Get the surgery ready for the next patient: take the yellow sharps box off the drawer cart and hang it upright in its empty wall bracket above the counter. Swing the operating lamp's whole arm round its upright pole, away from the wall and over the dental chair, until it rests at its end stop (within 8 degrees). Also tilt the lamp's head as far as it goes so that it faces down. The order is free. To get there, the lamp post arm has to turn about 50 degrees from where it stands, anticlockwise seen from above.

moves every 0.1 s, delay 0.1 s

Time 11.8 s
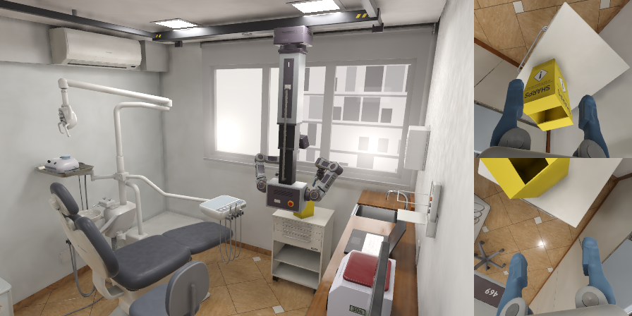C513 R675712884488599508597510523072e691656821 L613719921513599501514497599072e549656907

hold
R499501504503499501500
R499503511507498502500
R498505520512497504500
R497507527516496505500
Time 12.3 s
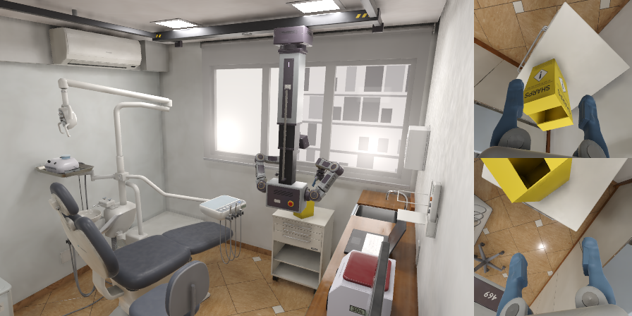C513 R675713885487598511596510525072e692657821 L613719921513599501514497599072e549656907

R497507531519495506500
R496507532521495506500
R496507532521495507500
R496507532521495507500
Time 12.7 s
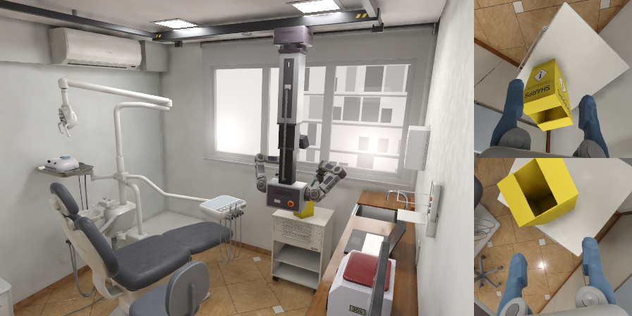C513 R674716897479592533594510533072e698662821 L613719921513599501514497599072e549656907

R497506533521495507500
R496506532522495507500
R496506532522495507500
R496507532522495507500
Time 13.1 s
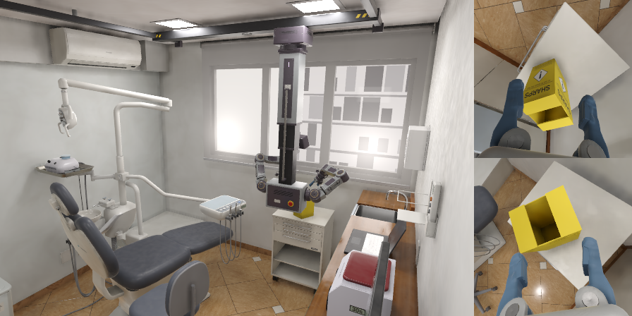C513 R672718909469579553591508542072e704670821 L613719921513599501514497599072e549656907

R497506532521496507500
R497506532521496507500
R498505528519496506500
R498505522516497505500
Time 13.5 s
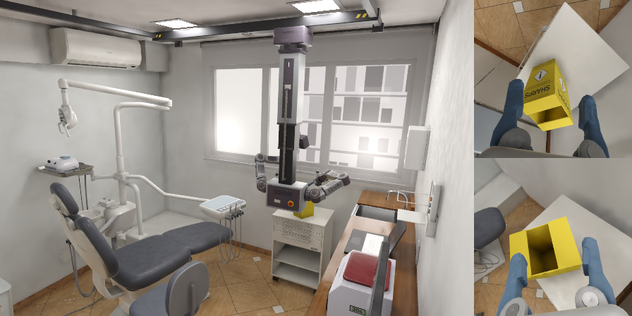C513 R671720920460561568587503548072e709678824 L613719921513599501514497599072e549656907

R499503515511498503500
R500502507506499502500
hold
hold
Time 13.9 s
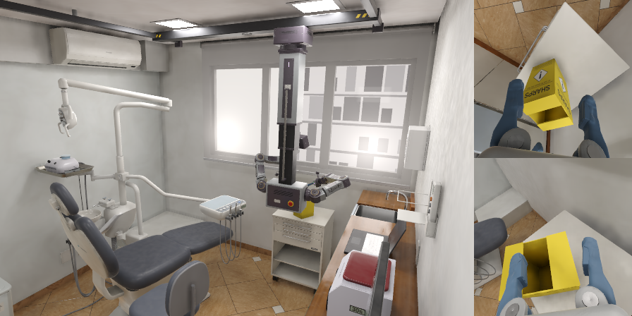C513 R671721925456551574586500551072e711683826 L613719921513599501514497599072e549656907

R500500500
hold
R498506502
R496516506501499500500
R494528510
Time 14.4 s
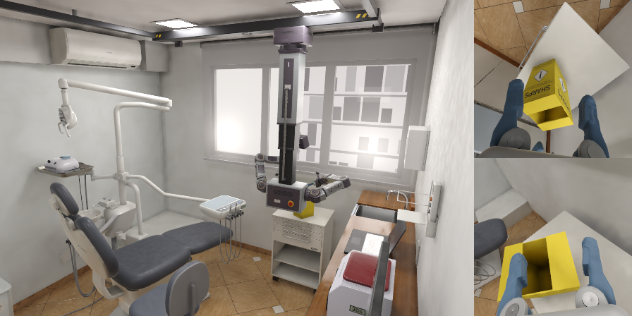C513 R671723925456550574586500551072e711683826 L613719921513599501514497599072e549656907

R493537512500499500500
R493539512500499500500
R493537512
R494531510
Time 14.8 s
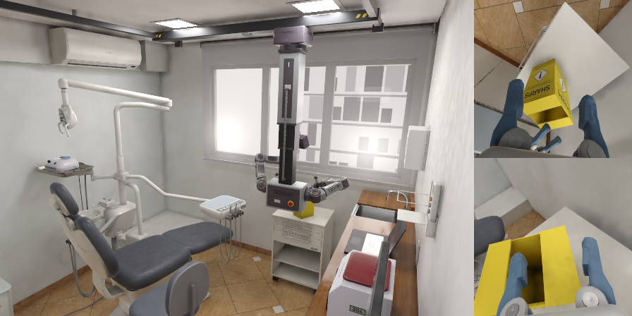C513 R668735930455550574585500552072e711688833 L613719921513599501514497599072e549656907

R495524507
R497515504
R499508502
hold
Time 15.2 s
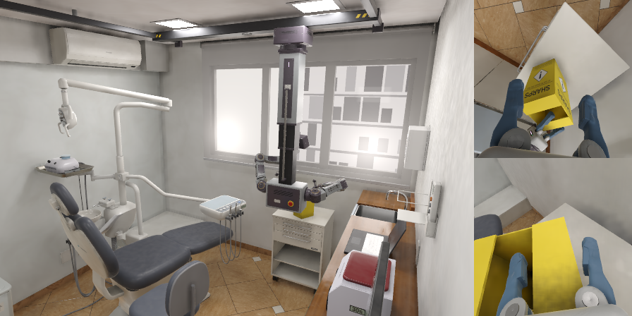C513 R666743932454550574585500553072e710692838 L613719921513599501514497599072e549656907

R500500500500500500460
R500500500500500500460
R500500500500500500460
R500500500500500500460
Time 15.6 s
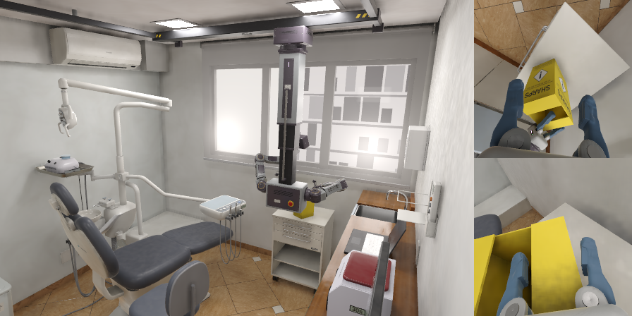C513 R666743932455550574585500552065e710693838 L613719921513599501514497599072e549656907

R500500500500500500460
R500500500500500500460
R500500500500500500490
R500500500500500500490
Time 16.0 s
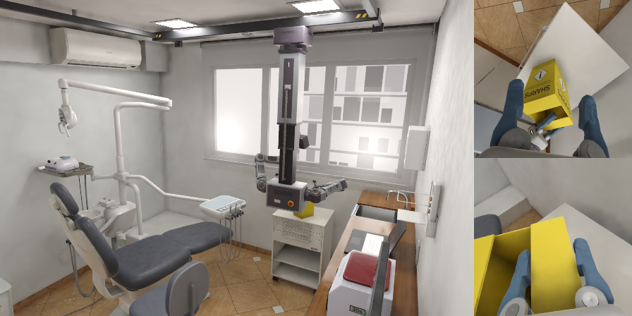C513 R667743932455550574585500552052e710693838 L613719921513599501514497599072e549656907

R500500500500500500490
R500493500
R500484500
R500470500
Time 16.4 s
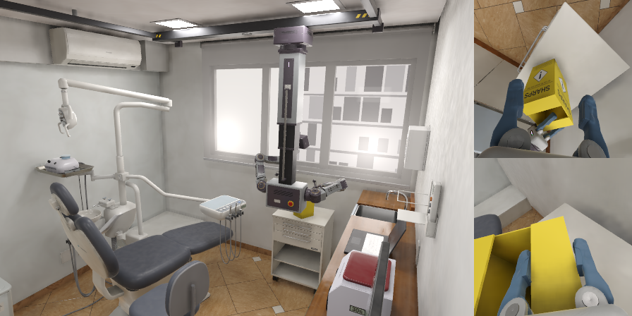C513 R666742932455550574585500552051e710692838 L613719921513599501514497599072e549656907

R500460500
R502452500500502500500
R506448500500506500500
R512448499500512500500
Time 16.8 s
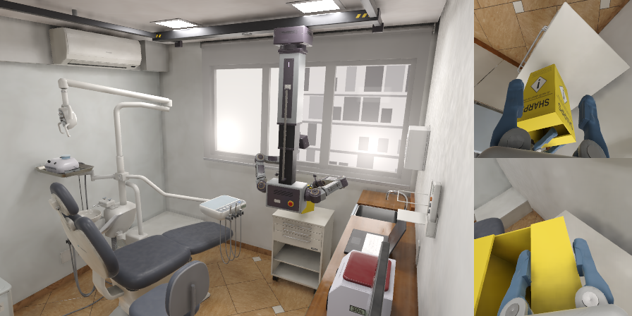C513 R667728932456550574586500551051e709686835 L613719921513599501514497599072e549656907

R518452498501517500500
R521456497501521500500
R522458497500522500500
R522458497500522500500
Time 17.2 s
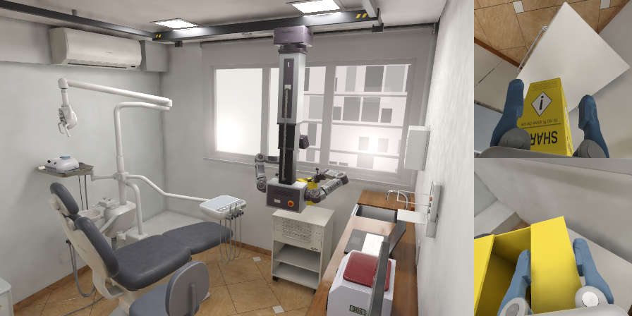C513 R673711931472550582595500533051e707678829 L613719921513599501514497599072e549656907

R523458497500522500500
R523459497500523500500
R523459496500523500500e485479497
R523458496500523500500
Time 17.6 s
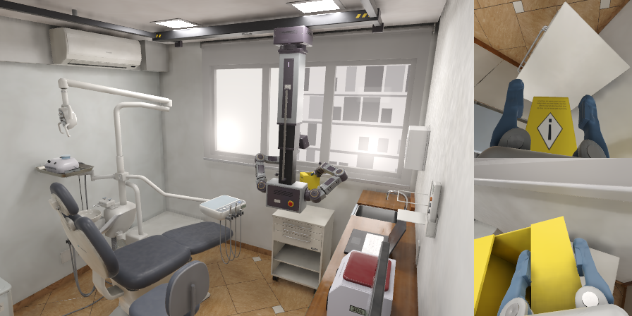C513 R681696930495550586600500506051e703669826 L613719921513599501514497599072e549656907

R523458496500523500500
R523458496501523500500
R523458496501523500500
R523459495500523500500
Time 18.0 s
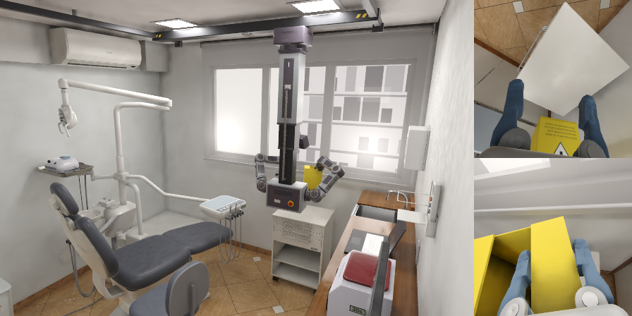C513 R689682928518550585598500479051e697662826 L613719921513599501514497599072e549656907

R523458495500523500500
R522459495500523500500
R522458495501523500500
R520463495501521500500
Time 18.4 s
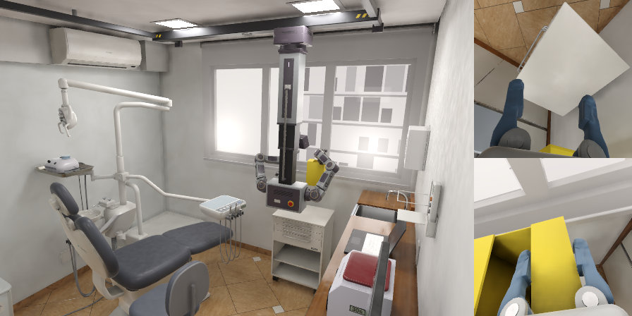C513 R697669926538550578590500456051e686654829 L613719921513599501514497599072e549656907

R516469496501517499500
R511480497500512499500
R505489499
hold
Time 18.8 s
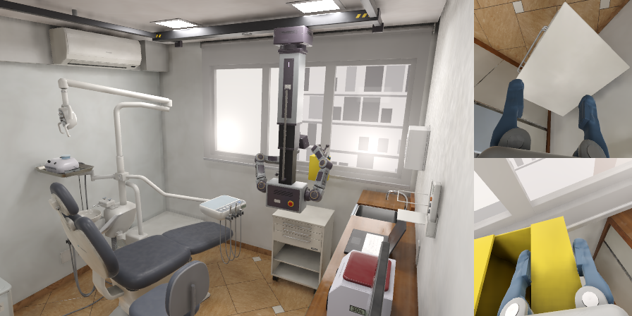C513 R703658925553550568579500438051e674651836 L613719921513599501514497599072e549656907

hold
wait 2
R500498500 L500498500
R500494500e501494499 L500494500e500494500
R500489500e501489499 L500489500e500489500
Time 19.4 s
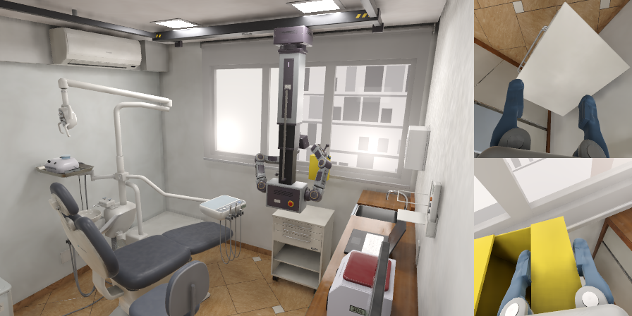C513 R703656925555550567577500436051e673650837 L613719921513599501514497599072e549656907

R500485500e502484499 L500485500e500484501
R500481500e501481499 L500482500e500481501
R500477500e500477499 L500477500e500477500
R500473500e499475500 L500473500e500474499
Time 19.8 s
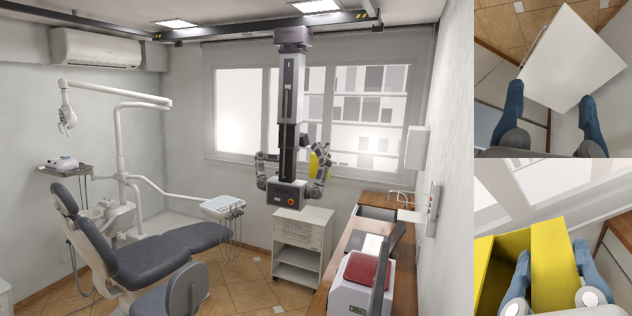C513 R703652925555550567577500436051e673646837 L613714921513599501514497599072e549651907

R500469500e497474501 L500469500e500472498
R500468500e497474502 L500469500e500472498
R500469500e498474501 L500470501e501473498
R500473500e500474500 L500473501e501474499
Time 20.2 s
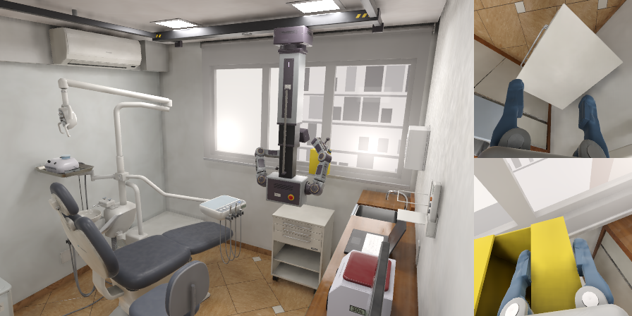C513 R703643925555550567577500437051e672636837 L613705921513599501514497599072e549641907

R500474500e500474499 L500475500e500475500
R501475500e500474499 L500475500e500475500
R500475500e501475499 L500476500e500475501
R500475500e501475500 L500475500e500475500
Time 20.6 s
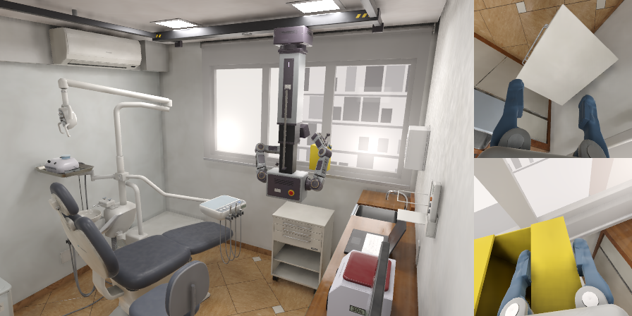C513 R703631925555550567577500436051e672627837 L613694921513599501514497599072e549632906

R500476500e501475500 L500476500e500475500
R500474500e500475500 L500475500e500475500
R500475500e500475499 L500475500e500475500
R500475500e501475499 L500476500e500475500
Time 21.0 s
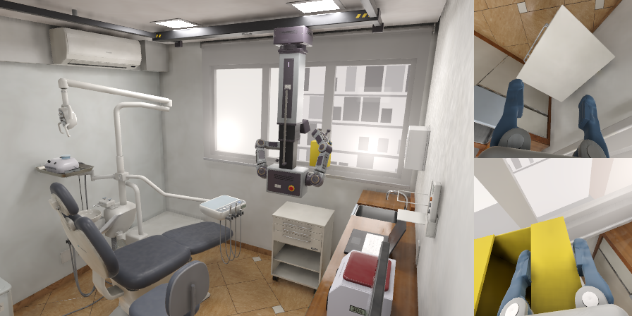C513 R703623925555550567577500436051e672618837 L613685921513599501514497599072e549623906

R500475500e500475500 L500475500e500475500
R500474500e500475500 L500475500e500475500
R500475501e500475500 L501475500e500475500
R500474500e500475500 L500474500e500475500
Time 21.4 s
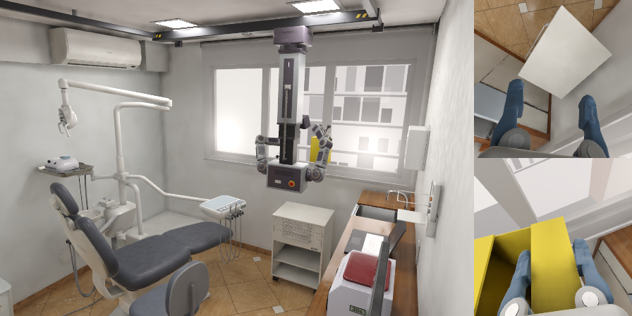C513 R703613925555550567577500436051e672609837 L613676921513599501514497599072e549614906

R500475500e501475499 L500475500e500475500
R500474500e500475499 L500474500e500475500
R500475500e501475499 L500476500e500475500
R500475500e500475500 L500475500e500475500
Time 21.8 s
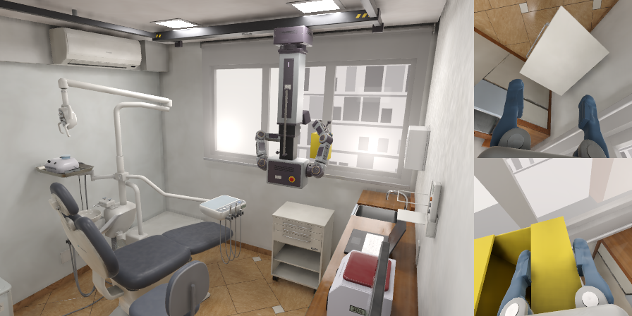C513 R703606925555550567577500436051e672600837 L613668921513599501514497599072e549605906

R500475500e500475500 L500475500e500475500
R500474500e500475500 L500474500e500475500
R500474500e501475499 L500475500e500475500
R500474500e500475500 L500475500e500475500
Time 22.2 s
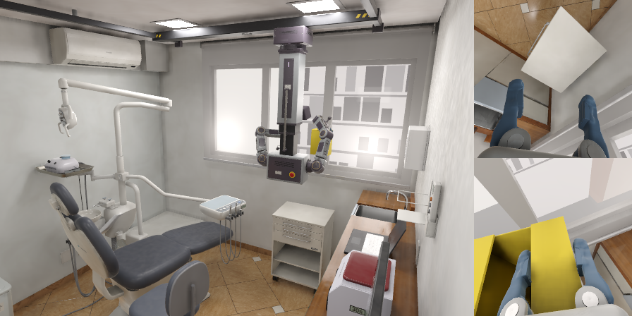C513 R703595925555550567577500436051e672591837 L613658921513599501514497599072e549596906

R500476500e501475499 L500476500e500475500
R500475500e500475500 L500475500e500475500
R500475500e501475499 L500476500e500475500
R500474500e500475500 L500475500e500475500
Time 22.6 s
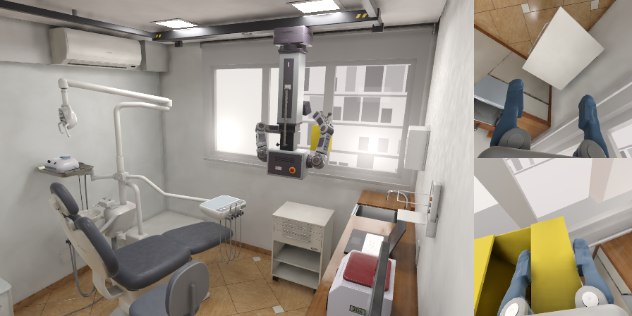C513 R703586925555550567577500436051e672582837 L613649921513599501514497599072e549587906

R500475500e500475500 L500475500e500475500
R500476500e501475499 L500476500e500476501
R500479500e503475498 L500479500e500477502
R500483500e505478497 L500483500e500479503
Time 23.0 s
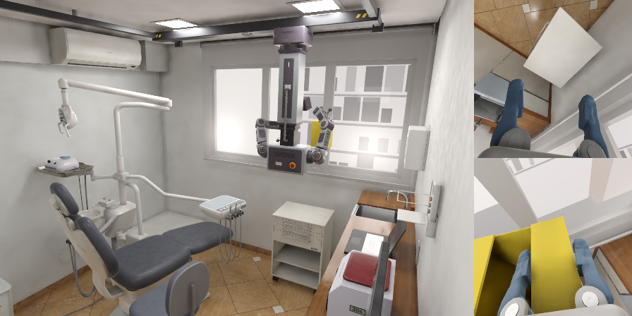C513 R703577925555550567577500436051e672573837 L613640921513599501514497599072e549578907

R500488500e504484498 L500488500e500485502
R500492500e502491499 L500493500e500491501
Re500497500
R500498500 L500498500
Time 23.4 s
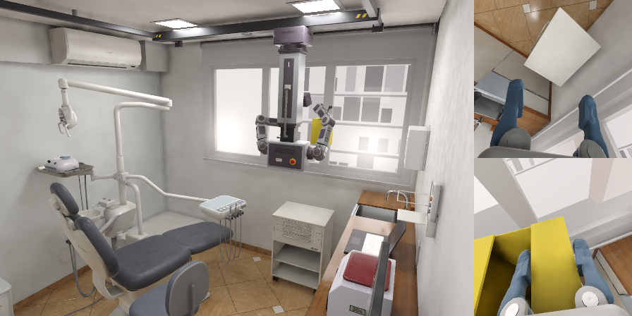C513 R703573925555550567577500436051e673566836 L613635921513599501514497599072e549572907

hold
hold
hold
hold
B497498494
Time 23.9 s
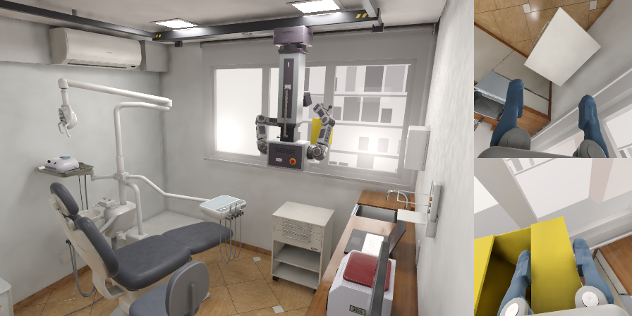C513 R703572925555550567577500436051e673566837 L613635921513599501514497599072e549572907

B492495484
B486491471
B480488460
B474485449
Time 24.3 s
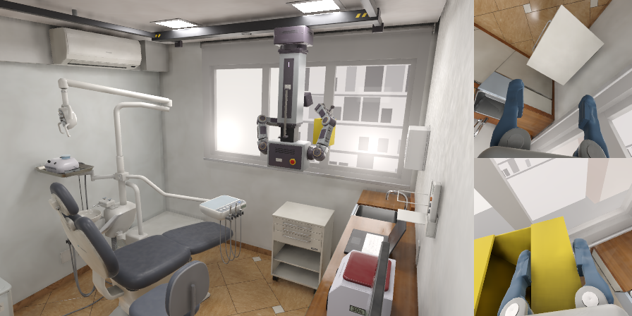C513 R707572916558550564574500433051e674566830 L617635916513599500518497598072e553572906

B469483440
B466481433
L500500500 B463480427
B462479424
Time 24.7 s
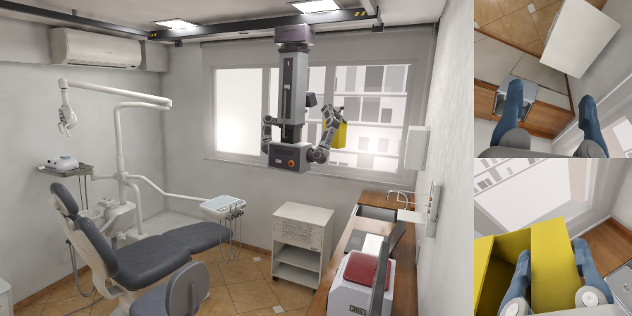C513 R720572881568550553562500421051e672566802 L631635897513599498535497594072e566572898

B461479423
B462479424
B463480427
B466481432
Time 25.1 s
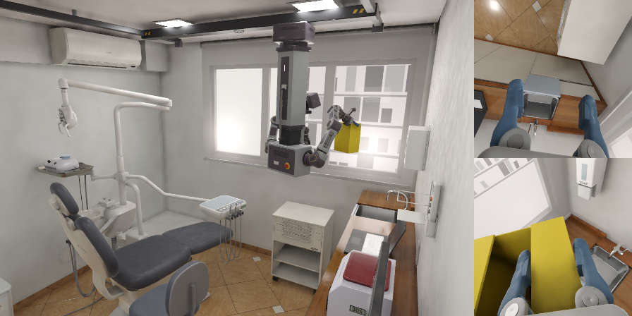C513 R727572833579550536542500409051e662566767 L645635869512599495556497583072e581572884

B469483439
B474485448
B479488459
B485491470
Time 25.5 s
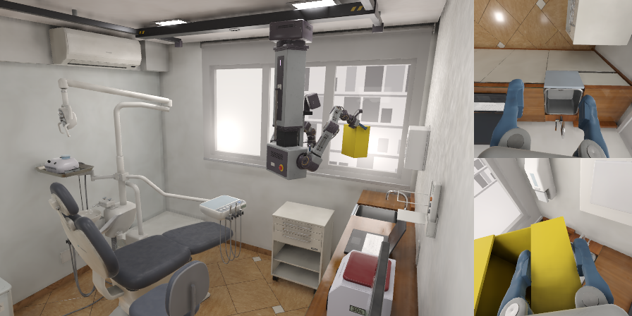C513 R725572793584550521524500403051e648566740 L650635844511599493570497571072e591572871

B492495482
hold
hold
hold
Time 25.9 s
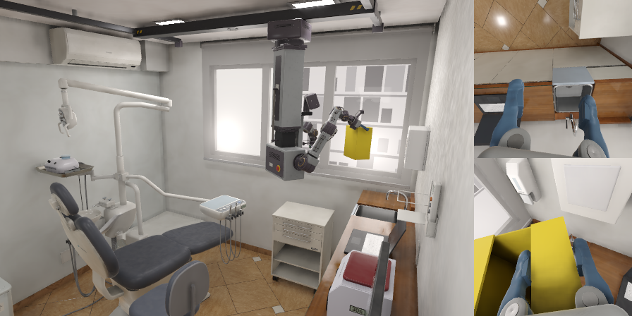C513 R722572781585550516518500402051e643566733 L651635836511599492574497567072e594572867

R500500500
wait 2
B500499499
B502496492
B505490480
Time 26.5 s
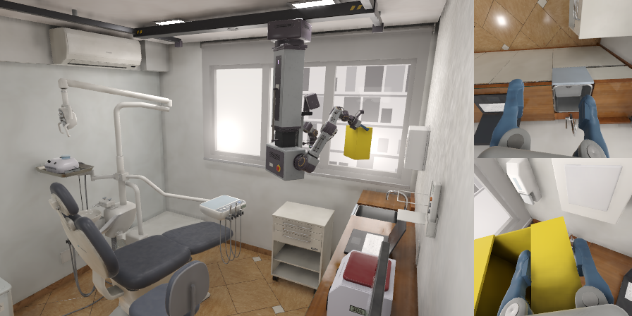C513 R723572781585550516518500402051e643566733 L651635836511599492574497567072e594572867

B508483467
B510476456
B512471446
B513467437
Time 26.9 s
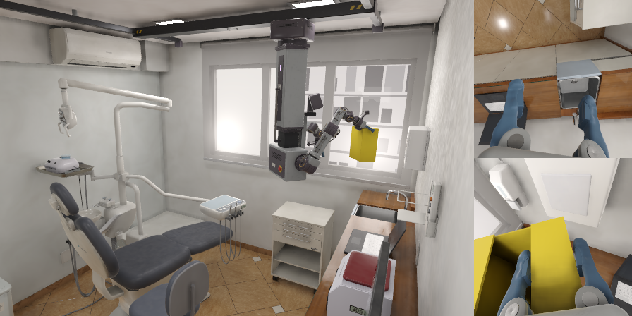C513 R728572763586550508509500400051e644566722 L661635824510599491580497560072e607572860

B515463430
B516460426
B516459423
B516459423
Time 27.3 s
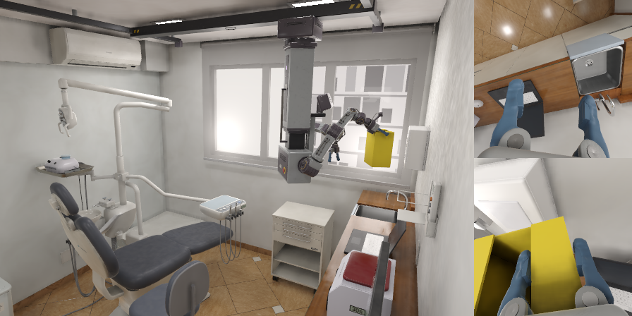C513 R733572727586550493492500400051e643566698 L678635799508599490589497545072e634572840

B516460424
B515462428
B514465434
B512469443
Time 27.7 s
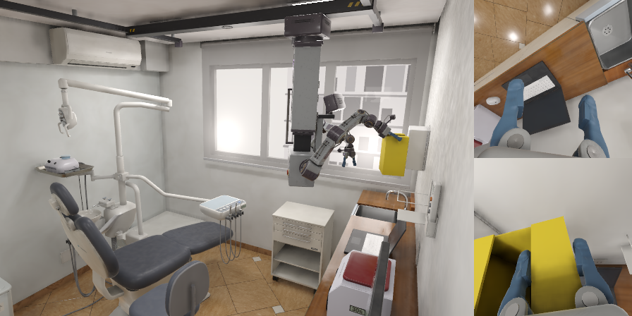C513 R729572679583550473469500405051e635566672 L693635761506599488597497523072e659572812

B510475452
B508481463
B506487474
B503493487
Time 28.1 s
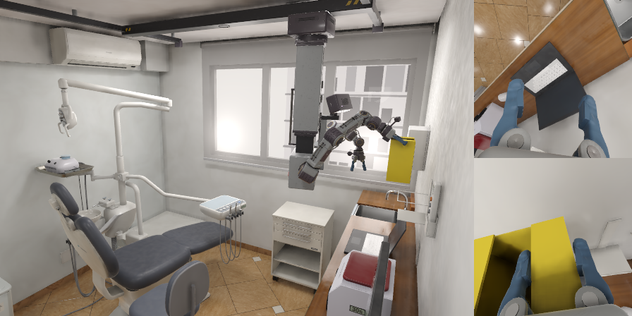C513 R719572644577550459453500412051e627566656 L697635731503599487600497506072e672572791

hold
hold
hold
hold
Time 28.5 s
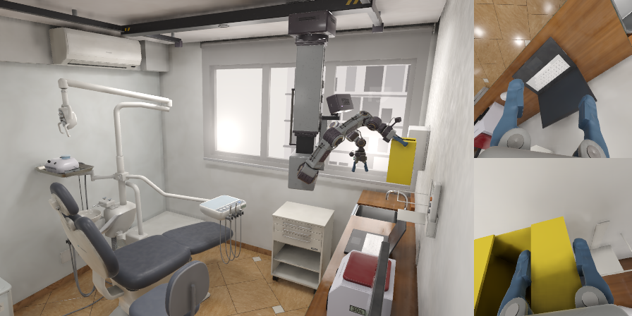C513 R717572640575550457451500413051e625566654 L698635727503599487600497504072e673572788

R500500498
R498500486
R496500472
R494499459
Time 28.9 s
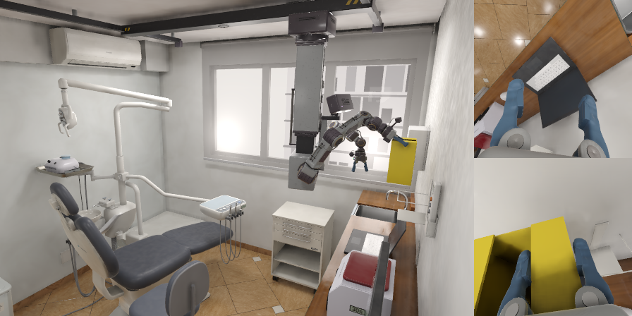C513 R717572637575550457451500413051e625566653 L698635727503599487600497504072e673572788

R493499452
R493499447
R493499446
R492499446500501499500
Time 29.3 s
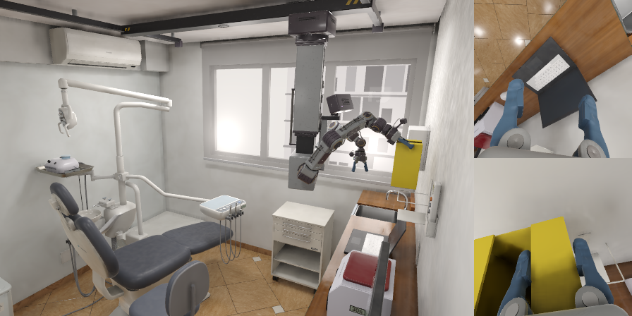C513 R714572620575550458451500413051e622568645 L698635727503599487600497504072e673572788

R492499446
R492500446
R492500447
R493505454
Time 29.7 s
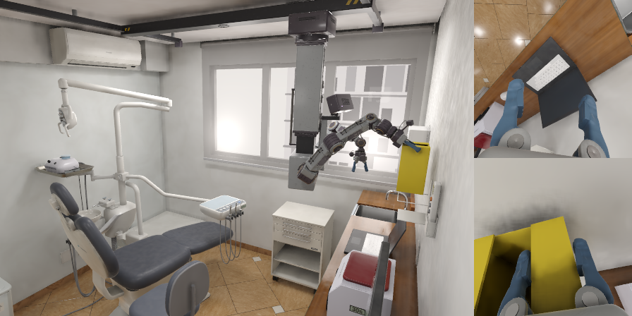C513 R711572600575550457451500413051e621571638 L698635727503599487600497504072e673572788

R495510464
R497517478
R499520490
R499528498
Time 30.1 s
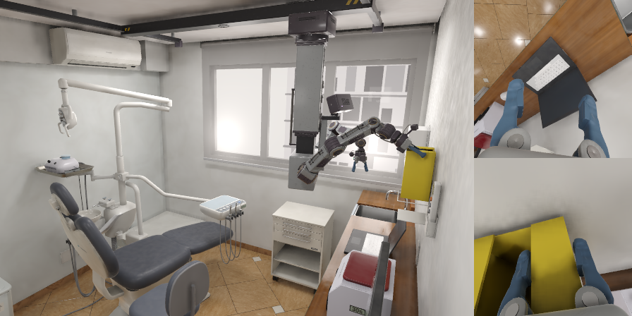C513 R710575589575549457450500413051e621574634 L698635727503599487600497504072e673572788

R500535501
R500543501
R500545501
R499542500
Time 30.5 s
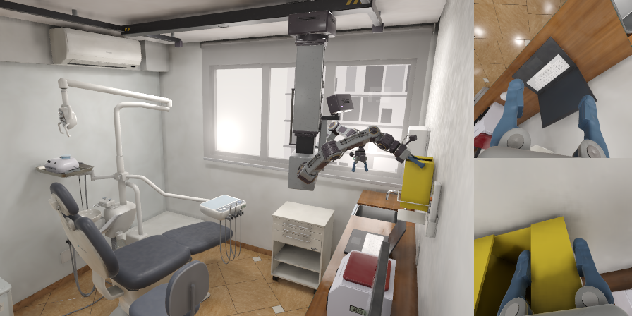C513 R710589588575549456450500413051e615579626 L698635727503599487600497504072e673572788

R499536501
R499527500
R500520500
R500511500
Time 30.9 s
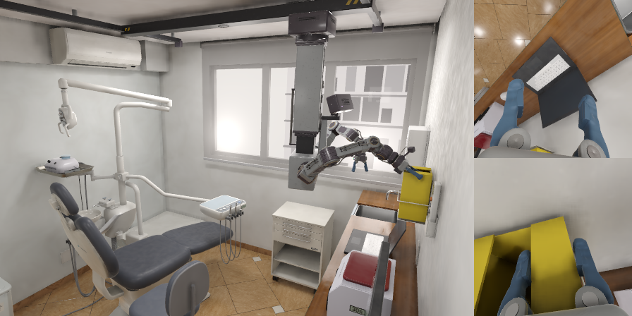C513 R709602588575549457450500413051e612585619 L698635727503599487600497504072e673572788

hold
hold
hold
R500504500500500500521
hold
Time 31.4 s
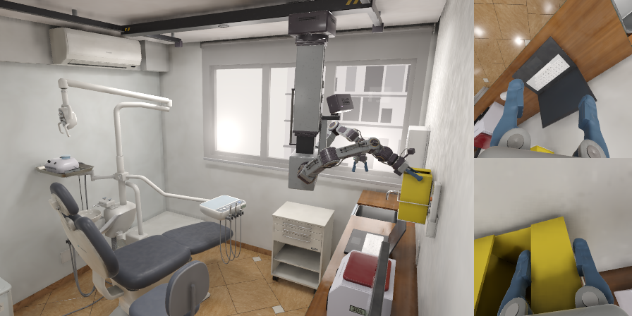C513 R710603588576549457450500413051e611585619 L698635727503599487600497504072e673572788

hold
hold
hold
hold
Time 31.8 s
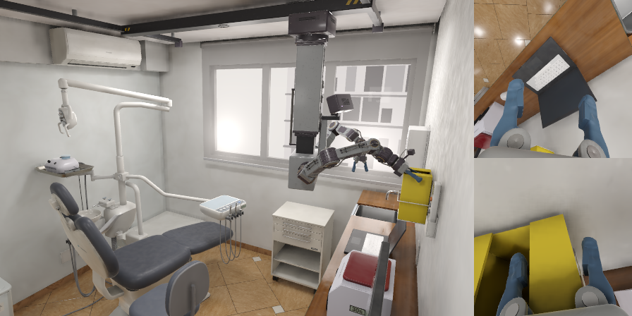C513 R710604588576549457450500413072e611586618 L698635727503599487600497504072e673572788

R497494501 L501497502499500498500
R492483504 L503492505498501494500
R483474509 L505486509497502488500
R474471515 L507480512496502483500
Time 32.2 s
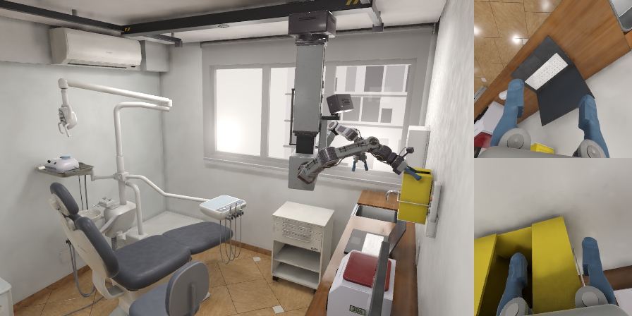C513 R708600589576549457450500413072e611585619 L698633728507599486600493503072e672572789

R464478521 L508477514495502481500e487501527
R455488527e467505492 L509475516495502480500e489504528
R455502532500499500500 L509475516495503479500
R462517537501496501500 L509474516495503479500
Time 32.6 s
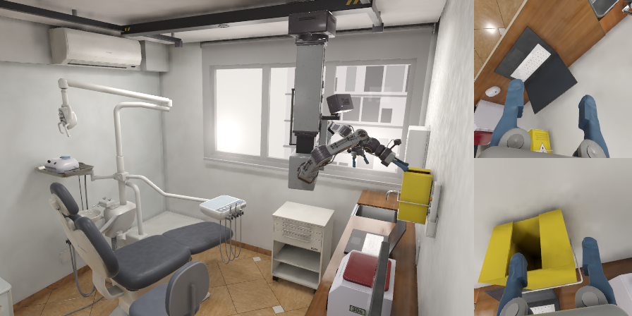C513 R695593597576549457451500413072e601583619 L701625734530593479595470502072e668571799

R476531540501494502500 L508474515495503479500
R491542541501492502500 L509474515494502479500e491512526
R502548540501491502500 L509474516494502479500e494515526
R507551540501490502500e509516491 L509474516494502480500e493516525
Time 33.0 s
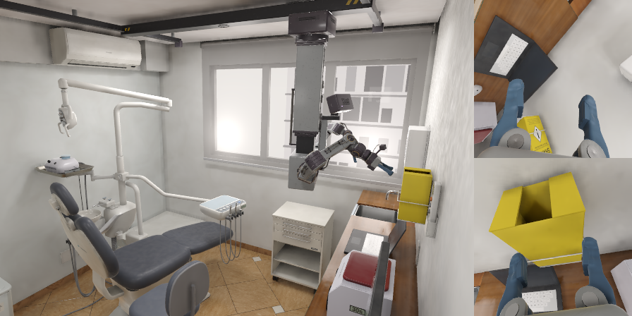C513 R687604611579549462457500410072e593589614 L704615739551581471585447502072e663574808

R509552540501489502500e512515492 L508473516495502480500e491515524
R509552540501489502500e515513494 L508473516495502479500e494517523
R509552539501489502500 L508473516495502479500e497520522
R509551539501490502500 L508473516495503479500e499523521
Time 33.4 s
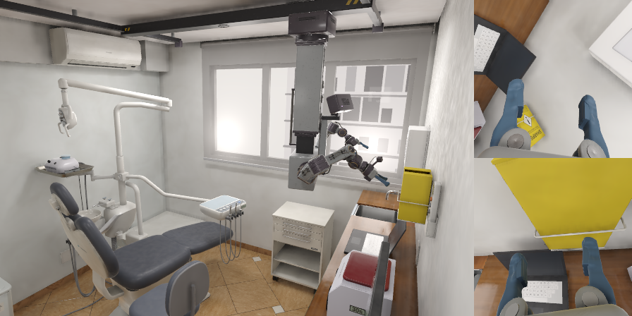C513 R691622625581551473468499405072e597594612 L707606745569563464568427504072e660580817

R508547536501491502500 L508473516495503479500e500525520
R506539531501492501500 L508473515494503479500e500527520
R504527521501494501500 L508473515494502479500e500527519
R502515511 L507473515494502479500e500529517
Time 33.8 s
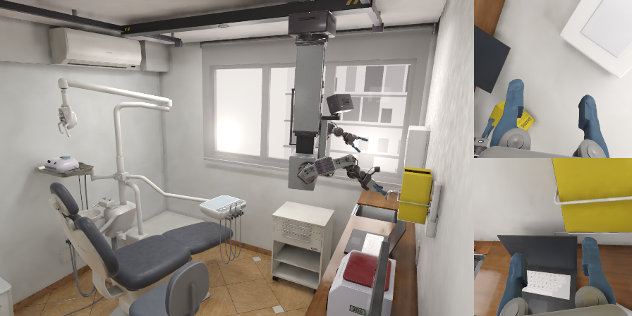C513 R693638637583553481478500402072e604595611 L710596751581540457548413507072e660589825

L507473515494503479500e501532516
L507473516494503479500e502535514
L507472516494503479500e500535513
L506472516494502479500e500536512
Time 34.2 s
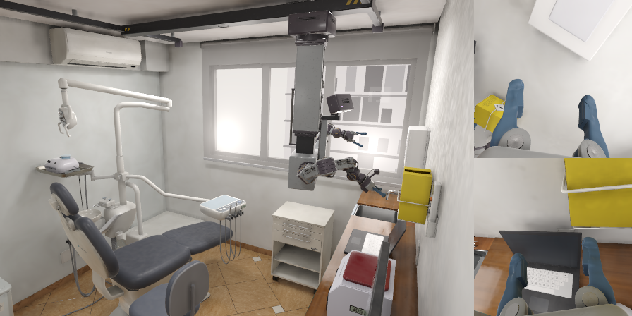C513 R694640639583553483480500402072e606596611 L713586756586515452524404513072e661600831

L506472516494502479500
L506473516494503479500
L506472517494503479500
L505472517494503479500
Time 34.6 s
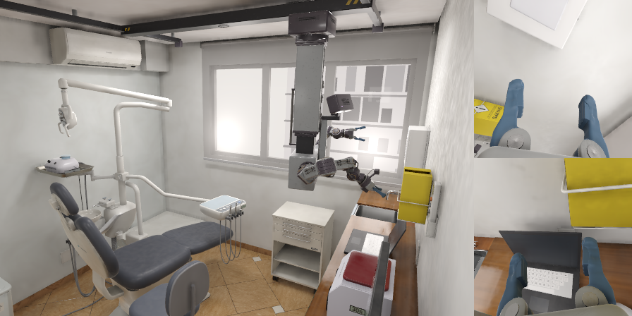C513 R694640639583553483480500402072e606596611 L715576762586490449500402520072e660612835

L505472517494503479500
L505473517494503479500
L505472517493503479500e488521505
L505473517493503479500e489515503
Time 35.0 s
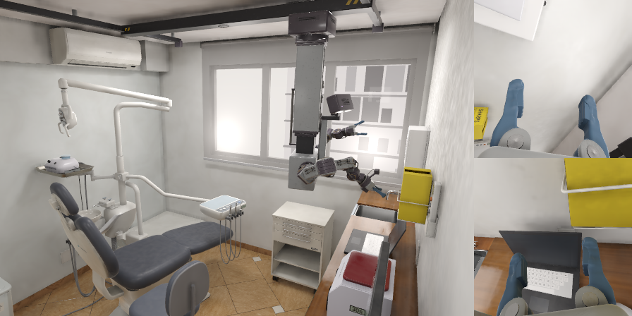C513 R694640639583553483480500402072e606596611 L717566768578466448477407527072e657623837

L504475516494503480500e493512502
L503480514495502483500
L502486509497501488500
L501493505
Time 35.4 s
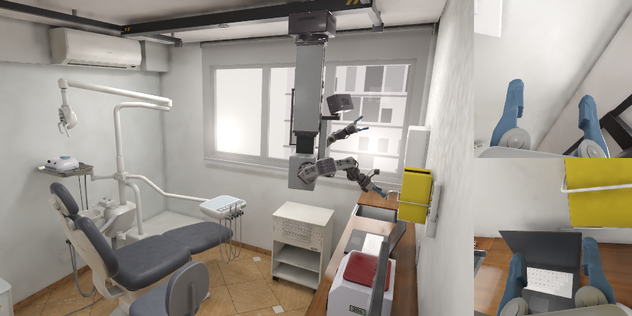C513 R694640639583553483480500402072e606596611 L719558773568447449459415533072e654627838

L500497501499501497500
L500499500
hold
hold
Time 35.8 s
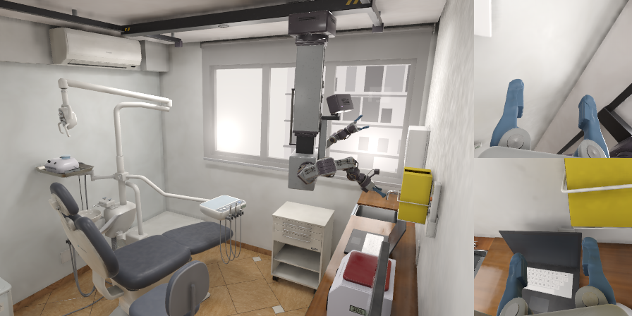C513 R694640639583553483480500402072e606596611 L719556774565443450455418535072e654628838

B499501502
B498503506
B496506512
B494509518
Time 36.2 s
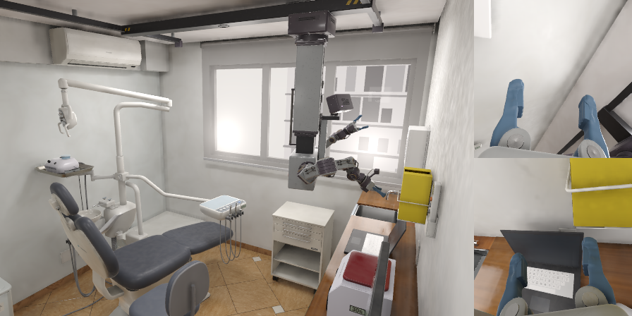C513 R695640641583553484481500402072e607596612 L718557776565443450454418535072e653628839

R499500501 B492513525
B490516531
B488519537
R500500500 B485521543
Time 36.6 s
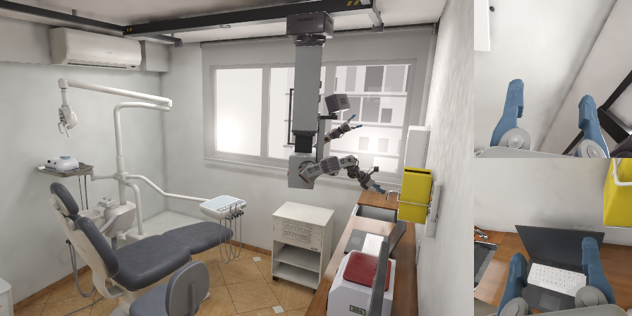C513 R699640655584553491489500401072e613596618 L712557792569443456452418531072e644628848

B483523548
B481526553
B480529558
B478531563
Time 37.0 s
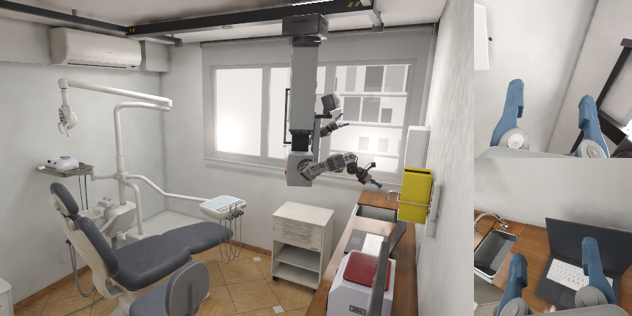C513 R705640682585553503504500400072e625596632 L697557819575443467448418523072e622628863

B477532568
B475534571
B474536574
B473537577
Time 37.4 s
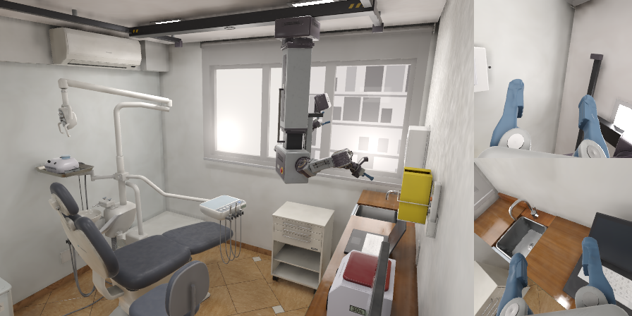C513 R706640720582553521525500403072e638596654 L670557853580443483444418512072e589628880

B472538580
B470539582
B470540584
B470541585
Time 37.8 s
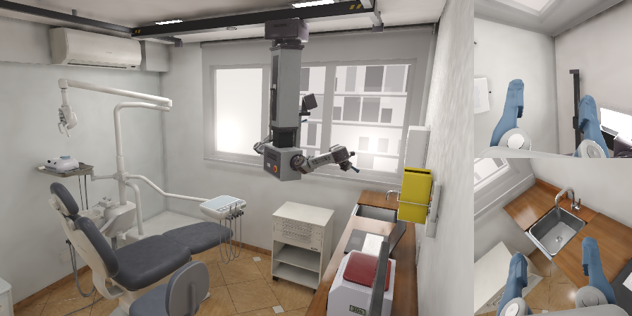C513 R698640764575553540547500412072e648596683 L631557884582443502443418498072e546628891

B470541585
B469541585
B469541585
B470540584
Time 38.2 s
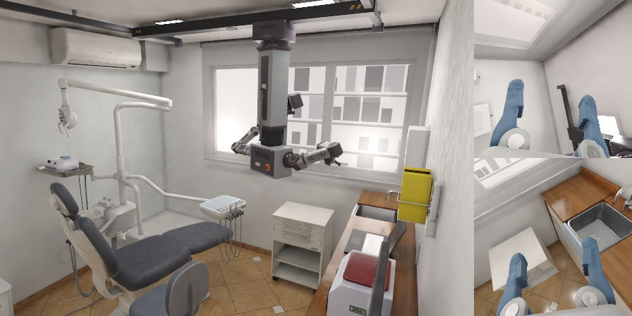C513 R677640807562553558568500427072e650596716 L582557906579443523445418483072e498628891

B471539583
B471539581
B472538579
B473537577
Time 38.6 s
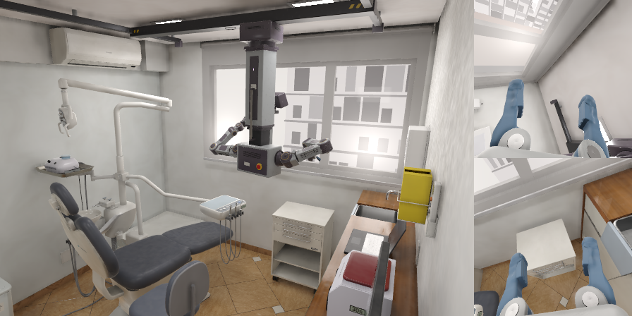C513 R652640838548553570582500443072e644596747 L537557914572443540450418472072e454628879

B474535573
B476534569
B477532565
B479530562
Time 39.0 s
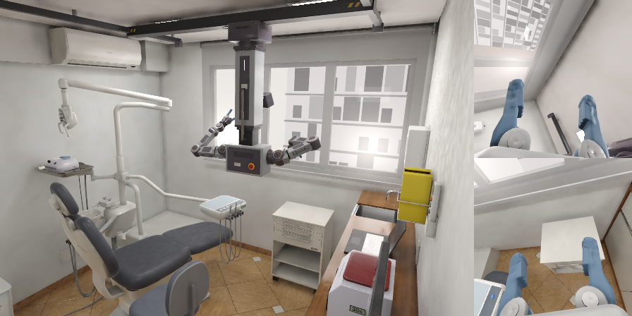C513 R616640866529553579594500465072e632596772 L486557911560443556458418461072e417628859

B480527557
B482525551
B484522546
B487520541
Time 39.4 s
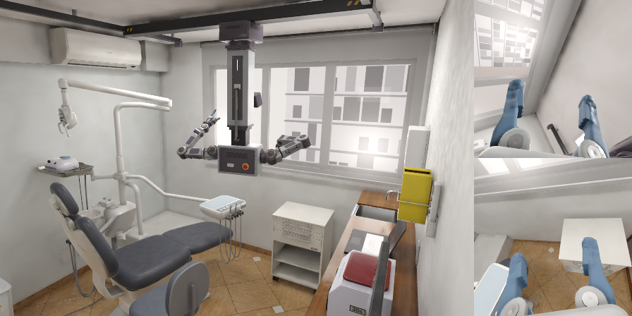C513 R591640878517553583598500480072e619596790 L456557903551443564465418455072e392628838

B489517535
B491514528
B493511522
B495508516
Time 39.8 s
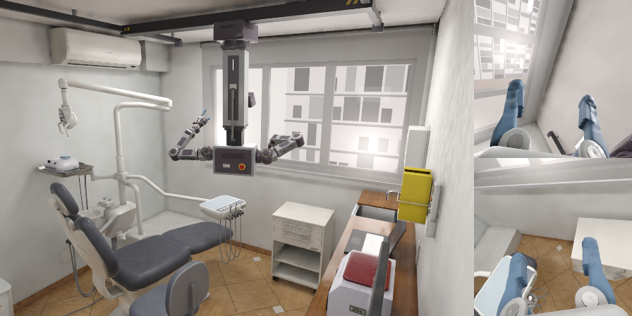C513 R571640885507553584600500491072e609596800 L434557894543443570470418451072e379628824

B497505510
hold
hold
hold
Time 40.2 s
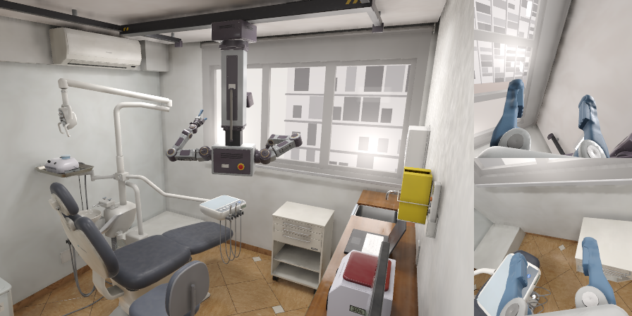C513 R567640886505553584600500494072e606596803 L430557892541443571471418450072e375628819

B502501502
B506505507
B513510513
B520514520
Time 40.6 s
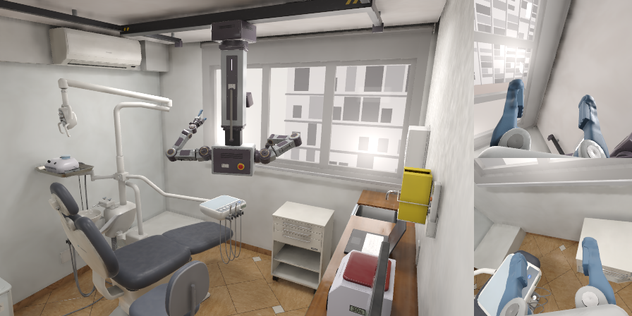C513 R565640889504553585600500495072e606596805 L428557893540443572472418450072e375628819

B527518526
B532523531
B538527536
B542530542
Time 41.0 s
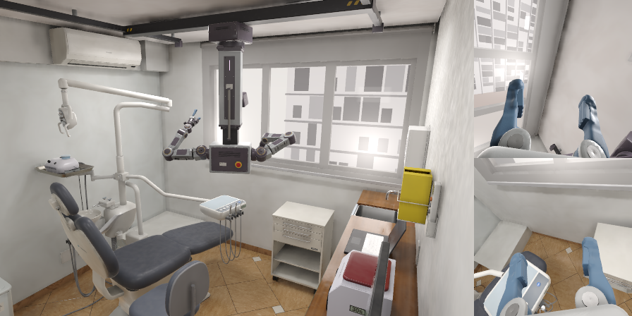C513 R550640908497553585600500503072e599596825 L413557901534443575476418448072e367628822

B546533546
B550536549
B553539552
B555541555
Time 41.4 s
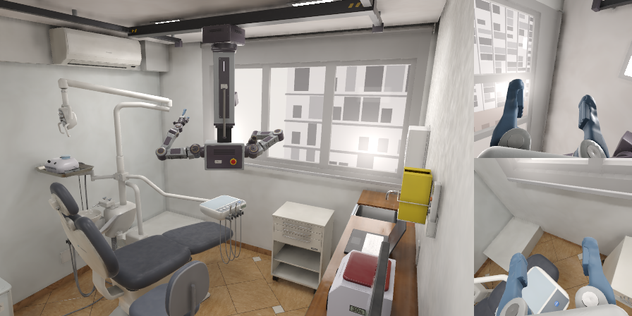C513 R526640933487553584599500515072e582596861 L390557910525443578483418445072e353628827

B556542556
B557542557
B557542557
B557542556
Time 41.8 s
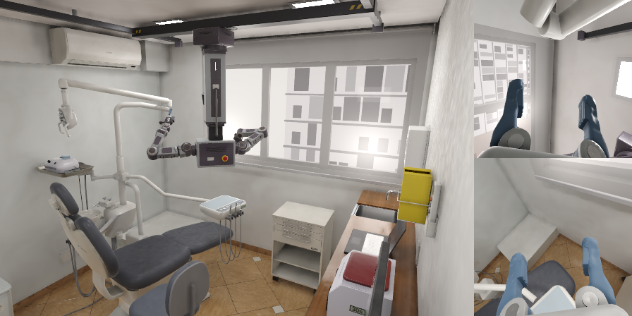C513 R481640967471553580594500534072e554596902 L353557919509443581494418443072e335628830

B555541554
B553539552
B550536550
B546533546
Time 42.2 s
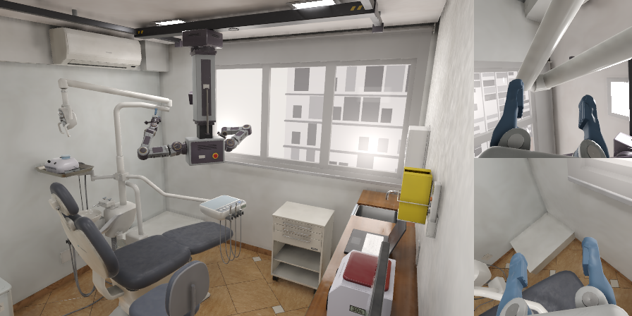C513 R444640987460553575588500547072e521596937 L324557920498443582502418443072e316628830

B542530541
B537526536
B532522532
B526518526
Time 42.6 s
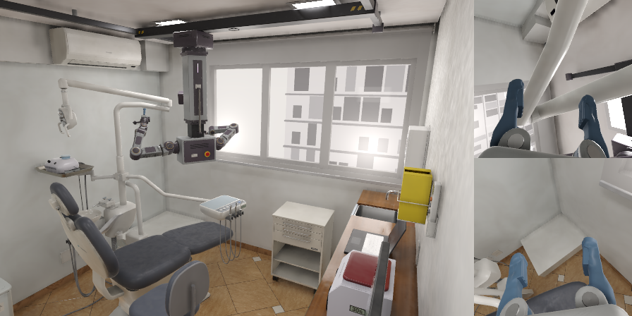C513 R406640999450553568581500559072e492596960 L296556918487443581510418443072e302628828

B520514520
B514510513
B507505506
hold
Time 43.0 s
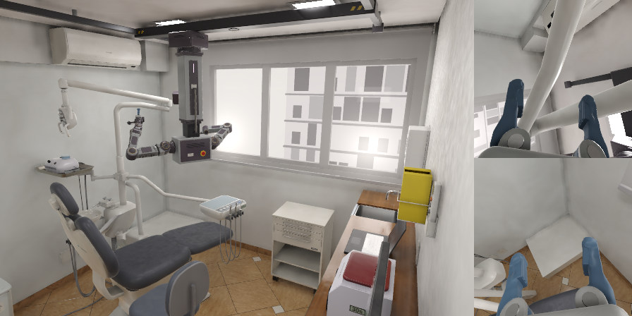C513 R390640999447553566578500563072e476596970 L285556916482443580513418444072e295628826

hold
hold
hold
L498493510
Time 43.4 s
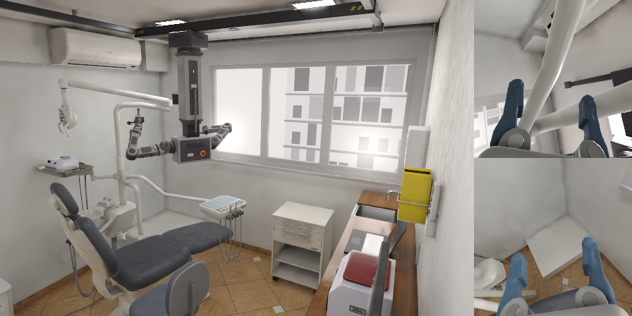C513 R391640999447553566578500563072e476596970 L286557916482443580513418444072e295628826

L495485521
L493477533
L492474539
L491474540
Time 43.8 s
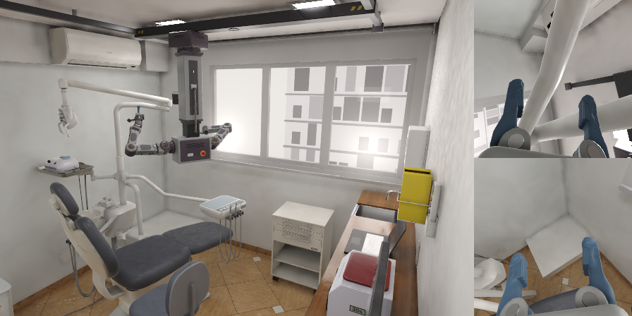C513 R391640999447553566578500563072e476596970 L284551924482443580513418444072e292621830

L492475537500499500500
L493478530
L494482526
L495485522
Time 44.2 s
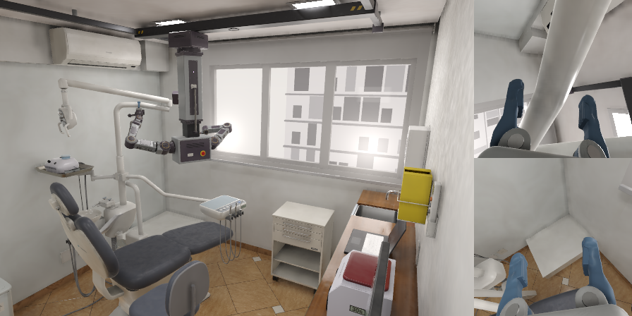C513 R391640999447553566578500563072e476596971 L281542937482443580513418444072e290608841

L496487519
L497492512
hold
hold
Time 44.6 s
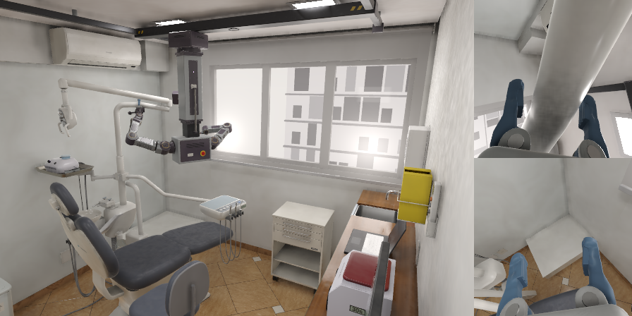C513 R391640999447553566578500563072e476596971 L280538943482443580513418444072e290602847

L500499500500500500460
L500499500500500500460
L500499500500500500460
hold
L500500500500500500460
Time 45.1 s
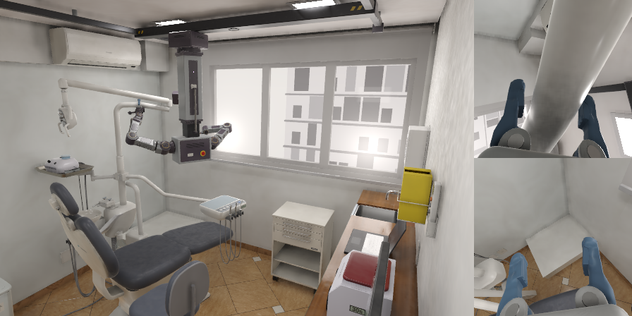C513 R391640999447553566578500563072e476596970 L280538943482443580513418444066e290602847

L500500500500500500460
L500500499500500500460
L500500499500500500490
L500500499500500500490
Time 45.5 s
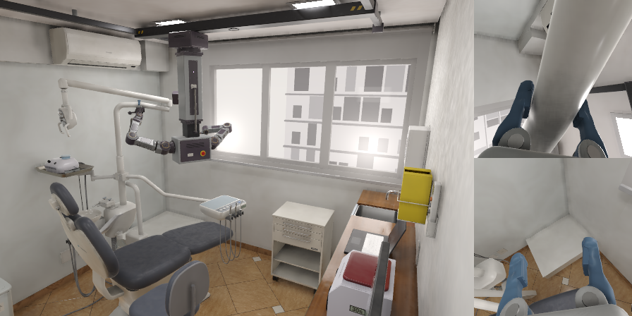C513 R391640999447553566578500563072e476596970 L280538943482443580513418444049e290602847

L500500499500500500490
L500500500
L499500502500498500500
L498500506500496500500
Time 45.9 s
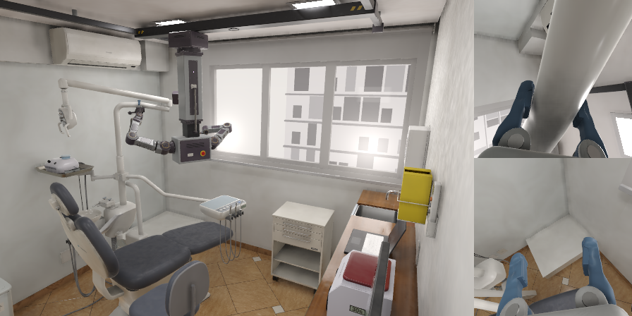C513 R391640999447553566578500563072e476596970 L280538943482443580513418444048e290602847

L495500513500492500500
L493500520500488500500
L489500526500485500500
L487500529500484500500
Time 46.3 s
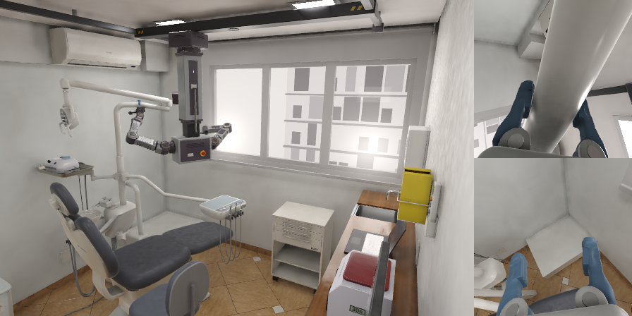C513 R391640999447553566578500563072e476596970 L279538945478443579515418445048e290600850

L484500530499483500500
L483500530499483500500
L481500529499483500500
L480500528499484500500
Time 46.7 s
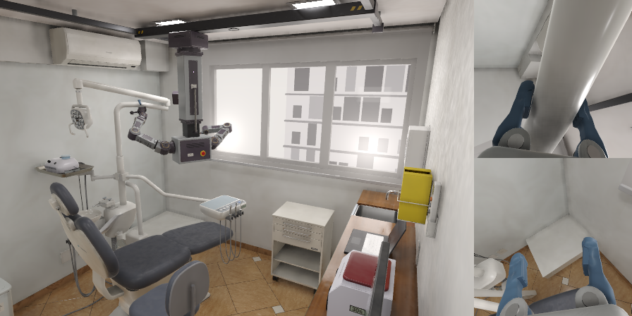C513 R391640999447553566578500563072e476596971 L274538956459442570529419450048e291594860

L479500527499484499500
L478500525499484499500
L477500523499484499500
L476500522499485499500
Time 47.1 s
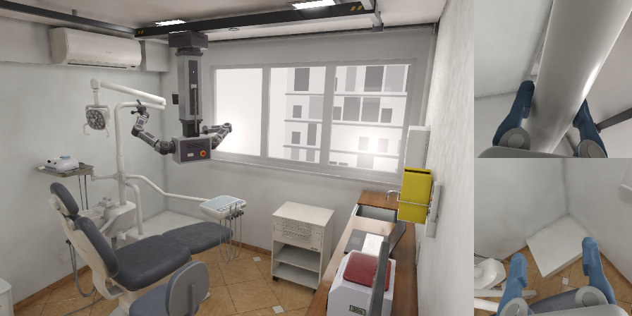C513 R391640999447553566578500563072e476596971 L266538965444441559540419458048e295589873

L476500520499485499500
L476500518499486499500
L480500514499488498500
L483500512499491498500
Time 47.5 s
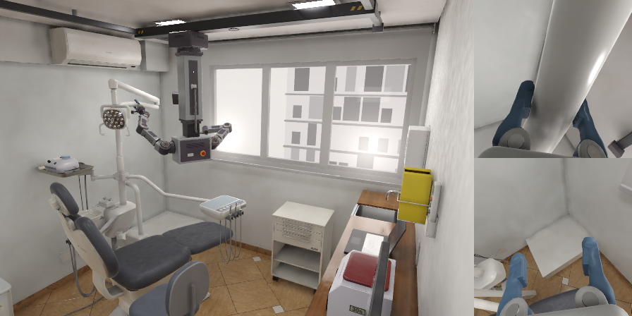C513 R391640999447553566578500563072e476596971 L258538972433441545549419468048e301588887

L488500509499494498500
L491500507500496498500
hold
hold
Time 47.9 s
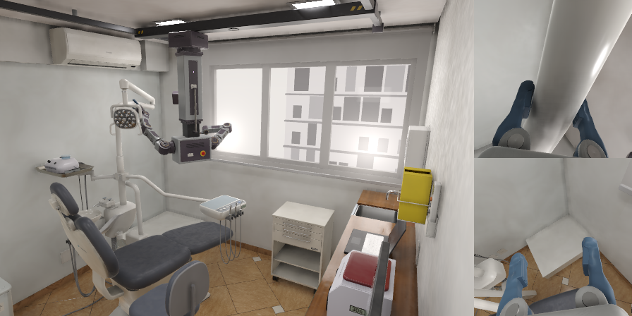C513 R391640999447553566578500563072e476596971 L252538975428442537552419473048e306589896

hold
hold
L500500503500501498524
hold
hold
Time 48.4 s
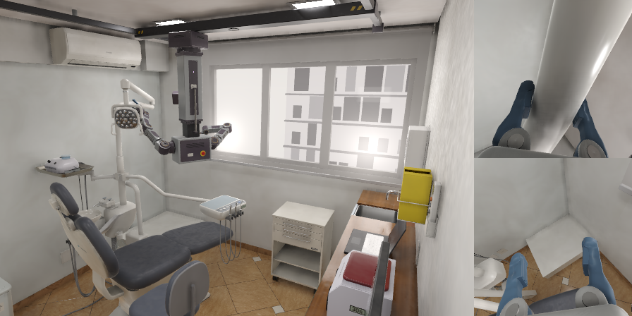C513 R391640999447553566578500563072e476596971 L252538975428442537552419474048e306589896

hold
hold
hold
hold
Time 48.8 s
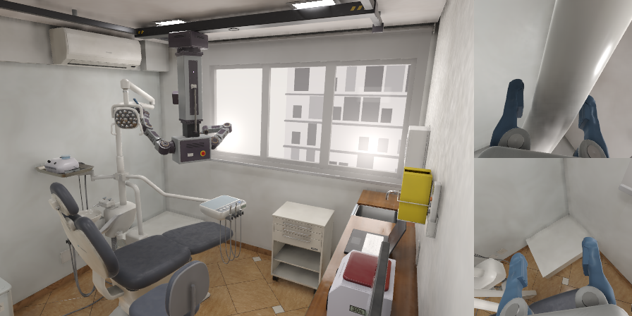C513 R391640999447553566578500563072e476596971 L252538976427443537551418473072e306589897

hold
L505504497
L514511493
L525520487
L535527482
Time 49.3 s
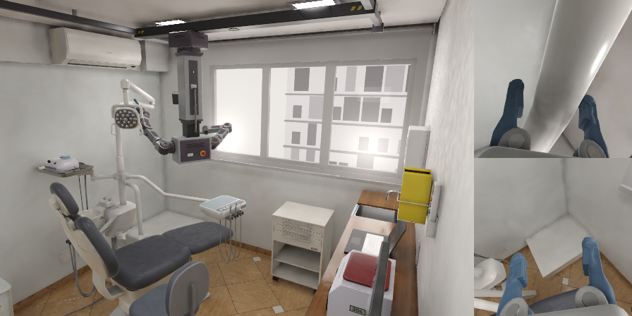C513 R391640999447553566578500563072e476596971 L254540975427443537551418473072e305589894

L539530481497501501500
L538529484492502503500
L533524490488503505500e490500472
L526517496484504506500
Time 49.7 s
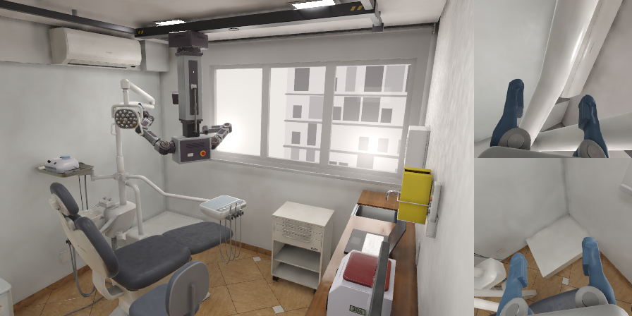C513 R391640999446553566577500563072e476596970 L265548969428443540551418475072e299587882

L520513500482505507500
L517510502480505507500
L516510503480505507500
L516509503480506507500
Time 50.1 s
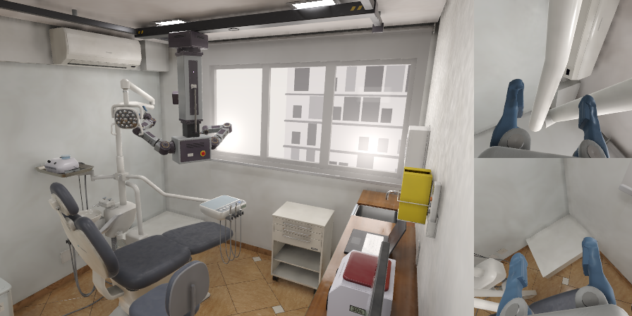C513 R391640999446553566577500563072e476596970 L275555968436448556557419490072e296588874

L516509503480506507500
L516509502479506507500
L516510502479505507500
L516510502480506507500
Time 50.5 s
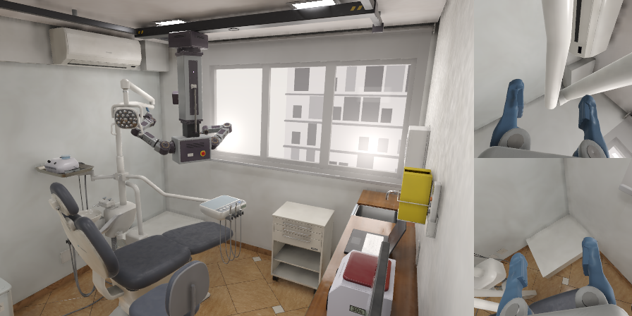C513 R391640999446553566578500563072e476596970 L281558969444458572565424506072e295589869

L516511502480506507500
L516511502480506507500
L516511502479505507500
L516510502479505506500
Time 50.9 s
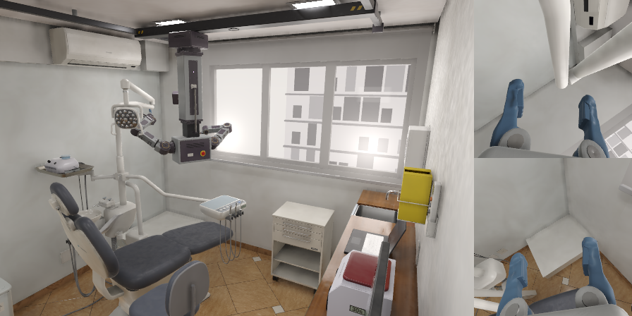C513 R391640999447553566578500563072e476596970 L287562970453473584572434519072e295587865

L516511502479505506500
L516511501480506506500
L516511501480506507500
L516511501480506507500
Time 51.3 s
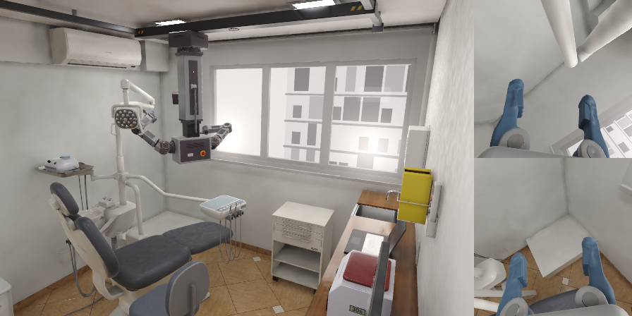C513 R391640999447553566578500563072e476596970 L292566970459489591578445528072e298583864

L516510501480505507500
L516511501480505507500
L516511501479505507500
L515511500479505507500
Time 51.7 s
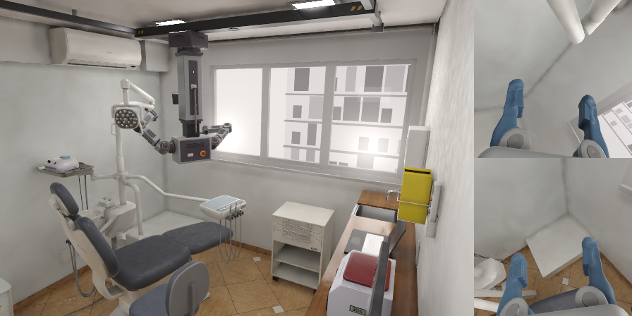C513 R391640999447553566578500563072e476596970 L299570970467511594586462535072e302579864

L515511500479505506500
L516511500480506506500
L516511500480506507500
L516511500480505507500e517488515
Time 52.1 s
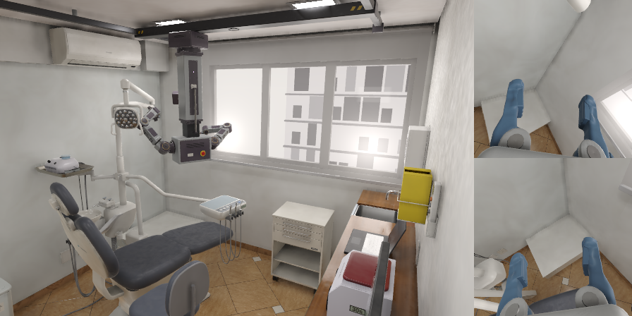C513 R391640999447553566578500563072e476596970 L304574970471529591590477537072e307574867

L514509500482505506500
L512508500485504505500
L508505500489503504500
L504503500
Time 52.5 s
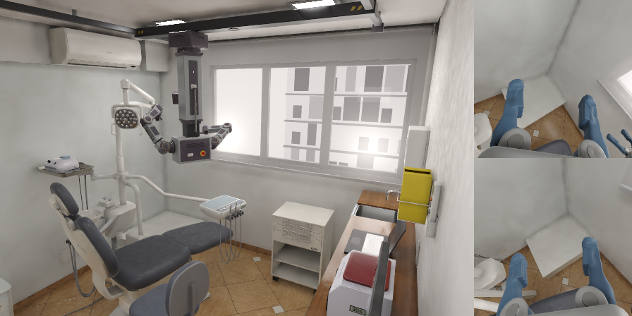C513 R391640999447553566578500563072e476596971 L309578970474549583594494533072e313570872

hold
hold
hold
B499497503
B496489513
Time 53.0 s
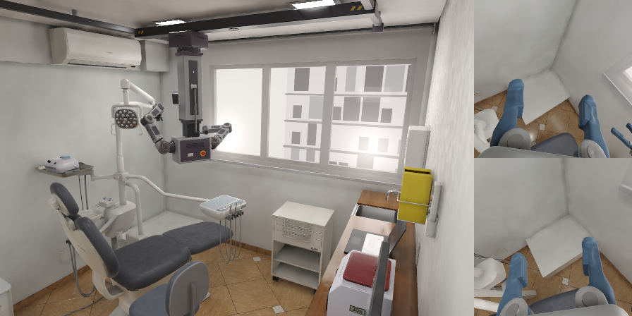C513 R391640999447553566578500563072e476596971 L310578970473553581595498532072e315569873

B493478528
B490466542
B488456554
B486448563
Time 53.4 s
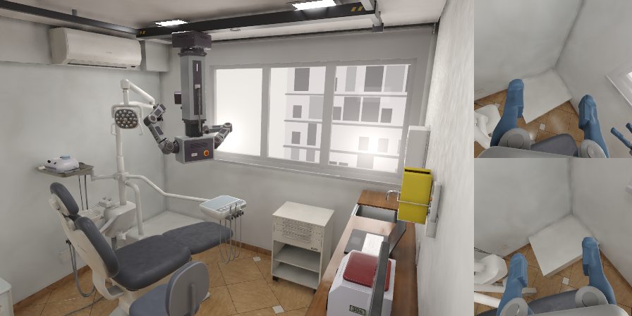C513 R390640999442553561573500569072e478596978 L313578965467552579592498539072e325569869

B485443570
B484440573
B484441572
B485444569
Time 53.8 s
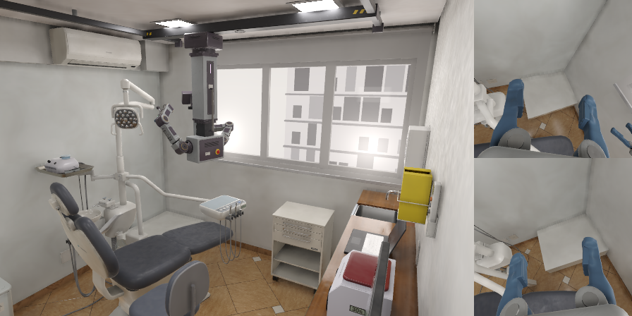C513 R389640999432553550560500580072e480596999 L320578955454552572584498555072e352569861

B486449563
B488456554
B490466542
B493477529
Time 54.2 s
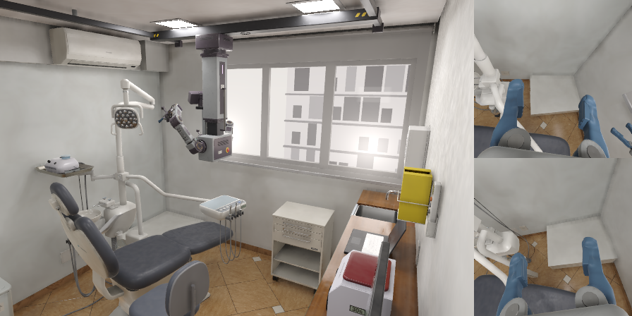C513 R387640999423553536542500591072e478596999 L330578945441552561571498570072e379569859

B497489514
hold
hold
hold
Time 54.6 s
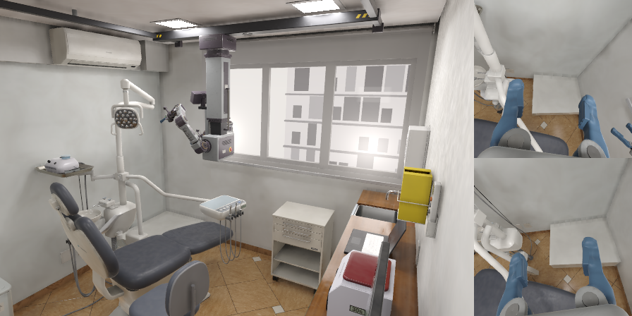C513 R386640999421553530535500594072e477596999 L334578942436552557566498575072e387569860

hold
hold
B500501502
B497507509
B493516522
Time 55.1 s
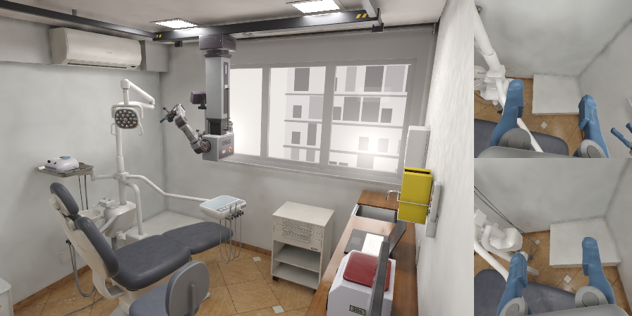C513 R386640999421553530535500594072e477596999 L334578941436552557566498575072e386569860

B488527537
B483536550
B480543560
B477548568
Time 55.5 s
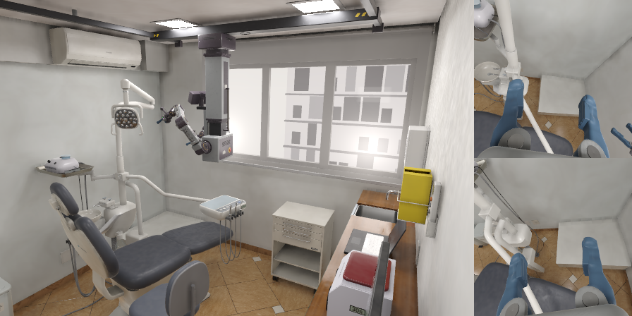C513 R376640992418553522526500597072e465596999 L331578917431552550558498582072e391569841

B475551572
B474552574
B475551572
B477548568
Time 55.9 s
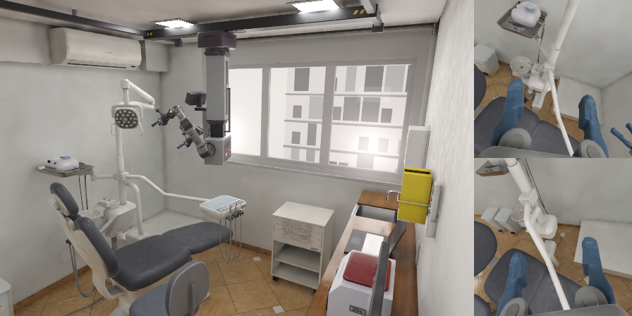C513 R360640949416553504505500600072e442596989 L332578866422552534539498592072e407569805

B480543560
B483536551
B487527539
B492517525
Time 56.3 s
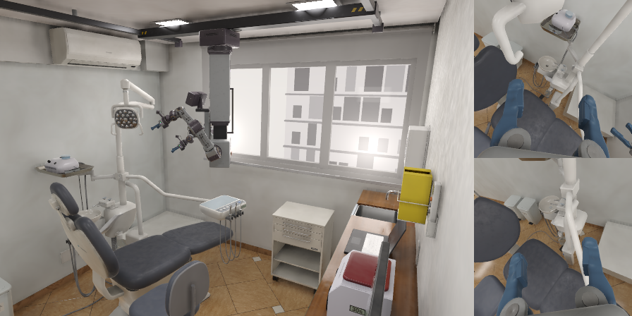C513 R355640912416553490488500599072e428596964 L341578826417552521523498597072e427569776

B497507511
hold
hold
hold
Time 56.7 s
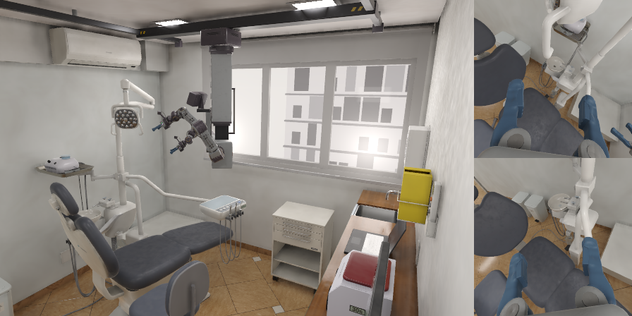C513 R354640899417553485482500598072e425596958 L346578812416552515517498599072e433569770

hold
L489499497499502500493
L477498494499504500482
L464498491498505500500
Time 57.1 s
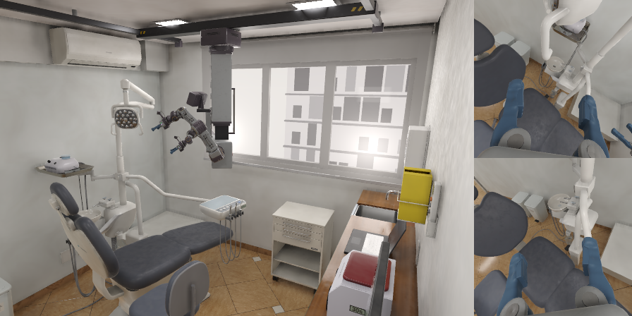C513 R354640899417553485482500598072e425596958 L344578812417553516518499598072e433569770

L459498490498506500472
L458499493498505500500
L462502497498504501463
L467505501
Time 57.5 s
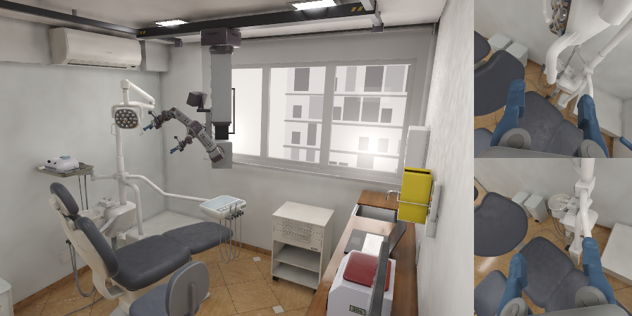C513 R354640899417553485482500598072e425596958 L332578809418554520524500597069e425571776

L472507503499501501467
L476507504
L481507505
L488505504
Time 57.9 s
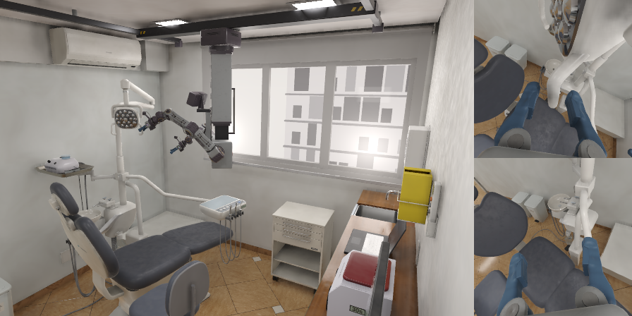C513 R354640899417553485482500598072e425596958 L320580810419554521526502596030e418574785

L494502501
hold
L499500500500500501472
L500500500
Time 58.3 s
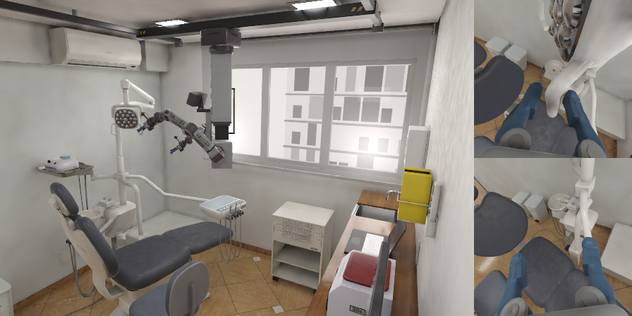C513 R354640899417553485482500598072e425596958 L318581811418554521526502597028e416575787

hold
hold
hold
hold
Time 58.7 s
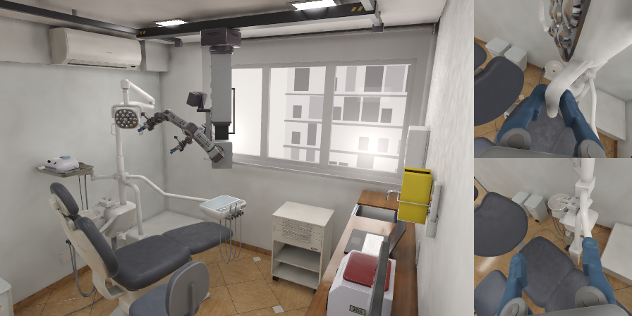C513 R354640899417553485482500598072e425596958 L318581811418553521526502597010e416575787

L500500500
hold
hold
hold
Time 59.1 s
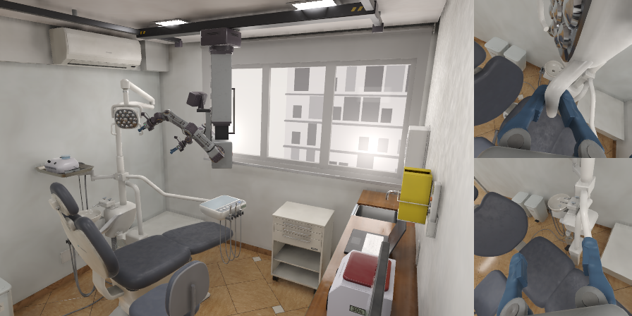C513 R354640899417553485482500598072e425596958 L318581811418553522526501597008e416575787

L500500500499500500500
L500501504503500500500
L500503509509500500500
L500504515514501500500
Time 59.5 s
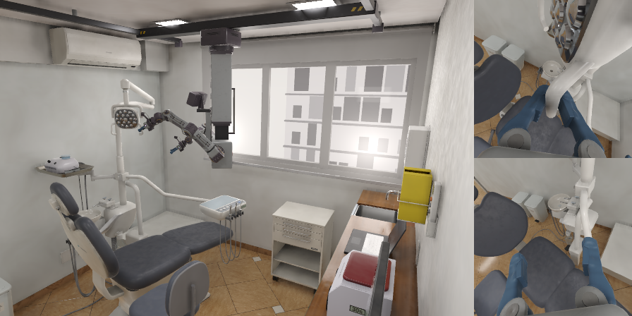C513 R354640899417553484482500598072e425596958 L318581811418552523525496597007e416576786

L499505518517501500500
L499505520520501500500
L499504521521501500500
L500502520522501500500
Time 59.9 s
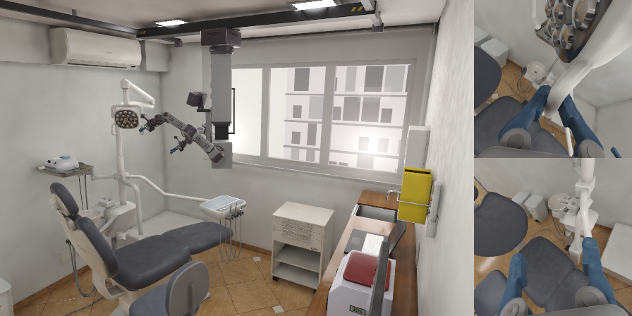C513 R354640899417553484482500598072e425596958 L318582817418545534525475594005e415578780

L500500520522501500500
L500498520523502500500
L500496520523502500500
L501494520523501500500e491517489
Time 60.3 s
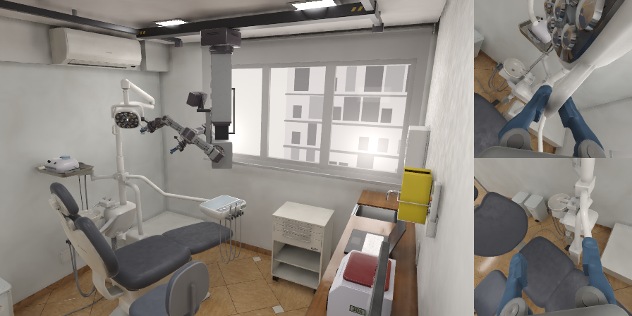C513 R354640899417553485482500598072e425596958 L317582823418536543525455585005e413582775

L501492519523501501500
L501489518523501501500
L500487517523501501500
L501485517523501500500
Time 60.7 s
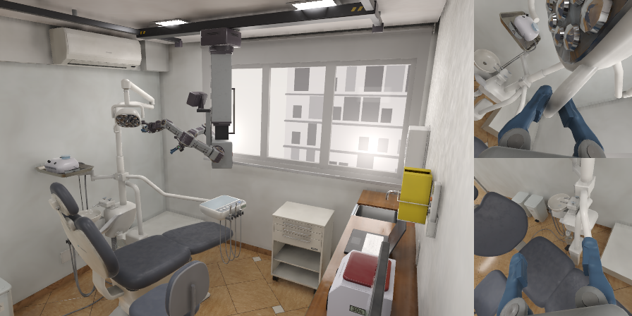C513 R354640899417553485482500598072e425596958 L318581830418521553525431567004e410588771

L501483515522501501500
L501481513522500501500
L500480511522500501500
L500478510522500501500
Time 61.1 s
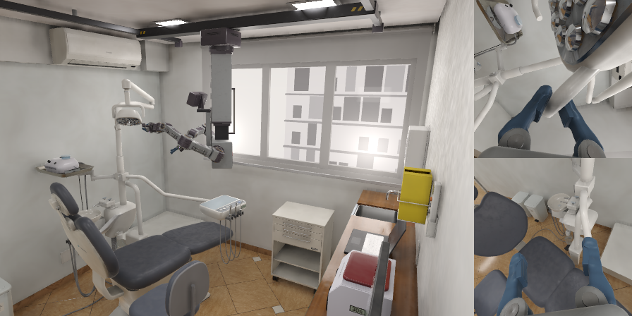C513 R355640900417553485482500598072e425596958 L318578836418506557525415545004e408594770

L500475509521500501500
L499478507518500501500
L499482504513500501500
L499487501506500501500
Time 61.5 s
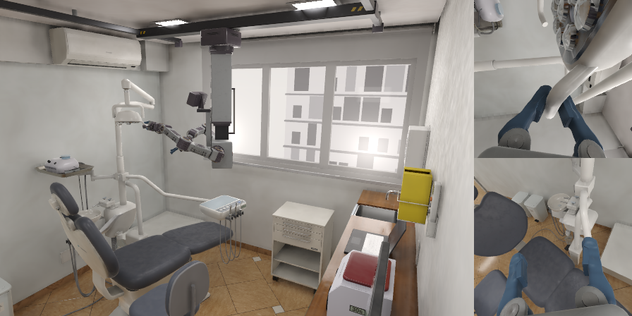C513 R355640900417553485482500598072e425596958 L318572840418491557525406521004e405597770

hold
hold
hold
L500495498500499501539
hold
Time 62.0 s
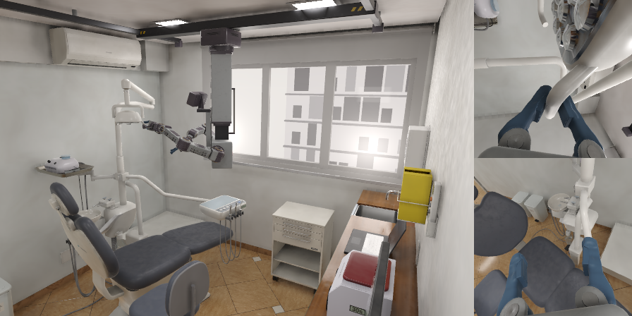C513 R355640899417553485482500598072e425596958 L318571840418489557525405518004e405598771

hold
hold
hold
L500503501
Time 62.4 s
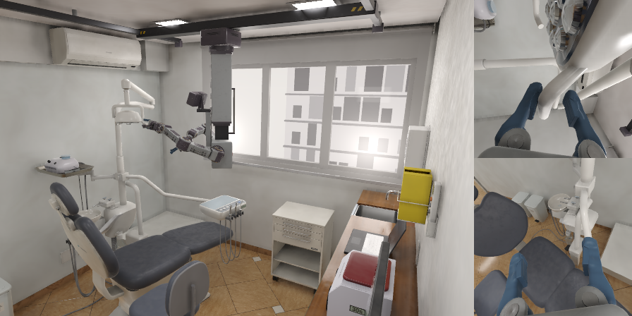C513 R354640899417553485482500598072e425596958 L318569840418487556527405517028e405598771

hold
hold
L505502497
L515503490
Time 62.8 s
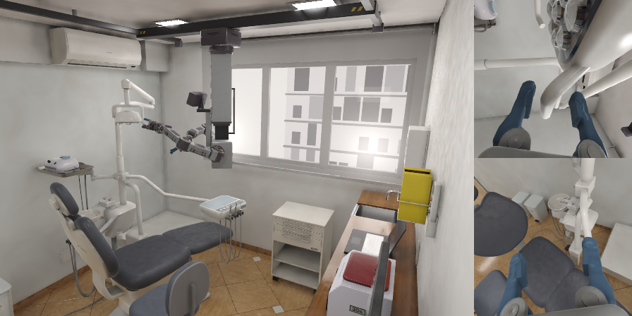C513 R354640899417553485482500598072e425596958 L318570840418488556526405518045e405598771

L527505482500500500506
L536508475
L542513472500500500520e525513457
L545517469e530516456
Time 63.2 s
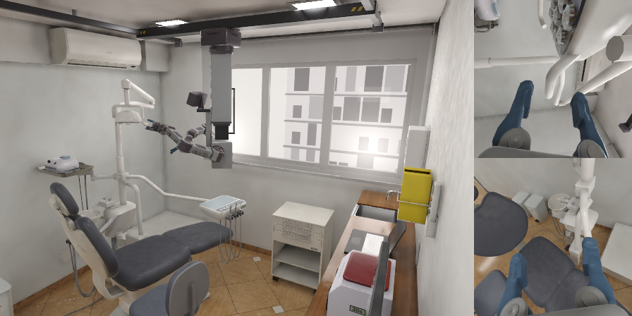C513 R354640899417553484482500598072e425596958 L328572833418488556526405518054e409599761

L543518471499501499514e531515461
L537516475e529513468
L525511483
L513506491500500500500
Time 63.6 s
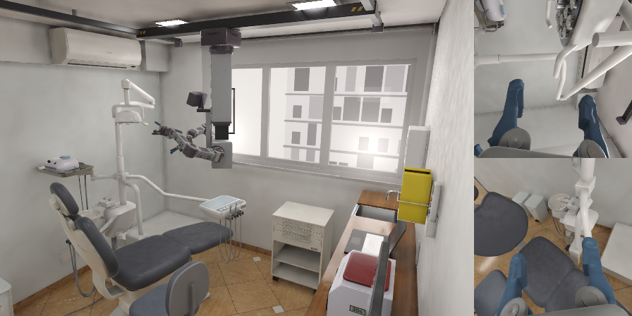C513 R354640899417553484482500598072e425596958 L342578823418488556526405518072e420604747

hold
hold
hold
hold
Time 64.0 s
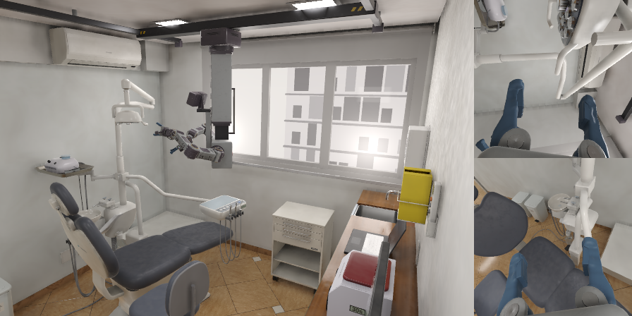C513 R354640899417553484482500598072e425596958 L344579822418488556526405518072e423606744

hold
hold
hold
hold
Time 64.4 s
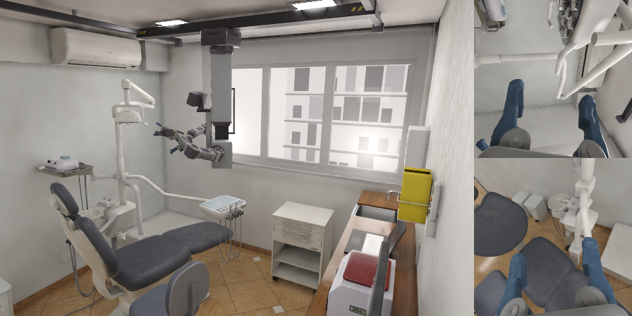C513 R354640899417553485482500598072e425596958 L344579822418488556526405518072e423606744

hold
hold
hold
hold
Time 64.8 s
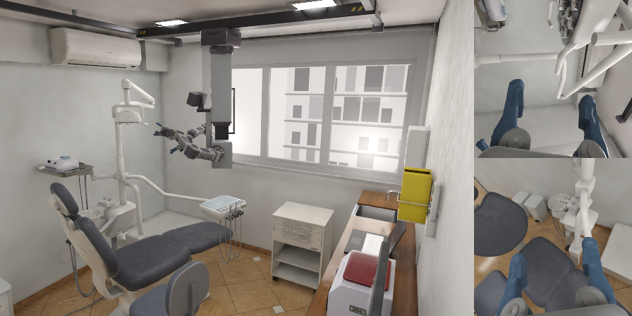C513 R354640899417553485482500598072e425596958 L344579822418488556526405518072e423606744

done
